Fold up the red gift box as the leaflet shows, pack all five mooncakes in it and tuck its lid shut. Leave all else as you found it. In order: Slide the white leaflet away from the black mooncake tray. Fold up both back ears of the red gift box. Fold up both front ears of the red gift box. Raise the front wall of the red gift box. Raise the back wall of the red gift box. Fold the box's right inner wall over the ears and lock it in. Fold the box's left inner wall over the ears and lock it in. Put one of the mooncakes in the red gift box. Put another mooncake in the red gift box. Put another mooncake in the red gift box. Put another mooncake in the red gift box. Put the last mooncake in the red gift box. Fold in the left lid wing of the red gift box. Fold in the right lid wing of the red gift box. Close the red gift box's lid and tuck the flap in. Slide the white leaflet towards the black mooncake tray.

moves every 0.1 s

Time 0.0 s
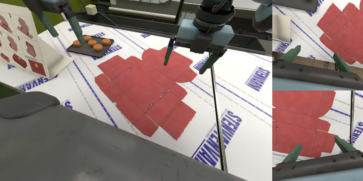C557 R541556312500600500594500465110e600514263 L440544335500600499594500465110e381494286 E520557

hold
L499500500
L495500500501499500500
L488499500502498499500
L482499500502498498500
L476501500503497498500
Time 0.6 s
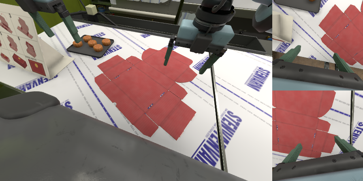C557 R541557312500600500594500465110e600514263 L435543335502600502595499468110e377497284 E520557

L472503499504496498500e478520485
L471505498504496497500e476525483
L473507497504497496500e476532485
L476511497504498495500e478538487
L482514498504499495500e482541491
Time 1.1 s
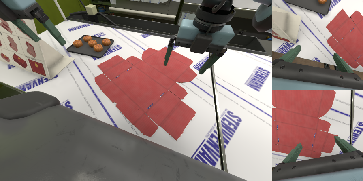C557 R541556312500600500594500465110e600514263 L421547334509599510596494473110e364513276 E520557

L489516499504500495500e487543496
L496516500504501495500e491543499
L501515501504502495500
L506512502504503495500
L510510502504503496500e503531507
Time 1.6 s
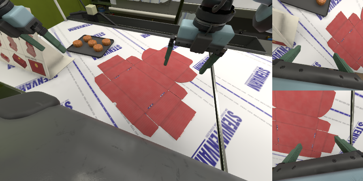C557 R541556312500600500594500465110e600514263 L420555334519597517594487469110e360536276 E520557

L511508502504503497500e506528510
L511505502503503498500e507522511
L508504502502503498500e505514507
L504501501e502506502
Le501503501
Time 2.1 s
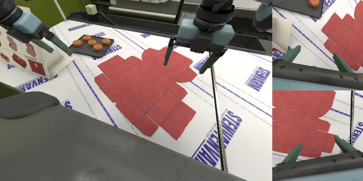C557 R541556312500600500594500465110e600514263 L424558335524595521592484464110e362546280 E520557

L501500500
hold
hold
R500499500 L500499500
R500494500e500504502 L500494500e498489497
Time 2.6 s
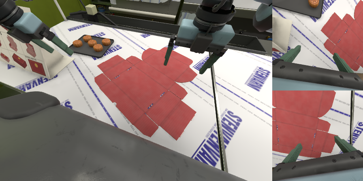C557 R541556312500600500594500465110e600514263 L425557335524595521592484464110e362546280 E520557

R500485500e499504504 L500486500e496475493
R500478500501500500500e497497503 L500478500e494462490
R500475500e496491502 L500474500501500500500e493449487
R500473500e495489502 L500472500e493434481
R500476499e495489501 L500475500e496441484
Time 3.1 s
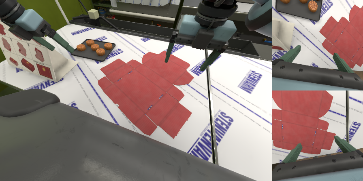C557 R542554315500600501594501465110e599522267 L425556337524595521592485464110e360532276 E520557

R500480500e496489501 L501479500e499459491
R500485501e497490500 L501485501e500472496
R500492501e498494500 L500491501499500500500e500480498
R500499500499500500500e498501501 L500498500e500492500
Le500499500
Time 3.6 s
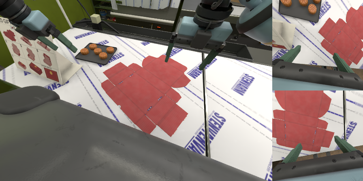C557 R543557317500600500594500465110e598528269 L426558340524595520592484464110e361526275 E520557

hold
hold
hold
L493497506504500499500e500536511
L489495512507500499500e503562517
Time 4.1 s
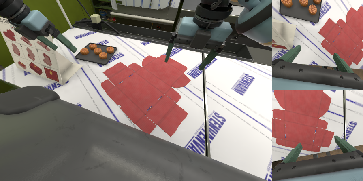C557 R543557317500600500594500465110e598528270 L425557341524594523592485464110e360532277 E520557

L488495514508499498500e507554515
L486494514509499498500e507538508
L480493518512499498500e506536502
L475490523515499497500e507536500
L473489526516498496500e508531500
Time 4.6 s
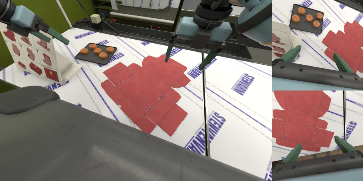C557 R543557317500600500594500465110e598528269 L416553350529586542592488462110e364556281 E520557

L474489526516498497497
L473488526516498497500
L473487525517498497500
L473487525517498497500
L473488526517498497500
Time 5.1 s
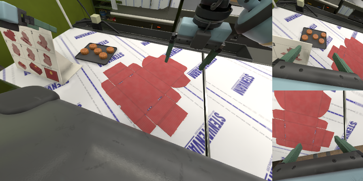C557 R543557317500600500594500465110e598528269 L401547364532567567592493462107e368569280 E520557

L473487525516499496500
L473487525517499496500
L473487525517498497500
L473488524516498497500
L476493521514498497500
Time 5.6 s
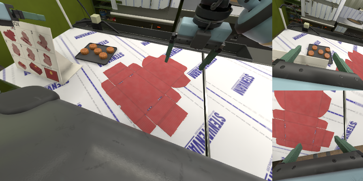C557 R543557317500600500594500465110e598528269 L386540378534542584593499463107e372575282 E520557

L481500517512498497500
L489502510508499498500
hold
hold
hold
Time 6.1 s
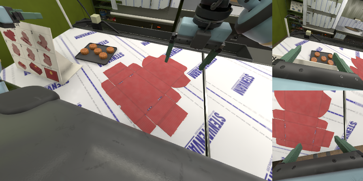C557 R543557317500600500594500465110e598528269 L381540383534530589594500465107e375579282 E520557

hold
hold
L500510500
L500520500
L500521500
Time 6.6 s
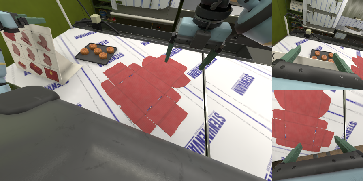C557 R543557317500600500594500465110e598528269 L381546383534530589594500465107e376582281 E520557

L500515500
L500508500
hold
L500502500
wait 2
L500504500
L498505501
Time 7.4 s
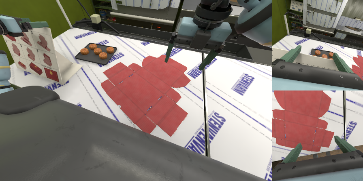C557 R543557317500600500594500465110e598528269 L381548383534529589594500465107e377585280 E520557

L486505505
L472505510
L464505513
L463505513
L464505513
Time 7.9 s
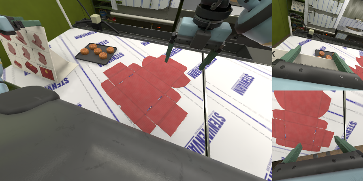C557 R543557317500600500594500465110e598528270 L368549387534529589593500464107e375579283 E520557

L464505513
L464505514
L465504514
L465504513
L466504512
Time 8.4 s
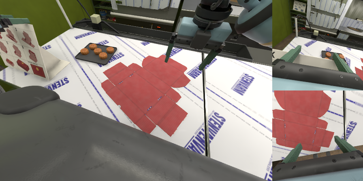C557 R543557317500600500594500465110e598528270 L350549394535530589593499464107e371565288 E520557

L477504507
L490501503
L497485501
L502468499
L517470494e500503499
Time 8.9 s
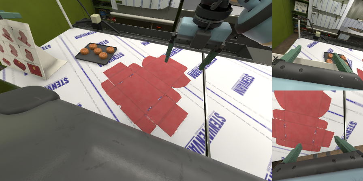C557 R543557317500600500594500465110e598528269 L345542396534530589594500465107e370555291 E520557

L533486489e503526494
L540496486e505534491
L542498484
L544499484
L545500485
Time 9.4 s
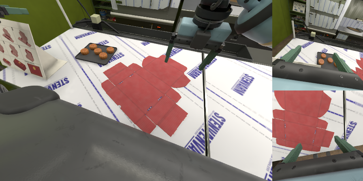C557 R543557317500600500594500465110e598528269 L366538388533531589594500465107e373571286 E520557

L544499485
L544499484
L544499484
L541500486
L526500492
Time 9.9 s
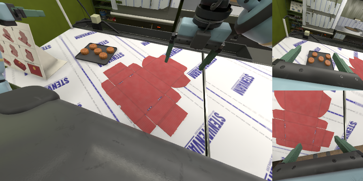C557 R543557317500600500594500465110e598528269 L389538380533530589594500465107e377581283 E520557

L509500497
hold
hold
hold
B499503495
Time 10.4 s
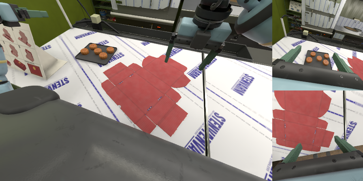C557 R543557317500600500594500465110e598528269 L392538379534530589594500465107e377582283 E520557

B497509487
B494515477
B492521469
B490526461
B489530455
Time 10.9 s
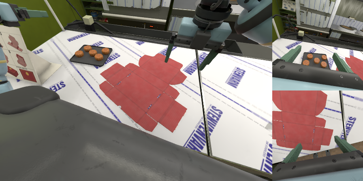C557 R543557317500600500594500465110e598528269 L392537379534530589594500465107e377582283 E520557

B488533451
B487535449
B487536447
B488535448
B488533450
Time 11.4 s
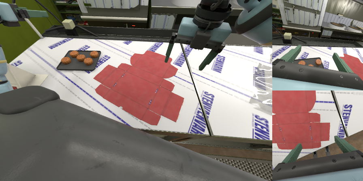C557 R543557317500600500594500465110e599528270 L392538379534530589594500465107e377582283 E520557

B489530455
B491526461
B492521469
B494515477
B496509486
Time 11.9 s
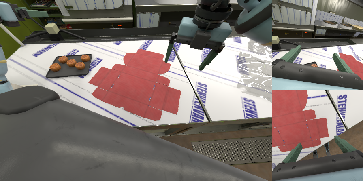C557 R543557317500600500594500465110e599528269 L392538379534530589594500465107e378582283 E520557

B499504494
hold
hold
hold
hold
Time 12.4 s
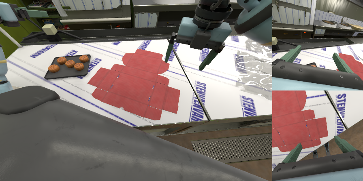C557 R543557317500600500594500465110e598528269 L392538379534530589594500465107e377582283 E520557

E503497
E519483
E542462
E558447
E554451
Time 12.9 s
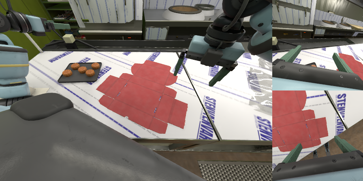C550 R554559309500600500588500453110e602530254 L412540390545530584588500452107e385584297 E528550

hold
hold
hold
hold
hold
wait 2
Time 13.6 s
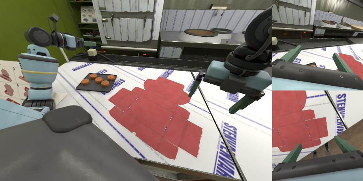C544 R563561300500600500582500443110e604532240 L432542398555530578582500442107e394586309 E535544

R505510504500500500487e502500498 L513514498494500504487
R509520508501500501474e505501495 L526529496487501508475
R511525510e506499493 L531535495484501510500
R512524509501500501480e504500496 L530534494484501510481
R511523509501500501500e503506498 L529532493485501509500
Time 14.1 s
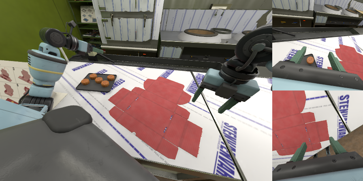C544 R567571304499600501582502443072e606532238 L444555396550553568581499441071e392581311 E535544

R510524509501500502487e502510500 L529533493485501509488
R511524510 L530533494484501509500
R511524510501501501487 L529533494484501510489
R511525510501501501500 L529534493484501510500e520495518
R511523509501500501486 L528532493485501509488e528501519
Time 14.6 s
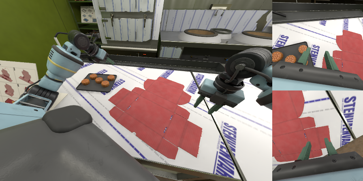C544 R573584310496600502581504442046e607539238 L460574393539579548581496441048e397575319 E535544

R511523509501500501500 L529532493485501509500
R510524509501500501487 L529532493484501509489
R511524510501500501500 L529532492484501509500
R511524510501500501489 L530531492485501510488e535499514
R510523509501500501500 L530531492485501510500e532494514
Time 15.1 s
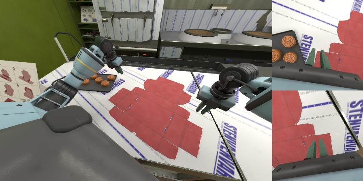C544 R579597315494600504581507442006e606546239 L476591388524595522580493441013e416576328 E535544

R510524509501500501494 L529531492485500509487e532491513
R508525508 L527531492485500509500e534490512
R505525506501500500500 L525531493486501509500e535493509
R502527503 L519538495490501506500
R500526501 L512540497495500502500
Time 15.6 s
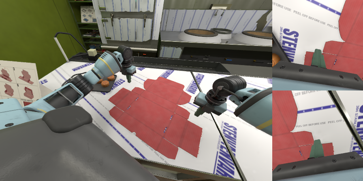C544 R583611318493600505581508442000e604553240 L490609384508600496581492442000e433573333 E535544

R499515501 L504526498
R499505500 L501509499500500500500
hold
hold
hold
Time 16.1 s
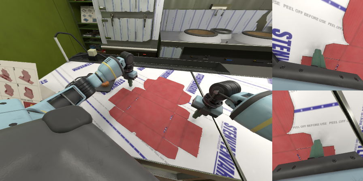C544 R582615318493600505581508442000e604555240 L491616384507600495581491442000e435576332 E535544

L499500500
R500503501499500499500 L501503498501500502500
R499510502497500496500 L505510496503500505500
R498514502496500495500 L507514495504500505500
R499512502 L504512497
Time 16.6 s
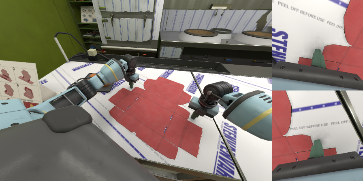C544 R582619319498600501581502442000e601556243 L493620382502600499581498442000e436577331 E535544

R500507501 L501507499
R500505500
hold
hold
R497504502 L503504498
R495503504 L506503496
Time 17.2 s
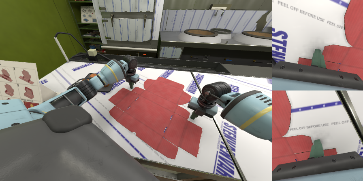C544 R582620320499600501581501442000e600556244 L493620383501600500582499442000e436578331 E535544

R492503506 L508503494
R491501506 L509501494
R493494504 L507494496
R494486504 L507486496
R491479505502500502500 L509479495499501498500
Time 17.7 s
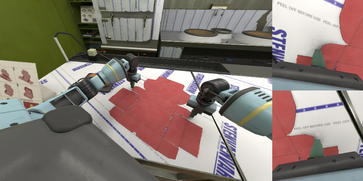C544 R580616321500600500581500441000e598555246 L495616381500600500582500442000e437577331 E535544

R488477507503500503500 L511477493498501497500
R485476509503499504500 L515477490497501496500e502487506
R481476512503499505500 L518477488496501495500e499481507
R477479515503499505500 L522480486496501495500e501482506
R475484517503499505500 L525484484497500495500e503485505
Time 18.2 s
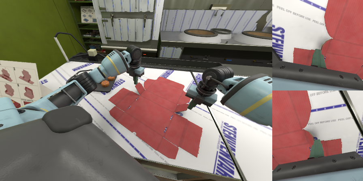C544 R573603326494600505581507442000e596549249 L502603376506600496581493442000e438569335 E535544

R473491518503500504500 L527491482497500495500e507493503
R472497519503500504500 L527497482497500496500
R472503519502499504500 L527503482497501496500
R473509518502499504500 L527509482497501496500
R475514517502500504500 L525515484497500497500
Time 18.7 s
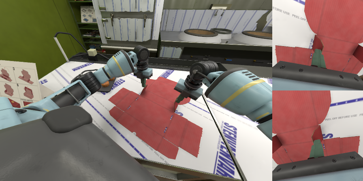C544 R559602336487599509580516442000e586549255 L516602366513599491580484442000e443569335 E535544

R478515516502500503500 L523515484498500497500
R482520513502500503500 L518520487498500497500
R487525509503500503500 L513524491498500497500
R494528505503500503500 L507529496498500497500
R499528502502500503500 L502528499498500496500
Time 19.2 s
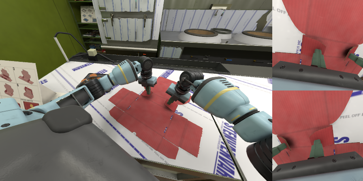C544 R552615341482597513579523443000e578556258 L523615361518597487579477443000e447576332 E535544

R500518500501500502500 L499518500
L499506501
R499503500500500500510 L500500500
R500502501500500500505
hold
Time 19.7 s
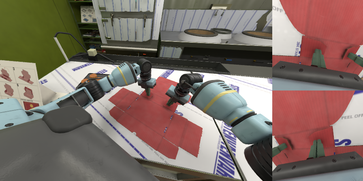C544 R552617341481597514579523443000e578558258 L523617361520597486579476443000e446578331 E535544

hold
hold
R499501500 L500502500
R499503500500500501500 L500503501
R500504500 L500504501
R500505500 L500505501
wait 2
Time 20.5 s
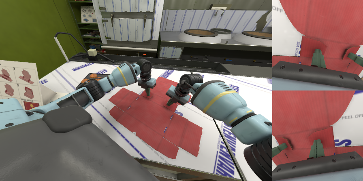C544 R552617341481597514579524443000e579558258 L524617361520597486579476443000e446578331 E535544

hold
L500506501
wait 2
R508487494497500497500 L491487507502500504500
R518470487495500494500 L481470514504500507500
R529464480496500494500 L473464521505500507500
R533473475496500495500 L467473522504500506500
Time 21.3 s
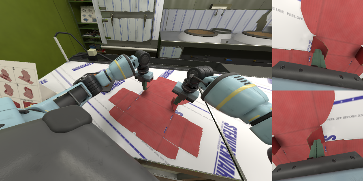C544 R561606334488599509580515442000e585552256 L514606367511599492581486442000e444572334 E535544

R536486472496500495500 L462485524503500505500
R532497469496500496500 L460496520503500504500
R515503463 L460503503
R496505458 L461506483e454503494
R484507455 L462507471e448496492
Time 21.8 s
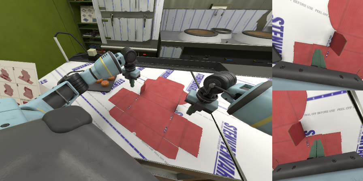C544 R569605315493600505581509442000e602550242 L493605368507600495581492442000e427569333 E535544

R480508454 L463507467e448494488
R479508454 L464508465e451495485
R479508453 L464508464
R479508453 L463508465
R479508454 L463507466
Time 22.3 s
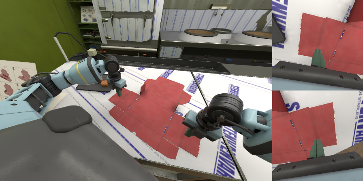C544 R558609289492600505581509442000e613554230 L473609350507600495581491442000e400565325 E535544

R479508454 L464508465
R480509456499500499500 L466509467500500501500
R485515470498500497500 L477515476502500503500
R490521485496500495500 L488521486503501505500
R494522496 L497521494502500504500
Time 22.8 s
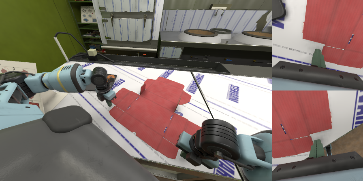C544 R549617273497600502581503442000e614558226 L460617337502600498581497441000e385557315 E535544

R497517500498500498500 L501517498501500502500
R499509500 L501509499
hold
hold
R497503502 L503503497
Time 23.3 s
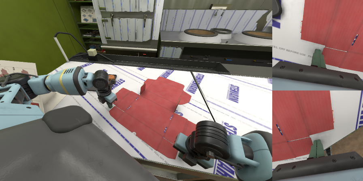C544 R549619273499600501581501441000e613560228 L460620337501600500581499442000e385559316 E535544

R494503504 L505503496
R492503505 L507503494
R491501506 L508501494
R492494506 L507494495
R493485506 L507486495
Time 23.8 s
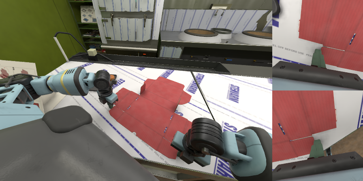C544 R547618274500600499581499441000e611560230 L462618335500600500581500442000e387560316 E535544

R491477507503499503500e499487505 L510478493498500497500
R488474508503499505500e499486505 L513475491497500496500
R483474511503500506500 L518475488496501495500
R479475515504500506500 L522476484495501494500
R474480518504500506500 L526482481495501494500
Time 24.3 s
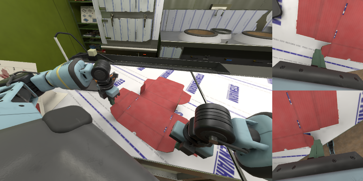C544 R541604279494600504581507442000e610553234 L468604331505600496581494442000e389559319 E535544

R472487520503500505500 L528488480496501495500
R471495521503500505500 L530496479496501495500
R470501522503499504500 L530503479497500495500
R471509521502499504500 L529510480497500496500
R473516520502500504500 L527515481497501497500
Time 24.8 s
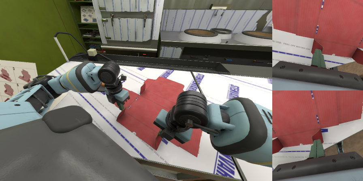C544 R526602290487599508580515442000e600553244 L483603320512599491580485443000e401567324 E535544

R477519517503500504500 L524518483497501496500
R481522513503500503500 L520522486498500496500
R488527508503500503500 L512527492498500496500
R494529505503500504500 L506530496498500497500
R499522502502500503500 L501522499498500498500
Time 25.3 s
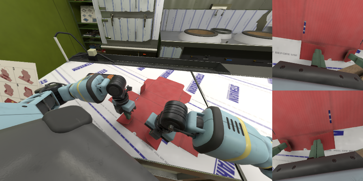C544 R519616295481597513579523443000e595563247 L491616314518597486579477443000e405576323 E535544

R500512500 L499511500
R500505499 L499505501
R500505499 L499506501500500500500
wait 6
R500505499
hold
hold
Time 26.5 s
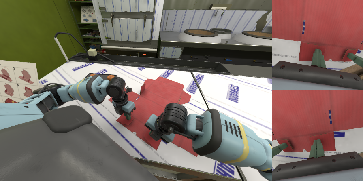C544 R519617295480597515579524444000e595564246 L491617315520597486579475443000e403577322 E535544

R506491495498500498500 L491488507502500504500
R512478491496500496500 L482471513504500507500
R517472488496500495500 L474465519505500507500
R521475485496500495500 L468472522504500506500
R524480483497500496500 L464485525503500505500
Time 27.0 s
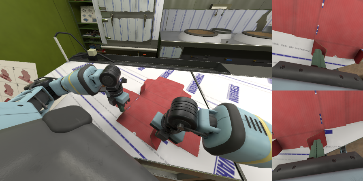C544 R526607290487599509580516442000e599557245 L480605322511599492580486442000e399568323 E535544

R526485481497500496500 L467495527503500504511
R527493479497500497500 L488501528503500504500
R525499479498500497500 L512503528504500505525
R512503478497500497500 L528505527504500506500
R496505477497500496500e500496501 L533506524503500505523e543511519
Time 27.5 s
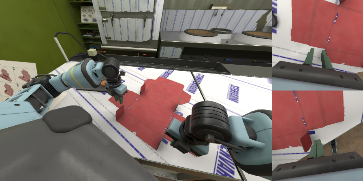C544 R538603279493600505581509442000e608553236 L478604337502600498581497442025e402568325 E535544

R483505476497500496500 L529509518502500503500e533501515
R476505477497500496500 L524511514501500501530e524498511
R474507484497500497500 L523512511e521503507
R475508493498500497500 L523512511501500499530e522507505
R477511507 L523512511e522507504
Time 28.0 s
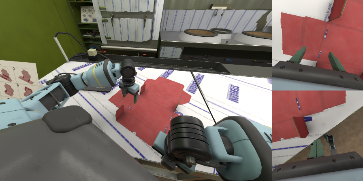C544 R526607269500600500581500442000e600554245 L492610345500600500581500442084e418570331 E535544

R479513517 L521512510
R487508514 L513507506500500500500
R496503505
hold
L500500500
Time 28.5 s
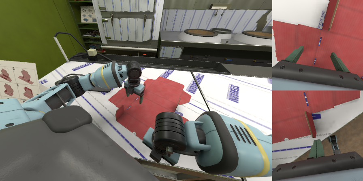C544 R520610274500600500581500442000e594556249 L498613348500600500581500441092e424571332 E535544

L500502500500500500508
R502500502 L501511500500499500500
R504500504 L501519500
R505500505500499500500 L500519499
R505500506 L500514500
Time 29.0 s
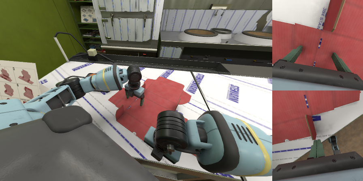C544 R522610275500600500582500442000e594556249 L498619348500600500582500442100e423574331 E535544

R505500506 L500512500
R506499507 L500514500
R506492509
R507485512
R509482515
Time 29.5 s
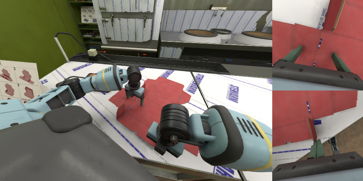C544 R524607279500600500582500443000e596554249 L499619349501600500582500442100e424574332 E535544

R511484517
R512486520
R513489521
R514492522
R516497523
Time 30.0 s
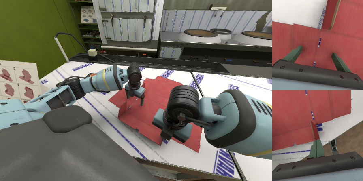C544 R530599288499600500582500443000e597549249 L499619349501600500582500443100e424574332 E535544

R517502524
R516507523 L498514499500501501500
R516511522 L498514499504501498500
R515516521 L498513499508501495500
R514520519 L499513499511501493500
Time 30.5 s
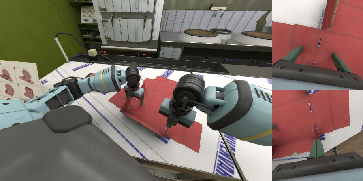C544 R537598299500600501582501442000e597548249 L499619349506600507582500443100e421574331 E535544

R511522515 L499513500510501494500
R507521509 L499513500506501497500
hold
hold
hold
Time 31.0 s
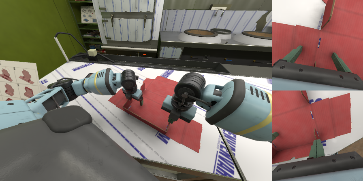C544 R541600304500600502581501442000e596548249 L499619349513598518582500443100e416574329 E535544

R500513499497498501500 L499515500
R502511502497497501500 L499516500
R504510504497497500500
R504509506498498500500 L499517500
R504510507 L499518500
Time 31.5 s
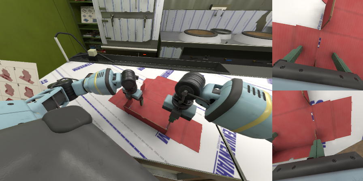C544 R543601306500600501583500445000e596549250 L499619349513598518582500443100e416574329 E535544

R504511507 L499519500
R503510505499499500500
hold
hold
hold
L499519500503501498500
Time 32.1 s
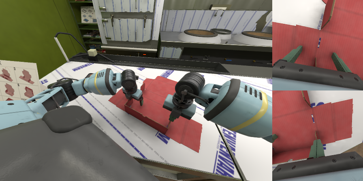C544 R544602307500600500584500446000e595549250 L499619349513598518582500443100e416574329 E535544

L499518501508501495500
L499518501510501494500
L499518501510501494500
L499518501509501494500
R501505501 L499518501508501495500
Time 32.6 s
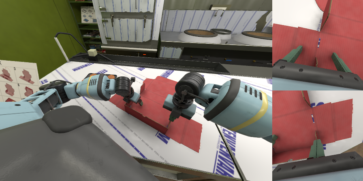C544 R544602308500600500584500446000e595549250 L499618349526590536582499443100e408575326 E535544

R507495504500500500500 L499518502505501498500
R516485509502500499500
R528487518504500497500
R538497526505500496500
R542502531506500496500
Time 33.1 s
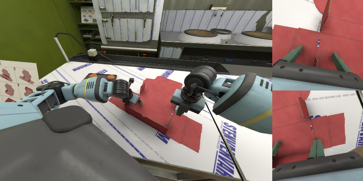C544 R555598314504600506584500446000e598546248 L499618349528587540582500443100e406575325 E535544

R542504532506500496500
R537508536505500497500
R531511541505500497500
R527514543505500497500
R525515543505500497500
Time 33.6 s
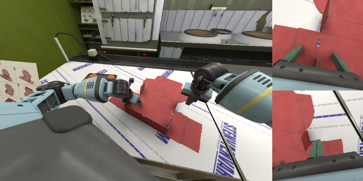C544 R574601333509598515584501446000e593547252 L499618348528587540582500443100e406575325 E535544

R522514540504500497500
R517512536504500497500
R507512532503500498500
R486514526502500498500
R472512517
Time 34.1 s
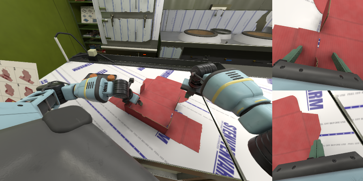C544 R579608350513597521584500445000e574550262 L499618348528587540582500443100e406575325 E535544

R474508504
R484504494
R491503491
R492499492
R493492493501500500500
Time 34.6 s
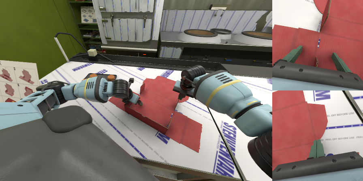C544 R570609348514596522584500445000e577550260 L499618348528587540582499443100e406575325 E535544

R492486492502500499500
R491484490502500499500
R490485488501500499500
R489489486501500499500 L499519502500500501500
R487492485501500499500
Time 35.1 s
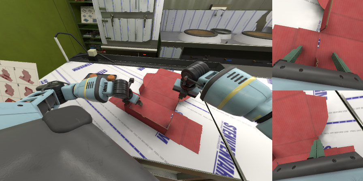C544 R566600341517595527584500445000e587546256 L499618348529587539581499442100e406575325 E535544

R486494484501499499500
R488497486
R493501492
R497507498498500501500
hold
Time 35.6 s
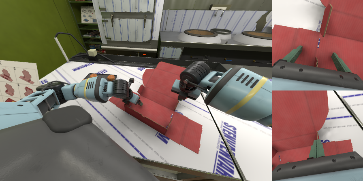C544 R562596336519594529584500446000e591544253 L499618348529587539581499442100e406575325 E535544

hold
R499507500
R497507498
R493507491499500500500
R490508486500500499500
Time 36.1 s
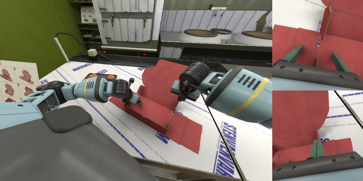C544 R560596333519593530584501445000e592543253 L499618348529587539581499442100e406575325 E535544

R488510483500500499500
R488513484500500500500
R490515485500500500500
R491518486500500499500
R491520487500500499500
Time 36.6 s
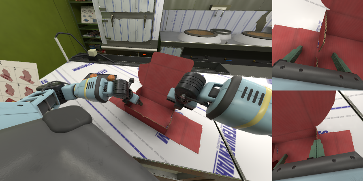C543 R554598324521592534584501446000e596544250 L499618349529587539581499442100e406575325 E535544

R494520490500500499500
R499515497
hold
hold
R502512501499501500500
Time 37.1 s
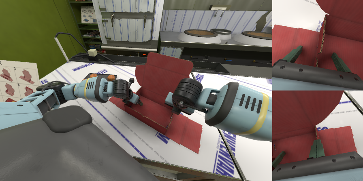C543 R552601321521592534584501446000e596546250 L499618349529587539581499442100e406575325 E535544

R501514498499502500500 L499517502500499501478
R502512499499502499500 L500510505503498499500
L501502506506497497460e496499499
L500500506505498497460
L500501504503499498460
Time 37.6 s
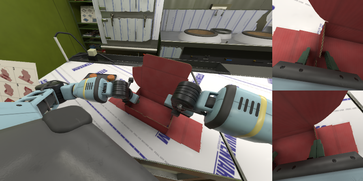C544 R552603319522592533583500444000e596546248 L499617349530585544583500444042e405574324 E535544

L500503501502500499466
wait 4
R501504502
hold
R502503503
R502502503 L500503501501500500485
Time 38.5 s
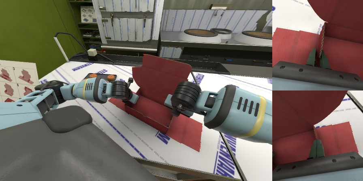C544 R552603319522592533583500444000e596546249 L499617349530584545583500444015e405574324 E535544

hold
hold
hold
hold
hold
R511489499501498506500
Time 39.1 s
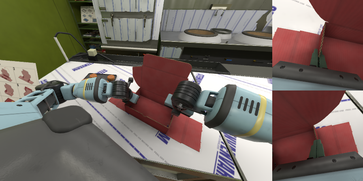C544 R552602320522592533583500444000e596546249 L499617350529584545583500445002e405574324 E535544

R522476494502497511500
R527478483503497515500
R526488474503498517500
R526493470504499517500
R527496469503499517500 L500504500500500499500
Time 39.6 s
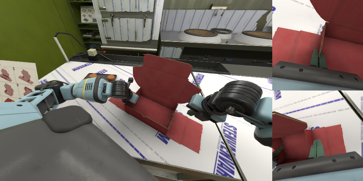C544 R565593309496592539582526448000e615547227 L499617350530584545583500444002e405574324 E535544

R530503469502498516500 L500503500498499496500
R534509471501497514500 L499502501496498493500
R536512471501497513500 L499501501495498492500
R534514473500497512500 L499500501495498492500
R523523481500498508500
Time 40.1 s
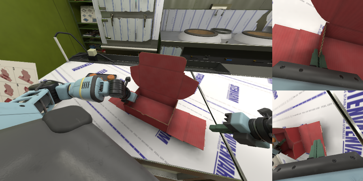C544 R583598293470586541574548453000e626555197 L499616350538584540583488446002e400572322 E535544

R511532492501499504500e500511485 L500500500499499498500
R502538499
R498535502
R497523501
L500500500
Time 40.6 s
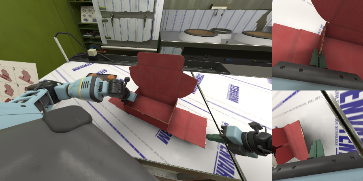C544 R585614291466585541573551454000e625562194 L499617350538583539584486447002e400572322 E535544

hold
R500500500
R498500501 L500500500500500499500
R491501506
R485501510499500499500
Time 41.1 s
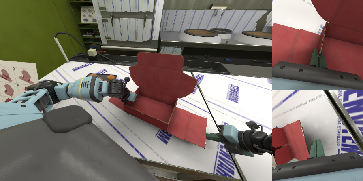C544 R583615293467585541573551454000e624562195 L499617350539583539584486447002e400572322 E535544

R488492508
R495481504
R494475503502500503500 L501500500502500502500
R489474506504500506500 L501501500504500506500
R483475511505500508500 L501501499505500508500
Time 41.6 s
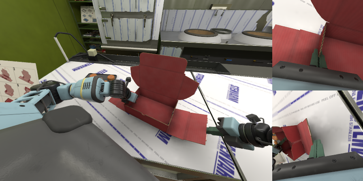C544 R578604296463582544570556455000e624560199 L499617350534584542584493447002e402573323 E535544

R478477514505500508500e499497509 L501500500505500508500
R477477515504501504500 L501500500504500505500
R478477515502502499500
R478479516502503494500
R478482517503506490500
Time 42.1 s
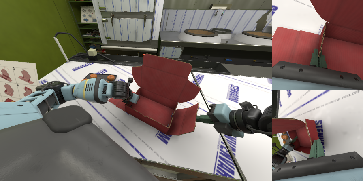C544 R565592304465580550569558456000e623556208 L499617350529584546585500447002e406575324 E535544

R478486519504507487500
R477488520504507486500
R476492520504506486500
R477495519504505487523
R483502514501503490500
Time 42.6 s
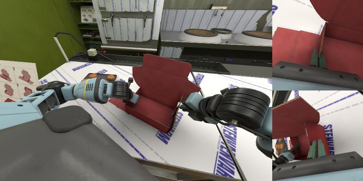C544 R553587314491581558577542452013e615550228 L499617349529584546585500447002e406575324 E535544

R489508509498501493540
R492513505497500493526
R493515504496500493530
R494517503495500493500
R496519502495500492516
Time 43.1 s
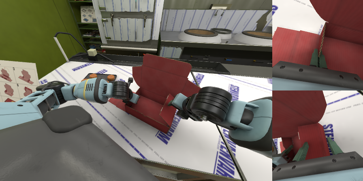C544 R549594317503586552581528449071e607549238 L499617350529584546585500447002e406575324 E535544

R499521501494500491500
R498521501494500492500
R498520500495500492500
R496519499496500492500
R495519498496500492500
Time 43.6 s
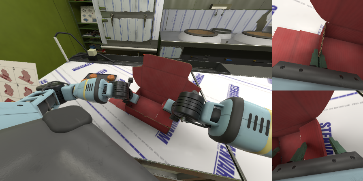C544 R547605317516588544584511447076e600550245 L499617349529584546584500446002e406575324 E535544

R495518498497500493488
R496519497497500493500
R499519495498500494478
R502517495499500496500
R504513495499500498500
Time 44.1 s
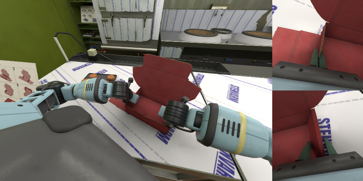C544 R547614315525587542584501447044e595553248 L499617349529584546584500446002e406575324 E535544

R503507497
hold
hold
R500501500
R501501500499500500478
R502501499 L499502500
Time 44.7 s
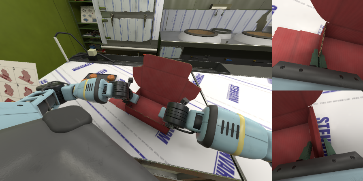C544 R547615315525588541585501447033e596554248 L499617349529584546584500446002e406575324 E535544

R503500498500500500460 L499503500
R505500497 L499504501
R503501498500500499500 L500505500
R500501500503500504500
R500500500506500509500
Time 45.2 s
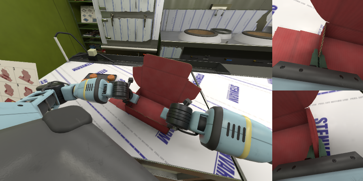C544 R549615314524588542584503446009e598554246 L499617349529584546584500446002e406575324 E535544

R500501500502500503500
R500502500498499496500 L500506501
R499502501498500497500
hold
hold
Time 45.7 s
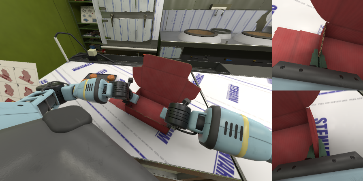C544 R549615314526588541585500447009e597554247 L499617350529584546584500446002e406575324 E535544

R500503500497500496510
R501505500496500494503
R502506501497501495500
R502508500
R502511500
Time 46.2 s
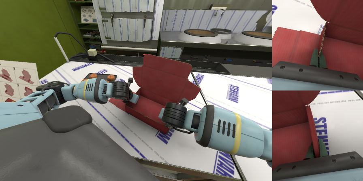C544 R549616314530587538584494447013e595553249 L499617350529584546584500446002e406575324 E535544

R502514500
R502516500
R503518500
R503518500
hold
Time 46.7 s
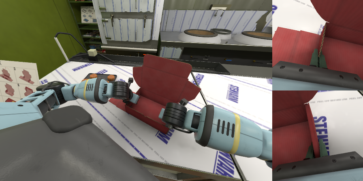C544 R549617314529588537584494447013e595554249 L499617350529584546584500446002e406575325 E535544

hold
hold
R504517501
hold
R504517501
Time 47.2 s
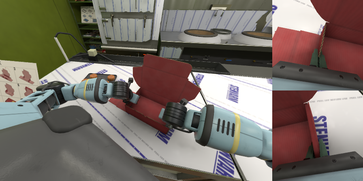C544 R549617314529589536584494447013e595554249 L499617350529584546584500446002e406575325 E535544

hold
R504516501502500497496 L500505501500500500522
R503512501503500498500 L500504501
R502507502504500500490 L499499500500500501526
R502502502504500500495 L495484494499500501500
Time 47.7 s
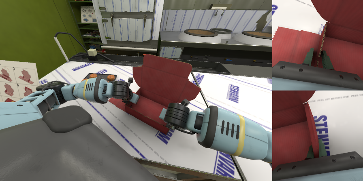C544 R549617313525589538584499446009e596554248 L498616349528585545584500446028e406575324 E535544

R502498502504500499500 L492468487498500501500
R502497502 L489459484496500502500
R501498501502500499500 L486458486494500502492
R500499501501500499504 L483468498491501500500
L481480512487501497490
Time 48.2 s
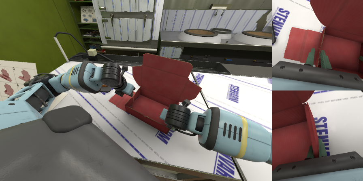C544 R549616314526588541585500447009e597554247 L491597345528590535584495446013e401566326 E535544

L479488524485501494500
L478492530484502492490
L478493532483502491500
R500500500501500501500 L476494532484502492500
R501501500503500504500 L470500527486502493500
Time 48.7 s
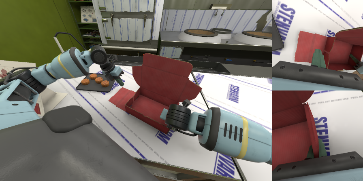C544 R549616313525588542585502447009e597554247 L478592361541591506580468449000e390557320 E535544

R501501499505500508500 L463505522488502494500
R501500499506500510500 L458507519489503495500
R501500499506500509500 L461510517490503495500
R500500500504500506500 L474521512494502496500e495497496
R500500500 L487532507497501498500e498501498
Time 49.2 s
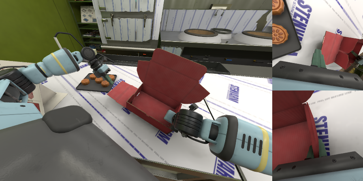C544 R549616313513586549583518447009e603557240 L461600370549586489574452453000e384553316 E535544

L497537502
L502536499
L502523499
hold
hold
hold
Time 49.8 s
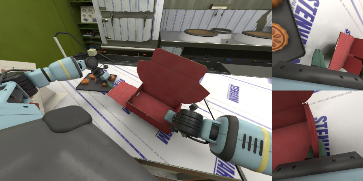C544 R549616313513586549583517447009e604557240 L461612370549586489574452453000e385556316 E535544

L509501494
L516501490501499501500
L513493492
R500500500500500500500 L506482496500500500500
R499500500498500496500 L505478496498500496500
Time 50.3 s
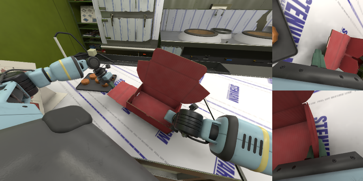C544 R549616313513586549583517447009e603557240 L465608366549587490575453453000e385556316 E535544

R499500500495500492500 L510479493495500492500
R498500501494500491500 L517481489494501490500
R498500502495500491500 L523483487494501491500
R499500501497500494500 L524482485497500495500
L523479486501498498500
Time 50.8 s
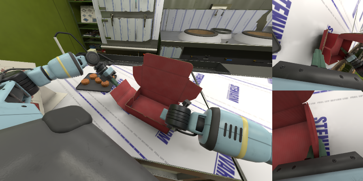C544 R549616313526588540584500446009e597554247 L474598361560578483567439457000e386556317 E535544

L524479487507496500500
L525482488511494502500
R500500500500499500500 L526485488513494502500
L528489488514494502500
L529492487514494502500
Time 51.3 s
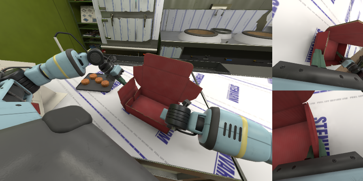C544 R549616313526588540584500446009e597554247 L488588354558581504573450453000e387555318 E535544

R499499500 L528495487513494502523
L521502490510496503500
L513508493506498504540
L508513495504500506533
L507516496504500507537e513508507
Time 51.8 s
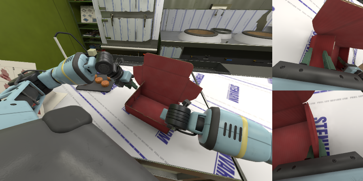C544 R549616313526588540584500446009e597554247 L498590349551583521579464450042e395561323 E535544

L505518497504500508500e512508506
L504519498505500508520e513508506
L502520498505500508500
L502520498505500509500
L501520497505500509500
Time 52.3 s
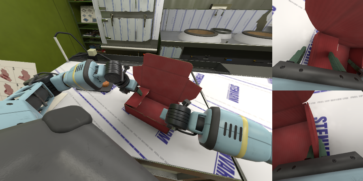C544 R549616313525588540584500446009e597554247 L500600348539587530583481448076e403565326 E535544

L501520496505500508500
L500520494505500507500
L500519494505500506488
L498519496505500505500
L496520497504500505472
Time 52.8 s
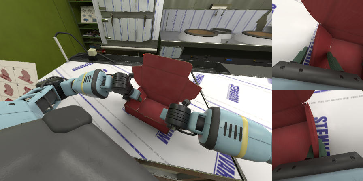C544 R549616313525588540585500447009e597554247 L500609345529588539585496447064e407571327 E535544

L494518500
L493514502501500502500
L495508502
L498503500501500501500
hold
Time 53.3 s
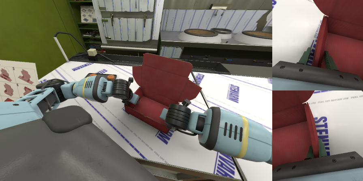C544 R549616313525588540585500447009e597554247 L498615345526587541585500447044e406573325 E535544

L500500500
L500500501500500500478
R501501500 L499500501
R501502500 L496500503500500501461
R502503499 L494500505
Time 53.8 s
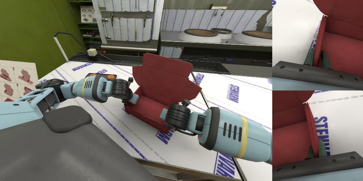C544 R549616313525588540585500447009e597554247 L498615346527587540584499447014e406572325 E535544

L496501502500500500500
R500503500 L498500501497500495500
L499500501495500491500
L499500501498500497500
L500501501502501504500
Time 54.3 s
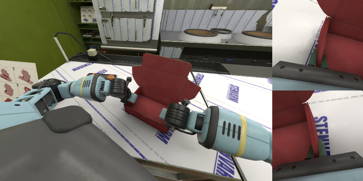C544 R548616313525588540585500447009e597554247 L497615346527588540585498447009e405572325 E535544

L500501501502501504500
hold
hold
L499502501503500504510
L499504501505500507503
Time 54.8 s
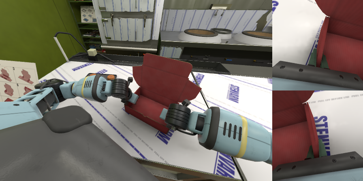C544 R549617313525588540584501446009e597554247 L497615346524588541584502446014e406572325 E535544

L500507501
L501508500
L499511501
L499514501
L498517501
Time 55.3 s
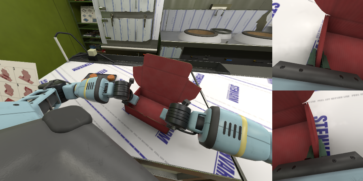C544 R549617313524589539584501446009e597555247 L497617347521587543584506446013e408574326 E535544

L498518501
L498518501
hold
L498518502
L498518502
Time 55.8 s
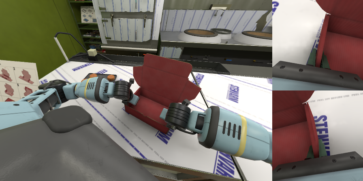C544 R549617314524589538584501446009e597555248 L497617347521588543584506446013e408574326 E535544

hold
hold
L498518502
R502500502503500498510 L498515502502499500508
R502499502503500498509 L499510501501499498500
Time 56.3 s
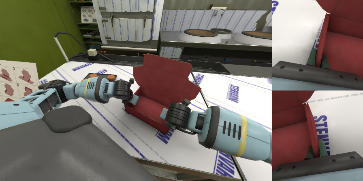C544 R549616314524589539584501446018e597555247 L496617346521589542584506446020e408574326 E535544

R502497501503499498518 L500505501500500496516e493496498
R501496500 L501499501500500495500
R499489499500500500514 L499486499500500496500
R496479497498500501500 L496467494499500498500
R495472494498500501500 L493454492497500501506
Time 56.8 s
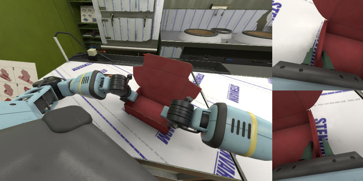C544 R548610312524589539584500446032e598551247 L495608344524589538584500446035e405570326 E535544

R495471493498500501500 L492453494495500503500
R496472493497500502503 L491463500494496503515
R498472493497500502500 L490479507494489503500
R501476493497501503500 L490491513493484503515
R504480492498503505500 L490496517492482502500
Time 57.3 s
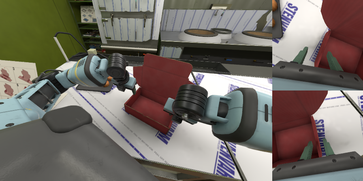C544 R547595308521592534584502445035e599543246 L490594347513594530592499462065e408564329 E535544

R508484491498504507500 L488498519493483502515e505494503
R511487491499505508500 L486500519493483503500
R513488490499506509500 L479503523495482502500
R514489490499506509500 L470507529498482501500
R514489490499506509500e516497481 L462511533500482500500
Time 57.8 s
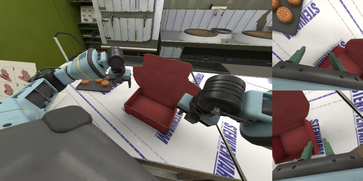C544 R554588303509595531576513437035e607542238 L478596361501597524600500495080e406562329 E535544

R514489490499506509500 L459513534500482500500
R514488490499506509500 L458513533500482500500
R515489490499506509500 L459513532500482500500
R515489490499506509500 L459513533501481500500
R514489490499505509500 L459512533501481500500
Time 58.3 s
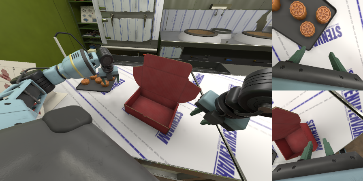C544 R562581297496596529566525429035e615542227 L456603379493597523596500530080e396560324 E535544

R514488491499505509500 L458512533500482500500
R514488491498506509500 L458513533500482500500e497497499
R511491492499505506500 L468511524500486501500
L486504511501493501500
hold
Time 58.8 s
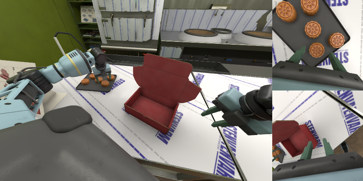C544 R567577294488595529557530424035e620542218 L440608391487597520586500551080e395559323 E535544

R500501500499500500500 L501500500
hold
hold
L499510499500500500497
L499519499500500500496
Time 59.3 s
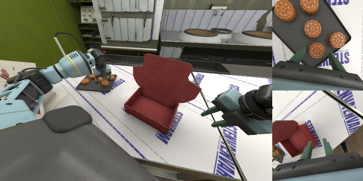C544 R567577294488595528557530424035e620542219 L440610391487597521586500551076e394559323 E535544

L499522500
L500518500500500500497
L500511499
L500504500500500499497
L500500500
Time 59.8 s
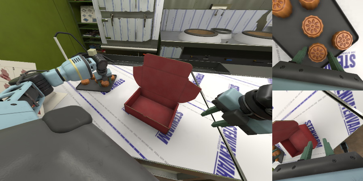C544 R567577294488595528557530424035e620542219 L440617391488597521586500551070e394561322 E535544

L500499500500500500497
L500500500
L500500500500500500497
hold
L500500500500500500497
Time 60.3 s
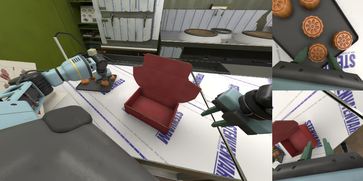C544 R567577294488595528557530424035e620542219 L440617391488597521586500551061e394561322 E535544

hold
L500500500500500500497
hold
hold
L500500500500500500497
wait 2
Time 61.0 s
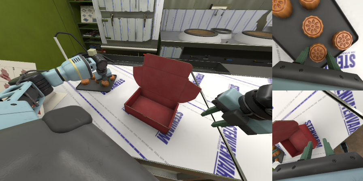C544 R567577294488595528557530424035e620542219 L440617391488597521586500551057e394561322 E535544

L502480499
L505462496500501500500
L516463487500507500500
L528476478500514500500
L536485472500517500500
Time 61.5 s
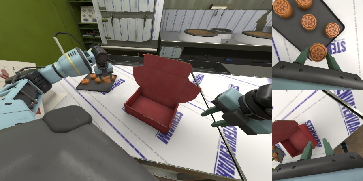C544 R567577294488595528557530424035e620542219 L449602384491597522592500539057e394558323 E535544

L539489470500517500500e506499504
L541490469500518500500e509500506
L541490468499518500500
L541491467499518500500
L541491468500518500500
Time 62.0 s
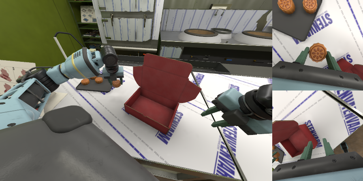C544 R567577294488595528557530424035e620542219 L471597366499597524600500506057e400560326 E535544

L541491469500518500500
L542491469500517500500
L544493472500515500500e531505512
L546496475499513500500e535497514
L547499478499511500500e538496513
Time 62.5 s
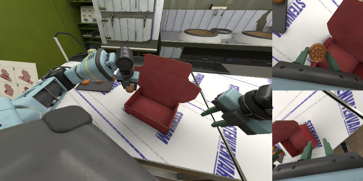C544 R567577294488595528557530424035e620542219 L495593351505597523597500477057e415562332 E535544

R500500500 L549500480500510500500e540494512
L549499481500510500500e543494510
L549500480500510500500e543492508
L549500480500509499500e543492505
L549499481500509499500e545496501
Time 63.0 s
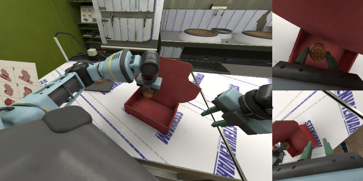C544 R567577294488595528557530424035e620542219 L521593340509597522592500460057e439558337 E535544

L549500480500510500500e546499498
L547502480500510500500e545500495
L541508484500508499500e536503494
L532514488500506499500e528506493
L517511493e514504496
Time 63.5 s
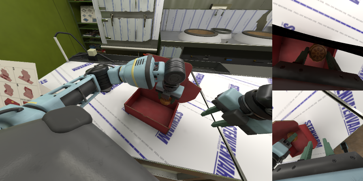C544 R567577294488595528557530424035e620542219 L543597331512597520585500447057e460559335 E535544

L505503498500501500500
hold
hold
L500517500
L500534500
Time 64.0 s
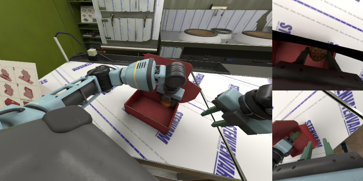C544 R567577294488595528557530424035e620542219 L543603331512597520584500446057e461561334 E535544

L499541500
L499536500
L500527500
L500515500
L500506500
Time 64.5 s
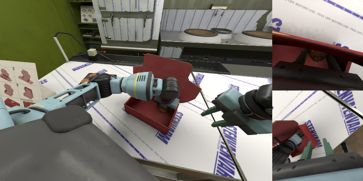C544 R567577294488595528557530424035e620542219 L543617331513597520584500446057e460569332 E535544

L500503500500500500510
hold
hold
hold
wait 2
L500477500
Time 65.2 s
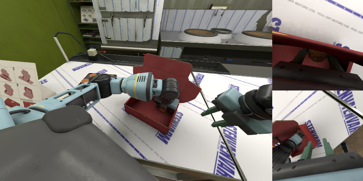C544 R567577294488595528557530424035e620542219 L543617331513597520584500446067e460570332 E535544

L500455500e503477506
L497447499e502472507
L492454500500499500503e498477506
L479469507500497500500e484486507
L465484514500494500500e470494507
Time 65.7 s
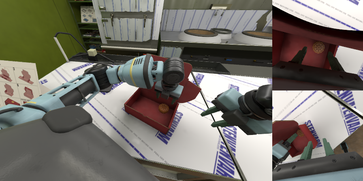C544 R567577294488595528557530424035e620542219 L539595332513597521585500448070e457559336 E535544

L455495519500492500500e459498506
L452498521500491500504
L450500521499491500500
L450501520499491500500
L450501521500491501500
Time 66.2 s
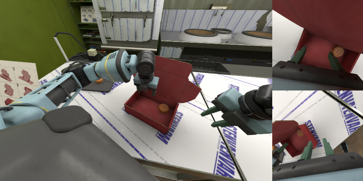C544 R567577294488595528557530424035e620542219 L513593343510597522593499463074e432558337 E535544

L450500521500491501504
L451499521500491500500e453492490
L451501521500491500500e455489488
L453503524500491501500
L455505527500490501500
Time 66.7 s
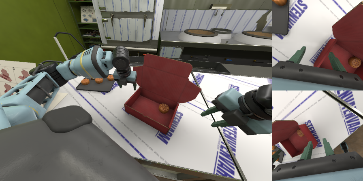C544 R567577294488595528557530424035e620542219 L486594355505597523598500479078e408555331 E535544

L456507530500488500500
L457509531500487500500
L458510533500487500500
L459510533500487500500
L458510533501487500500
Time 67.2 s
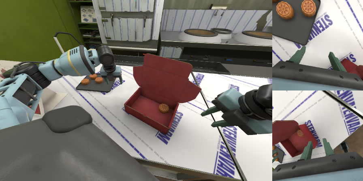C544 R567577294488595528557530424035e620542219 L463599372499597523600500503078e395553324 E535544

L458510532501488500500
L458510532500487500500
L458509532500487500500e494496496
L458509532500487501500e497497498
L458509532501488501500
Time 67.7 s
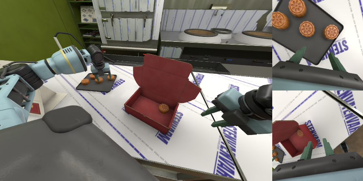C544 R567577294488595528557530424035e620542219 L440604390494597523596500527078e390551321 E535544

L459510532501488500500
L462509530500488500500
L476506518500492500500
hold
L500500500
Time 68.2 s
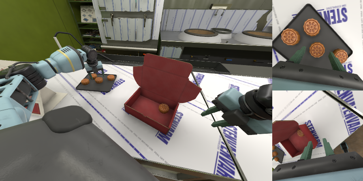C544 R567577294488595528557530424035e620542219 L425608402490597521591500542078e392552322 E535544

hold
L500502500500500500497
L498509501
L496518502
L497521502500500501497
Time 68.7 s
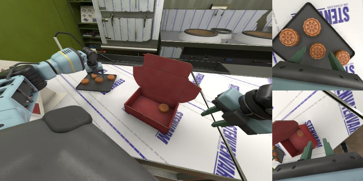C544 R567577294488595528557530424035e620542219 L424611402490597522591500542075e392554322 E535544

L500519501
L501511500
hold
hold
L500499500500500499497
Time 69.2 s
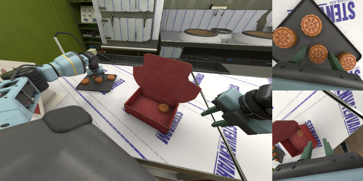C544 R567577294488595528557530424035e620542219 L424617403489597522591501542072e393555323 E535544

L500500500500500499496
hold
L500500500500500500497
hold
L500500500500500500497
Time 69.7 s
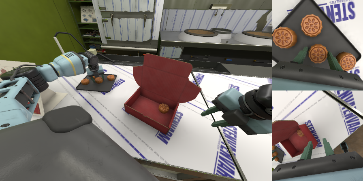C544 R567577294488595528557530424035e620542219 L423617403490597522591500542065e393555322 E535544

hold
L500500500500501500497
hold
hold
L500500500500499500497
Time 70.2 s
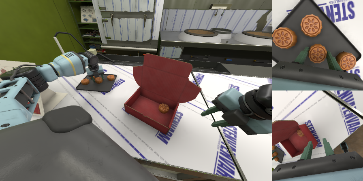C544 R567577294488595528557530424035e620542219 L423617402490597522591500541059e393555322 E535544

hold
hold
hold
L502480499
L505462496500501500500
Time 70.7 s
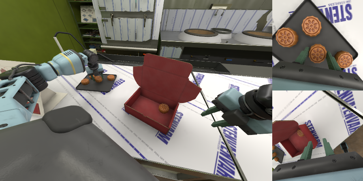C544 R567577294488595528557530424035e620542219 L424611402490597522591500542058e393554322 E535544

L515464488500505500500
L527478479500509500500e494491497
L535488473500511501500e495493497
L540491470500512500500
L541493469500512500500
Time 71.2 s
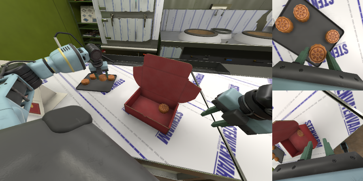C544 R567577294488595528557530424035e620542219 L441601389494597524597500524058e390551321 E535544

L541493469500512500500
L541493469499512500500
L541493469499512500500
L541493469500512500500
L540493469500512500500e514503509
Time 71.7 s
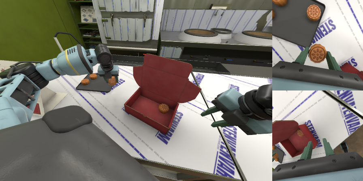C544 R567577294488595528557530424035e620542219 L463597372499597525600500502058e394552324 E535544

L541493469499512500500e517501511
L541493469499512500500
L541493469500512499500
L540494469500512499500
L540495468500511500500
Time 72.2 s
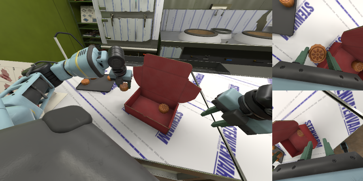C544 R567577294488595528557530424035e620542219 L485594355505597524598500479058e405555330 E535544

L540497467499509500500
L540499467499508500500e535505512
L539501467500508500500e536505510
L539500466500509500500e539505509
L539500466500509500500e541503507
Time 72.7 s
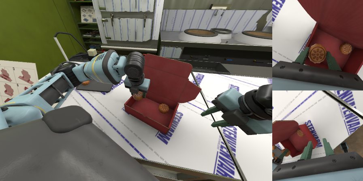C544 R567577294488595528557530424035e620542219 L506593336508597522593500463058e425558336 E535544

L539500466500508500500e542496506
L539499467500508499500e542493504
L539500466499509500500e543494502
L538501467499508500500e543490500
L533508471500507499500e536494497
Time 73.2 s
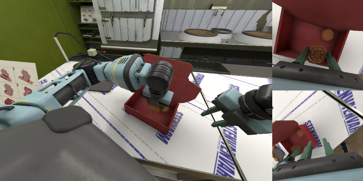C544 R567577294488595528557530424035e620542219 L527594318512597521586500450058e449554338 E535544

L525514478500505499500e526503496
L513511488500503500500
hold
L500500500
hold
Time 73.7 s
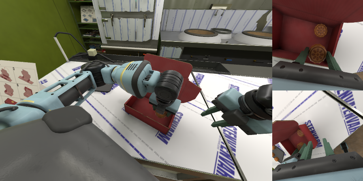C544 R567577294488595528557530424035e620542219 L532598314513597521584500447058e456555336 E535544

L500502500
L500516500
L500532500
L500539501
L500537501
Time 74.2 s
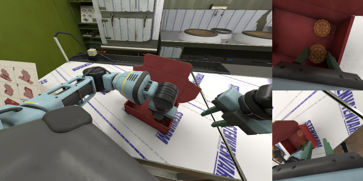C544 R567577294488595528557530424035e620542219 L532611314512597520585500447058e455562335 E535544

L500527500
L500515499
L500506500
L500503500500500500510
hold
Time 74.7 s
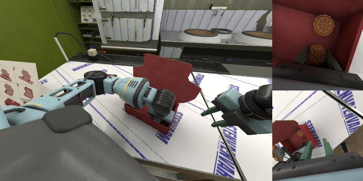C544 R567577294488595528557530424035e620542219 L532617314513597520584500447067e454566334 E535544

hold
hold
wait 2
L499477500e501485504
L499455500e503474506
L498448500e503474505
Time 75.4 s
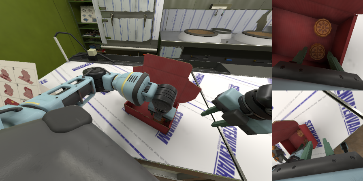C544 R567577294488595528557530424035e620542219 L532608314513597520585500447068e455561336 E535544

L494454502500500500503e497477505
L483468513500498500500
L472483524500496500504
L464494531500495500500
L461498534500495500500
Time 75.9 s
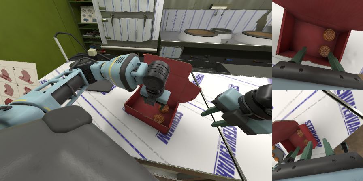C544 R567577294488595528557530424035e620542219 L521593323512597521587500451072e443553338 E535544

L460500536500495500500
L460501535500494501504e452494496
L460501535500494501500
L461499535500495500500
L460499536500495500500
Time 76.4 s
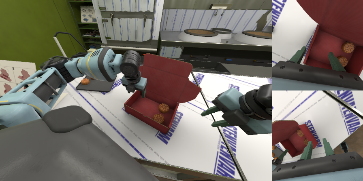C544 R567577294488595528557530424035e620542219 L499593342510597522591500460076e417551335 E535544

L460501535500494500503
L460502535500494500500
L460503534500494500500e470493486
L459505533500494501500
L458507532501494501500
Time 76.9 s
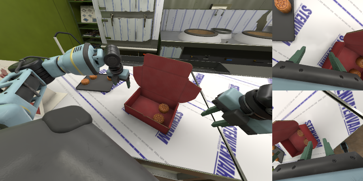C544 R567577294488595528557530424035e620542219 L477594361507597522595500470079e399549327 E535544

L458508532501494500500
L459507532500494500500
L458508532500493500500
L458508533500493500500
L459507533500494500500
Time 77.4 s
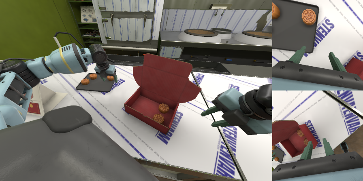C544 R567577294488595528557530424035e620542219 L454599379504597523598500482079e389548321 E535544

L459507532501494500500
L458508532501494500500
L458508532500493500500e499496500
L459507532500493501500e502498501
L459506532501494501500
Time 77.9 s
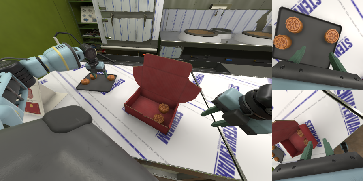C544 R567577294488595528557530424035e620542219 L432603397502597524600500494079e388547319 E535544

L459509532500494500500
L460508532500494500500
L460508531501494500500
L462508529501494501500
L476505519500496501500
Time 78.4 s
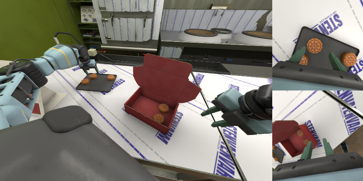C544 R567577294488595528557530424035e620542219 L409607414499597524600500505079e395550325 E535544

L493501507
hold
hold
hold
hold
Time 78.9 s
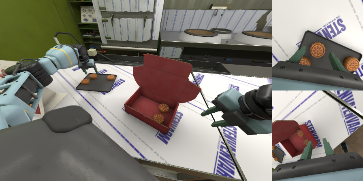C544 R567577294488595528557530424035e620542219 L408608416498597524600500506079e397551326 E535544

L501510500500500500497
L502520500500500500496
L502522500
L501518501500500500497
L500510500
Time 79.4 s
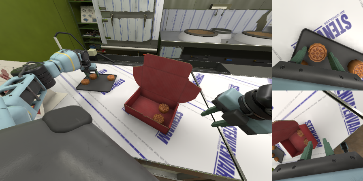C544 R567577294488595528557530424035e620542219 L408617416498597524600500506072e399554327 E535544

L499503500
hold
L500500500500500500497
L501500500500500500496
hold
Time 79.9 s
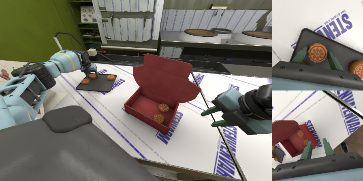C544 R567577294488595528557530424035e620542219 L408617416498597524600500506068e399554327 E535544

L500500500500500500497
hold
L500500500500500500497
hold
L500500500500500500497
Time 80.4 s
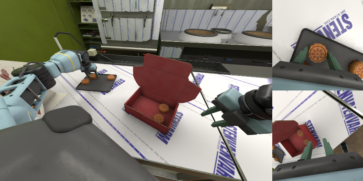C544 R567577294488595528557530424035e620542219 L408617416498597524600500506061e399554327 E535544

hold
hold
L500500500500500500497
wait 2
L501480498
L505462495e489483495
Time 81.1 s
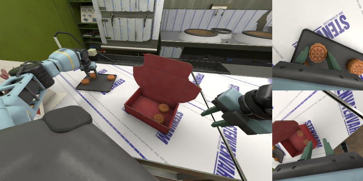C544 R567577294488595528557530424035e620542219 L409611415498597524600500506058e398553326 E535544

L516464487501502500500
L529478478500505500500
L536488472500506500500
L540493469500506500500
L542495468499506499500
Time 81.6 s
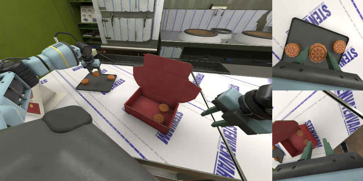C544 R567577294488595528557530424035e620542219 L426602402500597524600501497058e389548320 E535544

L542494468499507499500
L542494468500507500500
L543494467500507500500
L542495467499506500500
L542495468499506499500e506499505
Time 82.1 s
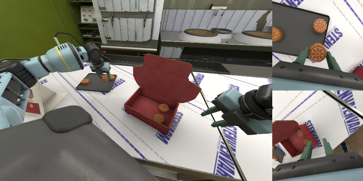C544 R567577294488595528557530424035e620542219 L448599384503597524599501485058e388548320 E535544

L542494468500506499500e507497506
L541493468500507500500
L542494467499507500500
L542494468499506500500
L541495468500506500500
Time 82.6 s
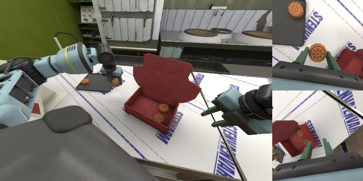C544 R567577294488595528557530424035e620542219 L471595366506597523596501473058e394548324 E535544

L541494468500507499500
L542495469500507499500
L543496470500506500500
L545498471499507500500e537502516
L546499472499507500500e539501515
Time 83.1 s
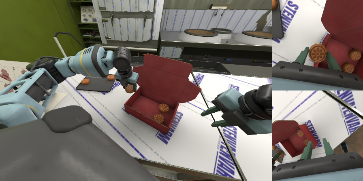C544 R567577294488595528557530424035e620542219 L494593349509597522592500461058e410551333 E535544

L545500473500507500500
L545501473500507500500
L545500473500507500500
L544501473500507500500
L537508477500506499500e537504502
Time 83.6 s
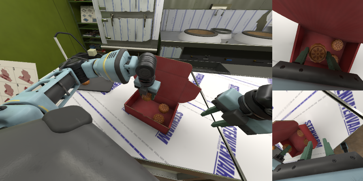C544 R567577294488595528557530424035e620542219 L518594334512597521586501450058e435553338 E535544

L529515482500505499500e528505500
L516511490500503500500
hold
L500500500
hold
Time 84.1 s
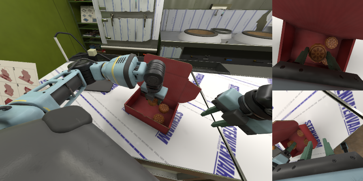C544 R567577294488595528557530424035e620542219 L524598331513597521584500446058e443555338 E535544

L500503500
L500516500
L499531500
L499539501
L500537501
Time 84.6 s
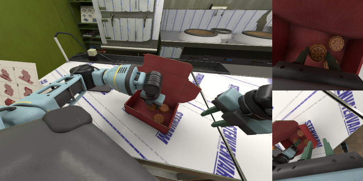C544 R567577294488595528557530424035e620542219 L524611331513597520584500446058e442561337 E535544

L500527500
L500515499
L500506500
L500503500500500500510
hold
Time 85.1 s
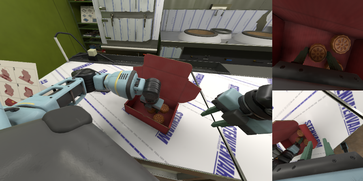C544 R567577294488595528557530424035e620542219 L524618331513597520584500446067e441565336 E535544

hold
hold
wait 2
L500477500e500485504
L500454500
L497447500
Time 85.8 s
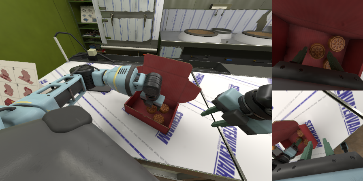C544 R567577294488595528557530424035e620542219 L524608331513597521584500446068e442559337 E535544

L491453501500499500503
L478469509500492500500
L464485516499485500506
L454495521499482500500e458494497
L450499523500481500504e454494494
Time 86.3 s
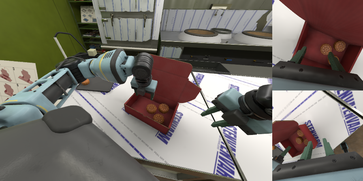C544 R567577294488595528557530424035e620542219 L510593337509597522593500463074e429552337 E535544

L450500524500481501500e455495491
L450500523500482501500
L450502524500482500500
L450504525500482500500
L451505526500483500500
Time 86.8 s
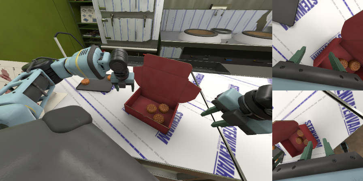C544 R567577294488595528557530424035e620542219 L482594350501597524600500497078e405551330 E535544

L452506526500485500500
L452507527500485501500
L453508527500485501500
L453508526500485500500
L453507526501485500500
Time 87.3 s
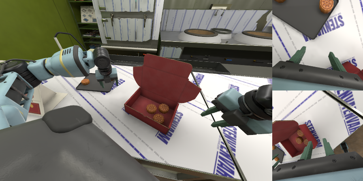C544 R567577294488595528557530424035e620542219 L456598365494597523597500526078e389548321 E535544

L453508526501485500500
L453508527500485500500
L453508527500485500500
L453507526500485500500
L452507526500485500500
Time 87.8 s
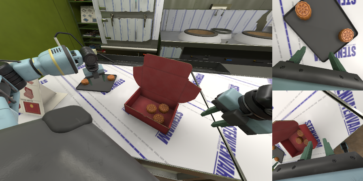C544 R567577294488595528557530424035e620542219 L431602379488597520585500552078e382546314 E535544

L452508526500485501500
L453508526501485501500
L454508526501485500500
L454508526500485500500
L457507524500486500500e508502508
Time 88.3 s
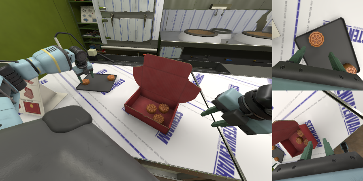C544 R567577294488595528557530424035e620542219 L405607394482597515567500574078e383547315 E535544

L474504515501491500500e506499506
L491500506
L500500500500500501500
hold
hold
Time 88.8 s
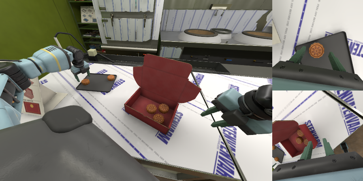C544 R567577294488595528557530424035e620542219 L398608398481597514561500580078e384547317 E535544

L500510498500500500497
L500519496500500500496
L500521498
L500518500500500500497
L501511500
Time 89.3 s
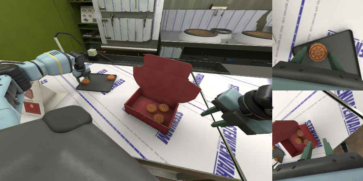C544 R567577294488595528557530424035e620542219 L398616397481597514561500580071e385549317 E535544

hold
L500500500
L500500500500500500497
L500500500
L500500500500500500497
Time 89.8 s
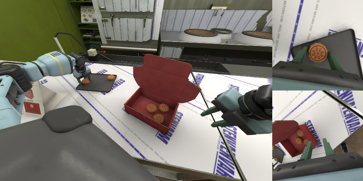C544 R567577294488595528557530424035e620542219 L398617397481597514561500580068e385549317 E535544

hold
L500500500500500500497
hold
L500500500500500500497
hold
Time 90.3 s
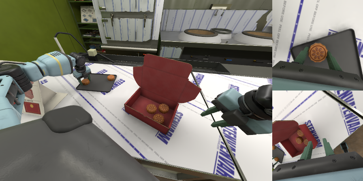C544 R567577294488595528557530424035e620542219 L398617397481597514561500580060e385549317 E535544

hold
L500500500500500500497
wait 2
L502480499
L505462496500501500500
L517464490501505500500
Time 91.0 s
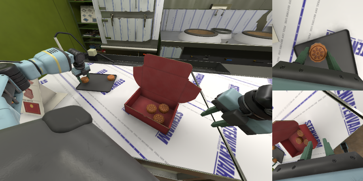C544 R567577294488595528557530424035e620542219 L399609396481597514561500579057e383547316 E535544

L531479483500510500500
L539489479500514500500
L543493477500515500500
L545494476500514500500
L546495475499514500500
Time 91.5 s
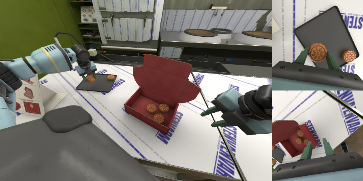C544 R567577294488595528557530424035e620542219 L420602385485597519578500562057e380545313 E535544

L545495475499514500500
L545494475499515500500
L546494475500515500500
L546495476500514499500e511502511
L545495476500514499500e513501512
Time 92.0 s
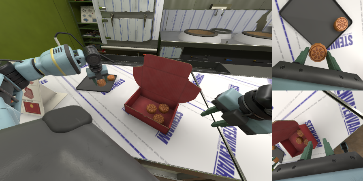C544 R567577294488595528557530424035e620542219 L444599371490597522592500539057e384546317 E535544

L545494475500514500500
L545494474499514500500
L546494475499515500500
L546494475500515500500
L545494476500514500500
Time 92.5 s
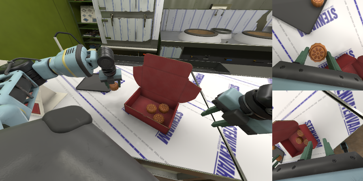C544 R567577294488595528557530424035e620542219 L469595357497597524599500512057e396549325 E535544

L545495478500514500500e532502518
L545496481499515500500
L543497488499517500500
L540499494500518499500
L539499498500518499500
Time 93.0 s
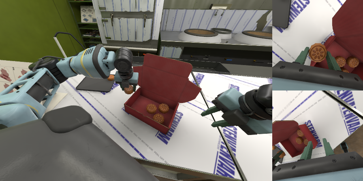C544 R567577294488595528557530424035e620542219 L492593348504597524598500482057e413551334 E535544

L539499499500518500500
L539500499500518500500
L538502499500517500500
L533508500500515500500e525502504
L526514500501512499500e518503502
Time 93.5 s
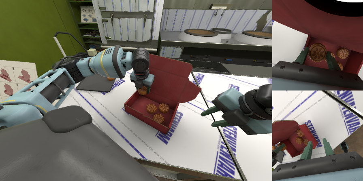C544 R567577294488595528557530424035e620542219 L513594348511597521587500451057e430553338 E535544

L513511500501506499500
L503504499500502500500
hold
hold
L500517500
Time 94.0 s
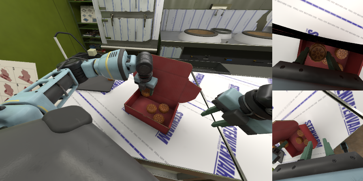C544 R567577294488595528557530424035e620542219 L516597348513597520584500446057e432553338 E535544

L500533500
L499540501
L500537501
L500527499
L500514499
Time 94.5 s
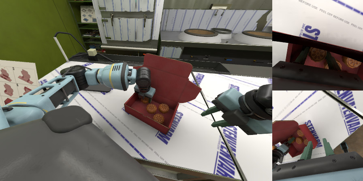C544 R567577294488595528557530424035e620542219 L516615348513597520584500446057e432562336 E535544

L500507500
L500503501500500500510
hold
hold
hold
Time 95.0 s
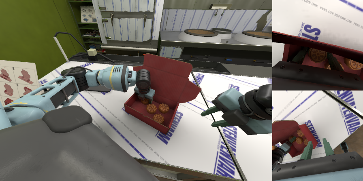C544 R567577294488595528557530424035e620542219 L516617348513597520584500446067e432563336 E535544

hold
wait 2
L500477499e500487503
L500455499e500479504
L498448499e499477504
L493454500500499500503e496479503
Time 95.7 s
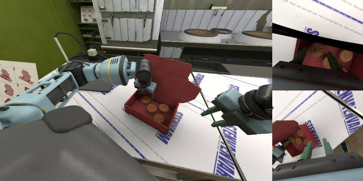C544 R567577294488595528557530424035e620542219 L516603348513597520584500446067e432556337 E535544

L481468504500493500500
L470483509500486500503
L462495512499482500500
L459499513499481500500
L458501513500481500500
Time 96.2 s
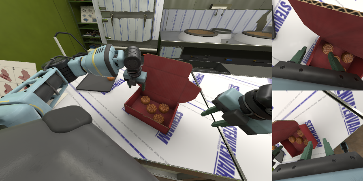C544 R567577294488595528557530424035e620542219 L500593352508597522595500469073e419551335 E535544

L458500513500482500505
L458500514500482501500
L460501515500481501500e472494489
L466503519500481500500e479494491
L472505524500482500500
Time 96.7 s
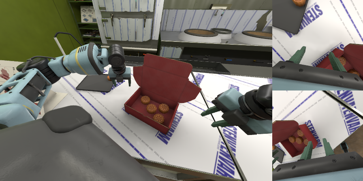C544 R567577294488595528557530424035e620542219 L478594361499597524600500504078e404549330 E535544

L477507527500482500500
L480508529500481500500
L481509530500481500500
L481508531500482500500
L482508531500482500500
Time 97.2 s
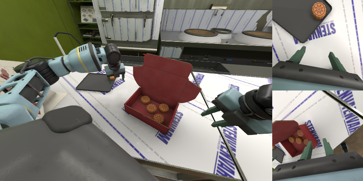C544 R567577294488595528557530424035e620542219 L467598377491597522592500538078e403551329 E535544

L482509530501482500500
L481509530501481500500
L481508530500481500500
L481508530500482500500e513499506
L482508529501482501500
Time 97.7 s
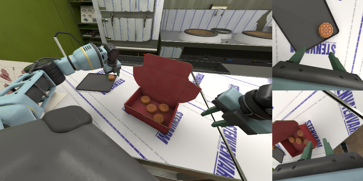C544 R567577294488595528557530424035e620542219 L457603394484597517573500568078e408552332 E535544

L482508529501481501500
L482509530500482500500
L481508531500482500500
L483508528501483500500
L490505517501489500500
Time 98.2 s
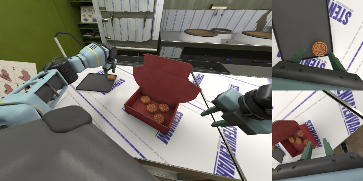C544 R567577294488595528557530424035e620542219 L447607410479597510546501589078e422553336 E535544

hold
hold
hold
L501510501500500500497
L502519502500500500496
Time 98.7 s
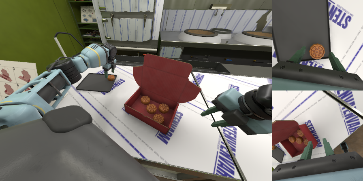C544 R567577294488595528557530424035e620542219 L446609411478597510543500591075e424554336 E535544

L502522502
L501518501500501500497
L500511500
hold
hold
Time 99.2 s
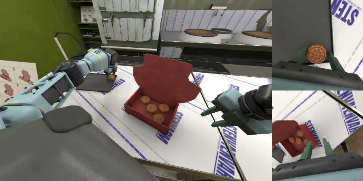C544 R567577294488595528557530424035e620542219 L447617412478597510543500590071e426557336 E535544

L500500500500500500497
L500500500500499500496
hold
L500499500500500500497
hold
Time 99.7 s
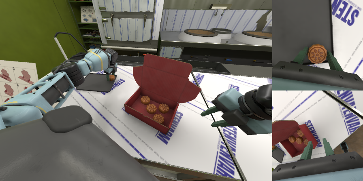C544 R567577294488595528557530424035e620542219 L447617412478597510543500590064e426557336 E535544

L500500500500500500497
hold
L500500500500500500497
hold
hold
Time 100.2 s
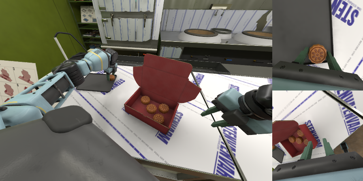C544 R567577294488595528557530424035e620542219 L447617412478597510543500590059e426557336 E535544

hold
L500500500500500500497
L500500500500500500496
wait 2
L501479498
L503461494500501500500e487482500
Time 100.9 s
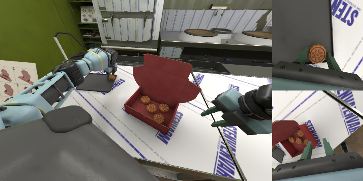C544 R567577294488595528557530424035e620542219 L447614411478597510543501590056e425556336 E535544

L508464487501508500500
L513479478500515500500
L516488473499518500500
L517492471500519500500
L519493469500519500500
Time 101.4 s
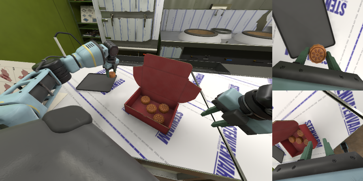C544 R567577294488595528557530424035e620542219 L454602400481597516564500576057e412552333 E535544

L519493468499519500500
L519494468499520500500
L519494469500520500500
L519494469500519500500e490495496
L519493469499519500500
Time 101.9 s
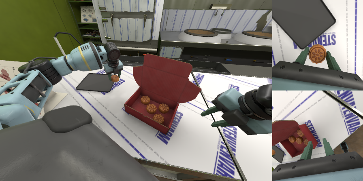C544 R567577294488595528557530424035e620542219 L464598382488597522588500548056e404550330 E535544

L519493468499519500500
L519493469499519500500
L519494469500519500500
L520494469500519500500
L522495468499519500500
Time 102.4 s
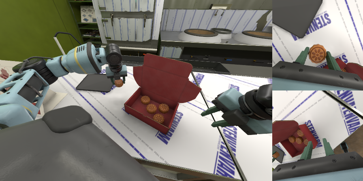C544 R567577294488595528557530424035e620542219 L474594365496597524599500514056e402550329 E535544

L525496468499519500500
L528497468500519500500e512498506
L530499468500519500500
L532500467500519500500
L532500467499519500500
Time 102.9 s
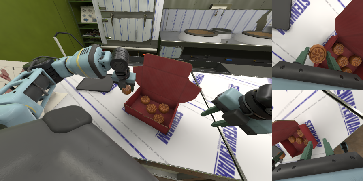C544 R567577294488595528557530424035e620542219 L489593347505597524597501477056e410550332 E535544

L532500467499519500500
L532501468500518500500
L527508473500516500500
L521514478500513500500e516506504
L512511488500507499500
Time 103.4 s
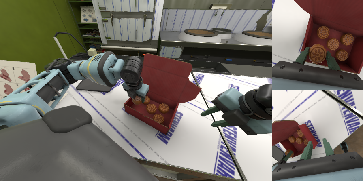C544 R567577294488595528557530424035e620542219 L504596331512597521585501448056e423554336 E535544

L504504496
L499501499499500500500
L499500500
hold
L500502501
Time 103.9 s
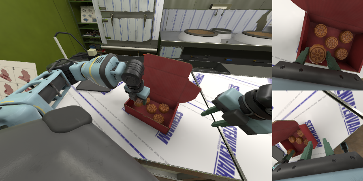C544 R567577294488595528557530424035e620542219 L505597330513597520585500447056e423554336 E535544

L500516501
L500532500
L500539500
L500537500
L500526500
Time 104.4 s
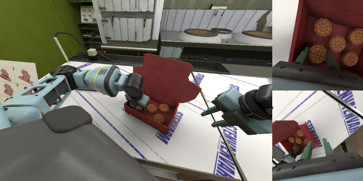C544 R567577294488595528557530424035e620542219 L505613330513597520585500447056e422561335 E535544

L500515500
L500506500
L500503500500500500510
hold
hold
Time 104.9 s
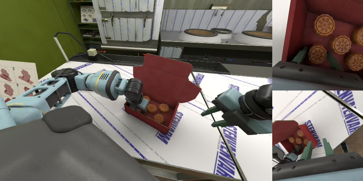C544 R567577294488595528557530424035e620542219 L505617330513597520585500447066e422563334 E535544

hold
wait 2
R500495505499503504500 L500477500e501486503
R499491509498507508503 L499454500
R499489511497509510500 L498445500
R499490511497509510500 L496451500499499500495
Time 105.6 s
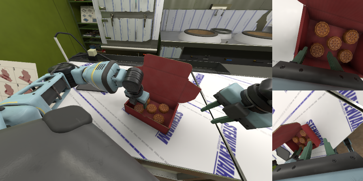C544 R567574297481594527547533418038e619542220 L505602331513597520585500447066e422556336 E535544

R499489511497508509500 L493466504495495499500
R499489510497508509500 L490482507490490498495
R499489511497508509500 L488491510487487497500
R499489511498508510503 L487494511486486497495
R499489511498508510500 L487494511487486497500
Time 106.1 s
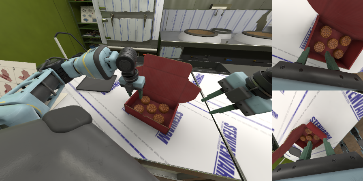C544 R566568303468591526528535411041e617542223 L500591335514599505593488464052e416552334 E535544

R499489511497509509500 L487493512487486497495
R499489511497509509500 L487494512487486497500
R499488511497508509500 L487494512487486497495
R499489512497508510500 L487493512487487497500
R499488512497508510503 L487493512487487497495
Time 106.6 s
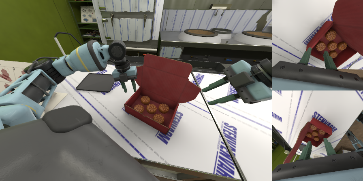C544 R566562309456586526507532406041e615542227 L493587341521597485597478494042e408552331 E535544

R499489511498508509500 L487493512487486497500e488495495
R500488511498509509500 L488493512487486497495
R500489511497509509500 L488492512487486497500
R499488512497508509500 L488492513487486497495
R499488512497508510500 L488492513487487497500
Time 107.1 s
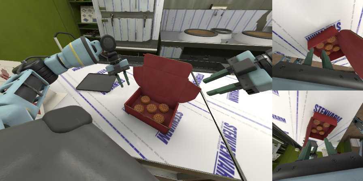C544 R565555315446579530487527405044e613542230 L486583348533589469593475525027e401550329 E535544

R500488512497509510503 L488493513487487497495
R500489512497509509500 L489493513487486497500
R499489512498508509500 L491492513488486497500
R499488511498508509500 L495492515488487497500
R500488511497508509500 L499492518487487497500
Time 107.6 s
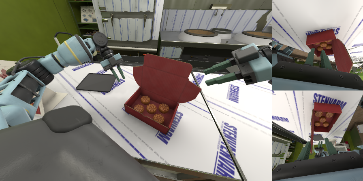C544 R565549322438570535467517407047e611541233 L481578356547578459582480554022e399550327 E535544

R500489512497509509500 L505492520486486497500
R499490512497508510503 L509493522487486497500
R496492513498507509500 L511493522487487497500
R491495515498507507496 L511492523487487497500
R481501518498505505500 L512493523488486497500
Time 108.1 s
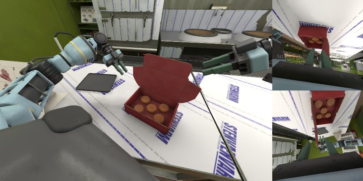C544 R563544329432561541452506412046e609542236 L485574367562564454564493576022e406552331 E535544

R475506519499503504497 L514494524489487497500
R472508519500503503500 L520497529493492498500e532497512
R474508519500503502497 L526501532
R474509519499502502500 L531506518
R473510520499502503500 L533510498
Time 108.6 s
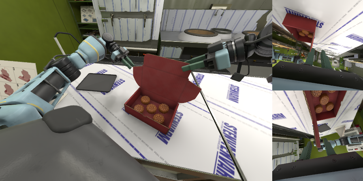C544 R549548339431558543447501415040e601543244 L497574381569557455554500584022e424552337 E535544

R479506513500502502500 L522508492
R491501505500501501500 L509504495
hold
R501500500
R500500500500500500480
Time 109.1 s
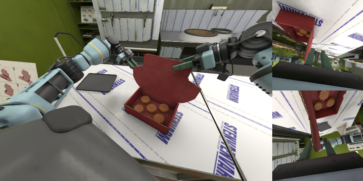C544 R543549343431557544446500416040e597544247 L503576379569557456554500584022e426553337 E535544

L498500499
R500500500500500500461 L497500498
L497499497
L497499496500500500507
L495500492
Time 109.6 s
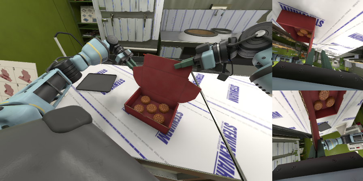C544 R543550343431557544446500416002e598544247 L502576377569557456554500584028e423554336 E535544

R500502500 L493500486500500500513
L495500481
R501503501 L499500479500500500510
R501504502 L505500480
R501505502 L509501482499501500506
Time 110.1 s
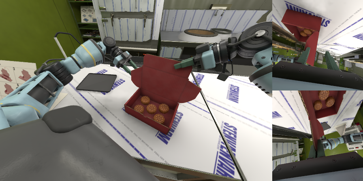C544 R544550343430557543447500415002e597544248 L501576368569557457553499585051e413555333 E535544

R501505501 L513501483
L516501485500500500500e499499500
L518500487e501498501
R501505501500501500500e503499497 L519500489500500500490
Re502500498 L520500491
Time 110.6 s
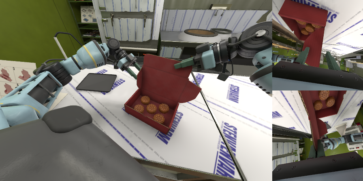C544 R544549343431557544447500415002e598543247 L508576360569557455554500584050e414555333 E535544

L521500493500499500477
L521501496
L520501500500500500474
L515501500
L509500499
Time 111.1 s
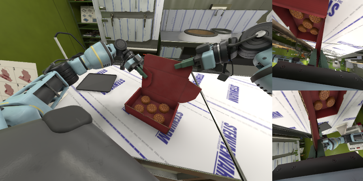C544 R544550343431557545446500416002e598544247 L517576358568557455555500584007e420556335 E535544

hold
L505500499
L505500499500499499497
hold
R497505501499500500520
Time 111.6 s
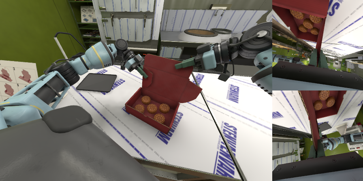C544 R545550343431557545446500416002e598544247 L518576358568557454555501583006e421556335 E535544

hold
hold
L501501501
R501499499501500500503
R512499493
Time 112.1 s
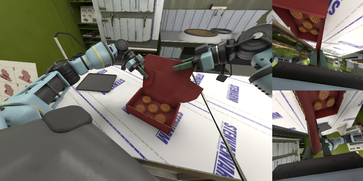C544 R544551343431557544446500416025e598544247 L519576358568557455555500583006e421556335 E535544

R527499484
R537498478 L500502500
R540498476
R540502482 L500503500
R540508492499500500495
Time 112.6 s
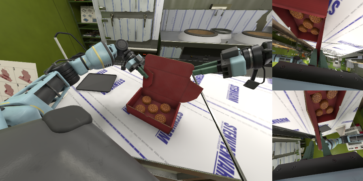C544 R562550333431557545446501416025e609546236 L519576358569557455555500584006e421556335 E535544

R537516502
R532522509 L501504501
R521530508
R510537502500500500500 L500505501
R503540497
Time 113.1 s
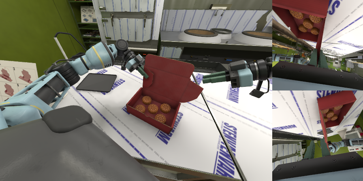C544 R576564334431557544446500416020e609552235 L519576358569557455555500584006e421556335 E535544

R502540495500500500504 L500506501
R498529491
R493512486500500500513
R488501484
R483500486500500500512
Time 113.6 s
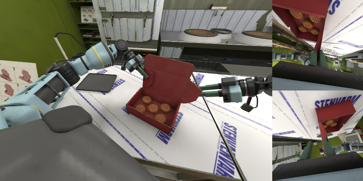C544 R574576329431557545446500416037e612561228 L519576358569557454555500583006e421556335 E535544

R480500491
R479500496499499500508e501498499
R477500502 L501506502
R477500506
R478500510
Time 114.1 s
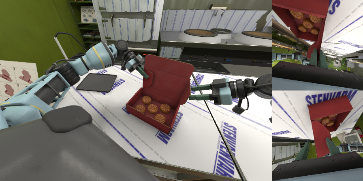C544 R563576327431557544446500416056e612561228 L519576358569556454556500583006e421556336 E535544

R480500512500500500492
R481500514
R483500516500500501480 L500506501501498501500
R486501518
R489501518500500500473
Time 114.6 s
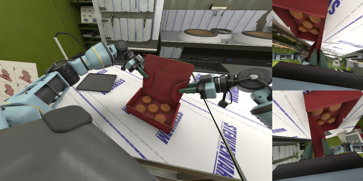C544 R554576334430557544446500416028e607560236 L519576358569556455555500584006e420557335 E535544

R492501514
R493501508
R494501505
hold
R494501504500501500497
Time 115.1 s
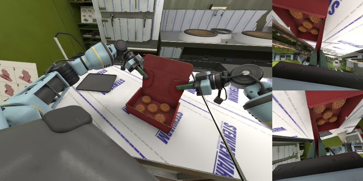C544 R553576338431557543447500415008e604559239 L518576358569556455555500584006e420556335 E535544

hold
L503506499500499501520
R495501503 L504504500500498501500
L505500502500498501537
L497496502
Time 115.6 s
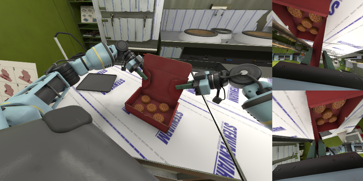C544 R551575338430557543447500415007e604559240 L519577358569557455554500584040e421556335 E535544

L487497501501499500518
L477499506
L471500513500499500494
R500501501500501500500 L475494519500500500500
L484485523502500501489
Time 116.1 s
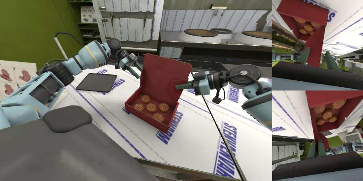C544 R551576338431557544447500415007e604559240 L508575363570557457553499585052e415555334 E535544

L496474524504500502500
L506465523506500503489
L512460521507500503500e528472509
L514460519507500503500
L521469507507502503500
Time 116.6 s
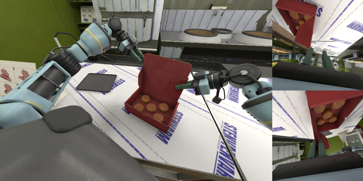C544 R551575338431557544447500415007e603559240 L511556375567565463553493584031e428543338 E535544

L531481491507505503500
L538490480506508503500
L540492475506509503500
L541493474506509503500
L541493474506508503500
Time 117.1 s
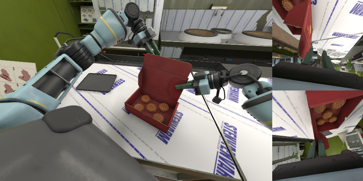C544 R551575338431557544447500415007e604559240 L530549365558573463565486575031e444537339 E535544

L541494474506508503500e534487496
L540493474506509503500e536486493
L540493475505509502500e539485491
L540493475505509502503
L525495477504506502500
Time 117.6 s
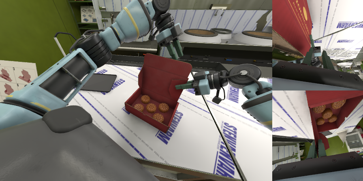C544 R551575338431557544447500415007e604559240 L552545351547580462577483561033e465530334 E535544

L504496480502502501506
L491498483
L489500483500500499510
L490505483
L491509484499500500509
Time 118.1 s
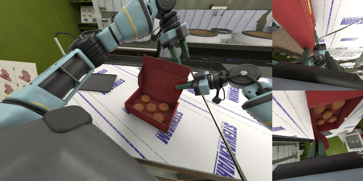C544 R551575338431557544447501415007e604559239 L551545341547581464578481559049e459532336 E535544

L494514485
L495518488499501501507
L498522491
R502501502499502501522 L500523495
R504501501 L501519497
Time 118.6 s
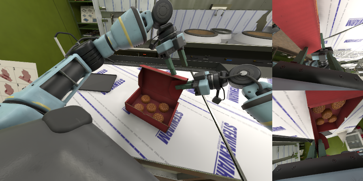C544 R551576338431557544447500415014e604560239 L548553336546581462579483559064e454537338 E535544

R507500500500500500537 L501512497
R510499494 L501506497501499500500
R513499485500500500515 L500505497501499500503
R521500479 L499505495501499500500e494498501
R529500479500500500483 L497507494502499501500
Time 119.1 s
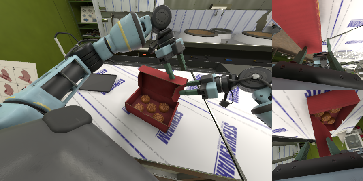C544 R558575332431557544447500415058e608560234 L547556334545581463579483559068e452538338 E535544

R532509488 L496507493
R531521502500500500468 L496508493502500501500
R526531514 L496509493502499501500
R519537519499500500484 L496509493502499501504
R502540520500500500500 L495509492503499501500
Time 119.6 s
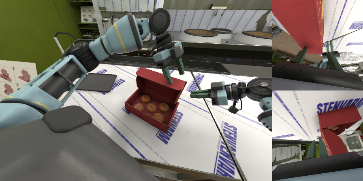C544 R572587334431557544447500415010e607565233 L544559329543584467579483559070e448538338 E535544

R483541519500500500490 L495511492504499502504
R471541517 L495511492503499501500
R469540517 L495512491503500501500
R471531511 L495513491503500501500
R474519503 L495512491504499501500
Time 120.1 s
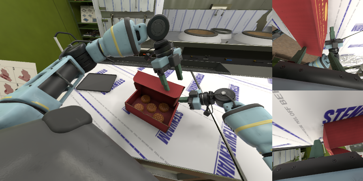C544 R559608342430557543447500415000e596574241 L541563324541586472579481559074e445539339 E535544

R483509499 L497509494503499501500
L499505497
L501503500
hold
hold
R500500500
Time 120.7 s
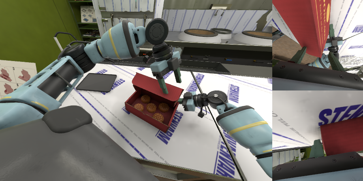C544 R555610342431557544447500415000e595575241 L540565322541588474579481559074e444539339 E535544

L501505500501500500503
L498511496503500499500
L495517492505500499500
L493519490506500500500
L493520490507500500500
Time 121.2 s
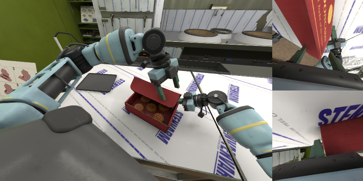C544 R555610342431557544447500415000e595575241 L538571318541589480579477557077e441541339 E535544

L494522492506500499500
L495522494505500498500
L496522496505500498500e490505500
L496523497505499498496
L496523498504499498500
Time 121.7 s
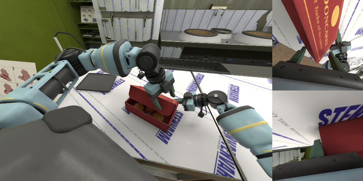C544 R555610342431557544447500415000e595575241 L534581314544589488577470555074e436544339 E535544

L497523498503500498494
L497524499502500498500
L497524499502500498497
L497523499
L498520499
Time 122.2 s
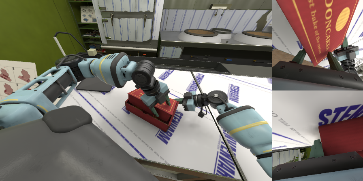C544 R555610342431557544447500415000e595575241 L533593312546588490577466554068e433550338 E535544

L498512500
hold
hold
L498504502496500507509
L496507500492500513516
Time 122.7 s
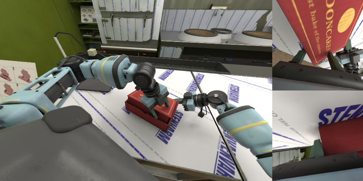C544 R555610342431557544447500415000e595575241 L532595312541590486579473556077e433551338 E535544

L495509499490500515500
L496509497490500515504e518497501
L496510497491500513500
L497511498493500510500
L498510499
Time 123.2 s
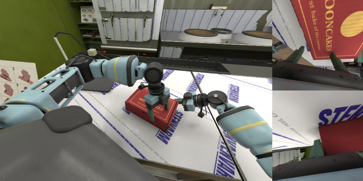C544 R554611342431557544447500415000e595575241 L530600310521594472582499558088e442551338 E535544

L499507500499500502500
L499504500
hold
hold
R514494501500501500510 L499483500
R528488500500502499517 L497465502500500501503
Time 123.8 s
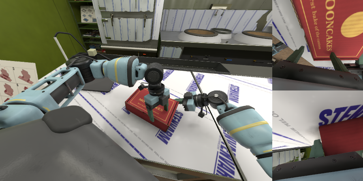C544 R557610342431557544446500416002e596575241 L530598310520594472582500558088e442551338 E535544

R531482493499502497500 L490460511505502502500
R525479486497501496515 L481466519509503503503
R522476484497500496500 L476469525512504503500e483476500
R522477484497500495515 L474471527513505503503e481477499
R523476483496500495500e517480488 L473472528514505504500e482478498
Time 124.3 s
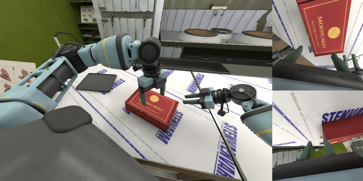C544 R571598336436564543445500417045e605567235 L520579321515598487585493552097e436539338 E535544

R523476483496500496515e516478489 L473472528514505504503
R523476484497500496500 L473471529514505503500
R521479484497500496500 L475474526512505503500
R513486491 L485484516507503502500
R505495497 L495495506503501501500
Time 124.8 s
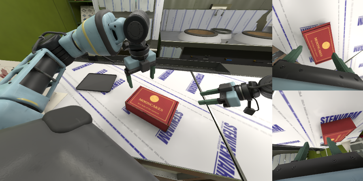C544 R582587328441570540444500417060e612558230 L507566334510599508590487542100e427531337 E535544

hold
hold
R499500500500500499500
hold
R500500500500500500525 L489497504502502501500
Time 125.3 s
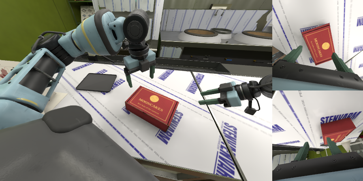C544 R582587328441571540444500417060e612558230 L507566334510599509590487542100e427531337 E535544

L469492511507507502500
R500500500500499500540 L454488516511510503500
R499500500500499500527 L449487517512510503500e454498485
R499500500500500500500 L449486517512510504503
L450486517511511504500
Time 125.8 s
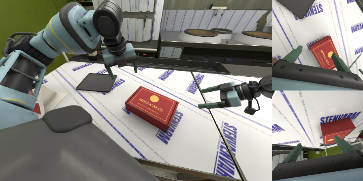C544 R582587328441570539445500417110e612558230 L484560343508596526596486524101e406531330 E535544

L451487518511510504500
L450487518512510504500
L450486517512511503500
L451486517512511503500
L451486517512510504500
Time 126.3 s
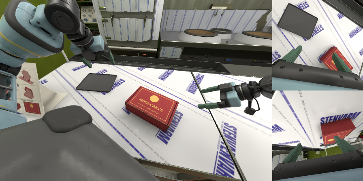C544 R582587328441570539445500417110e612558230 L458553352510589545599488501103e383536315 E535544

L451486517511510504500
L451486517511510504500
Re500501500 L451485517512510504500e474517463
L451486516512510503503
L450488515512509502500
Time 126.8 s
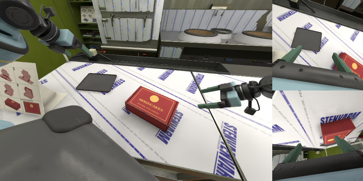C544 R582587328441570539445500417110e612558230 L431545362515578561598496480106e367544295 E535544

L449491510512506502500
L448495505512501500500e487521460
L447497502511498498500
L447499501511498498500
L447499500511498498500
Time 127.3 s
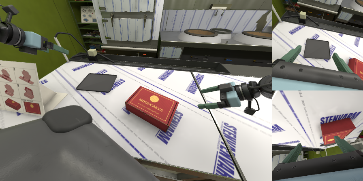C544 R582587328441570539445500417110e612558230 L402542365518563575597500477106e360556272 E535544

L447499500512498498500e500524469
L447499500512498498500e503525476
L447499501511497498500e504523480
L447499500511497498500
L447498500511498498500e503513483
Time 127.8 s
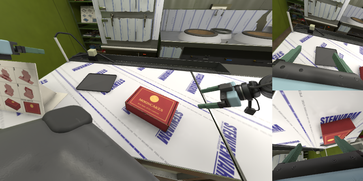C544 R582587328441570539445500417110e612558230 L373541365517545588598501481106e361568259 E535544

L450501500511498498500e502507484
L455507500510498498500
L468509500507498498500
L486505500
hold
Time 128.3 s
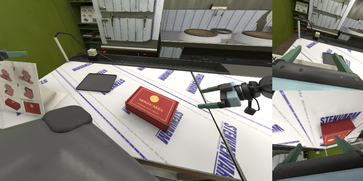C544 R582587328441570539445500417110e612558230 L354543365516531594599500484106e363572254 E535544

hold
hold
L492506501
L484512503e499498498
L482514503e498495495
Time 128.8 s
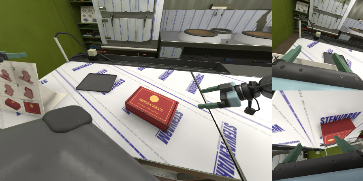C544 R582587328441570539445500417110e612558230 L350546366515531594599500484106e363572253 E535544

L485513502e499497497
L492513501
L498512501
L500507500
hold
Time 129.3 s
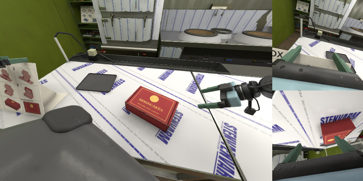C544 R582587328441570539445500417110e612558230 L346552367515531594599500484106e363573252 E535544

L500501500
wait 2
L500504500
L500506500
R500500501 L500507500
hold
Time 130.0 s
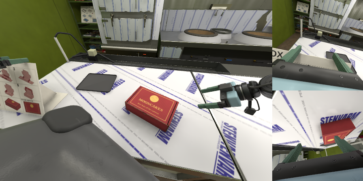C544 R582587328441570539445500417110e612558230 L346552367515530594599501484106e363573252 E535544

hold
L500507500498500500500
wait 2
L502507500
L514507498
L528507497
L535507496498501500500
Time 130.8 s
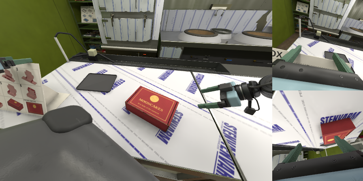C544 R582587328441570539445500417110e612558230 L353552366515530594599501484106e363574250 E535544

L536506497
L536506497e502503492
L536506497e502503494
L536506497e502503494
L536506497e501501495
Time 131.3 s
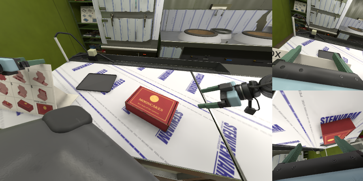C544 R582587328441570539445500417110e612558230 L372552363515530594599501484106e364575245 E535544

L536505497498502499500e501502498
L534505497
L522505499
L509501500
L504485501
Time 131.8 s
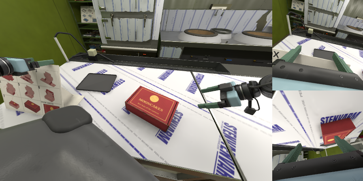C544 R582587328441570539445500417110e612558230 L382552362517531593598501482106e364575244 E535544

L501465500e492485513
L495455496e492483515
L491459493e494486512
L493476494e497491507
L497492498e499497502
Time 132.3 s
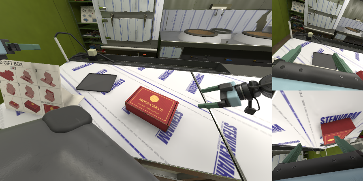C544 R582587328441570539445500417110e612558230 L380534360517532593598500482106e361567251 E535544

Le500499500
hold
L500500500
hold
hold
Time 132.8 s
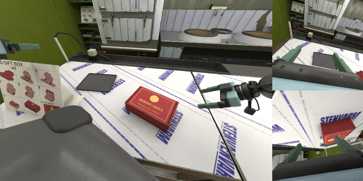C544 R582587328441570539445500417110e612558230 L380534360517532593598500482106e361567250 E535544

hold
hold
hold
hold
hold
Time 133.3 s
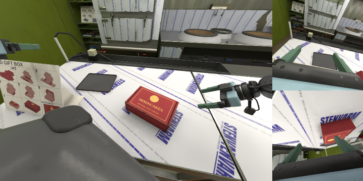C544 R582587328441570539445500417110e612558230 L380534360517531593598500482106e361567250 E535544

done
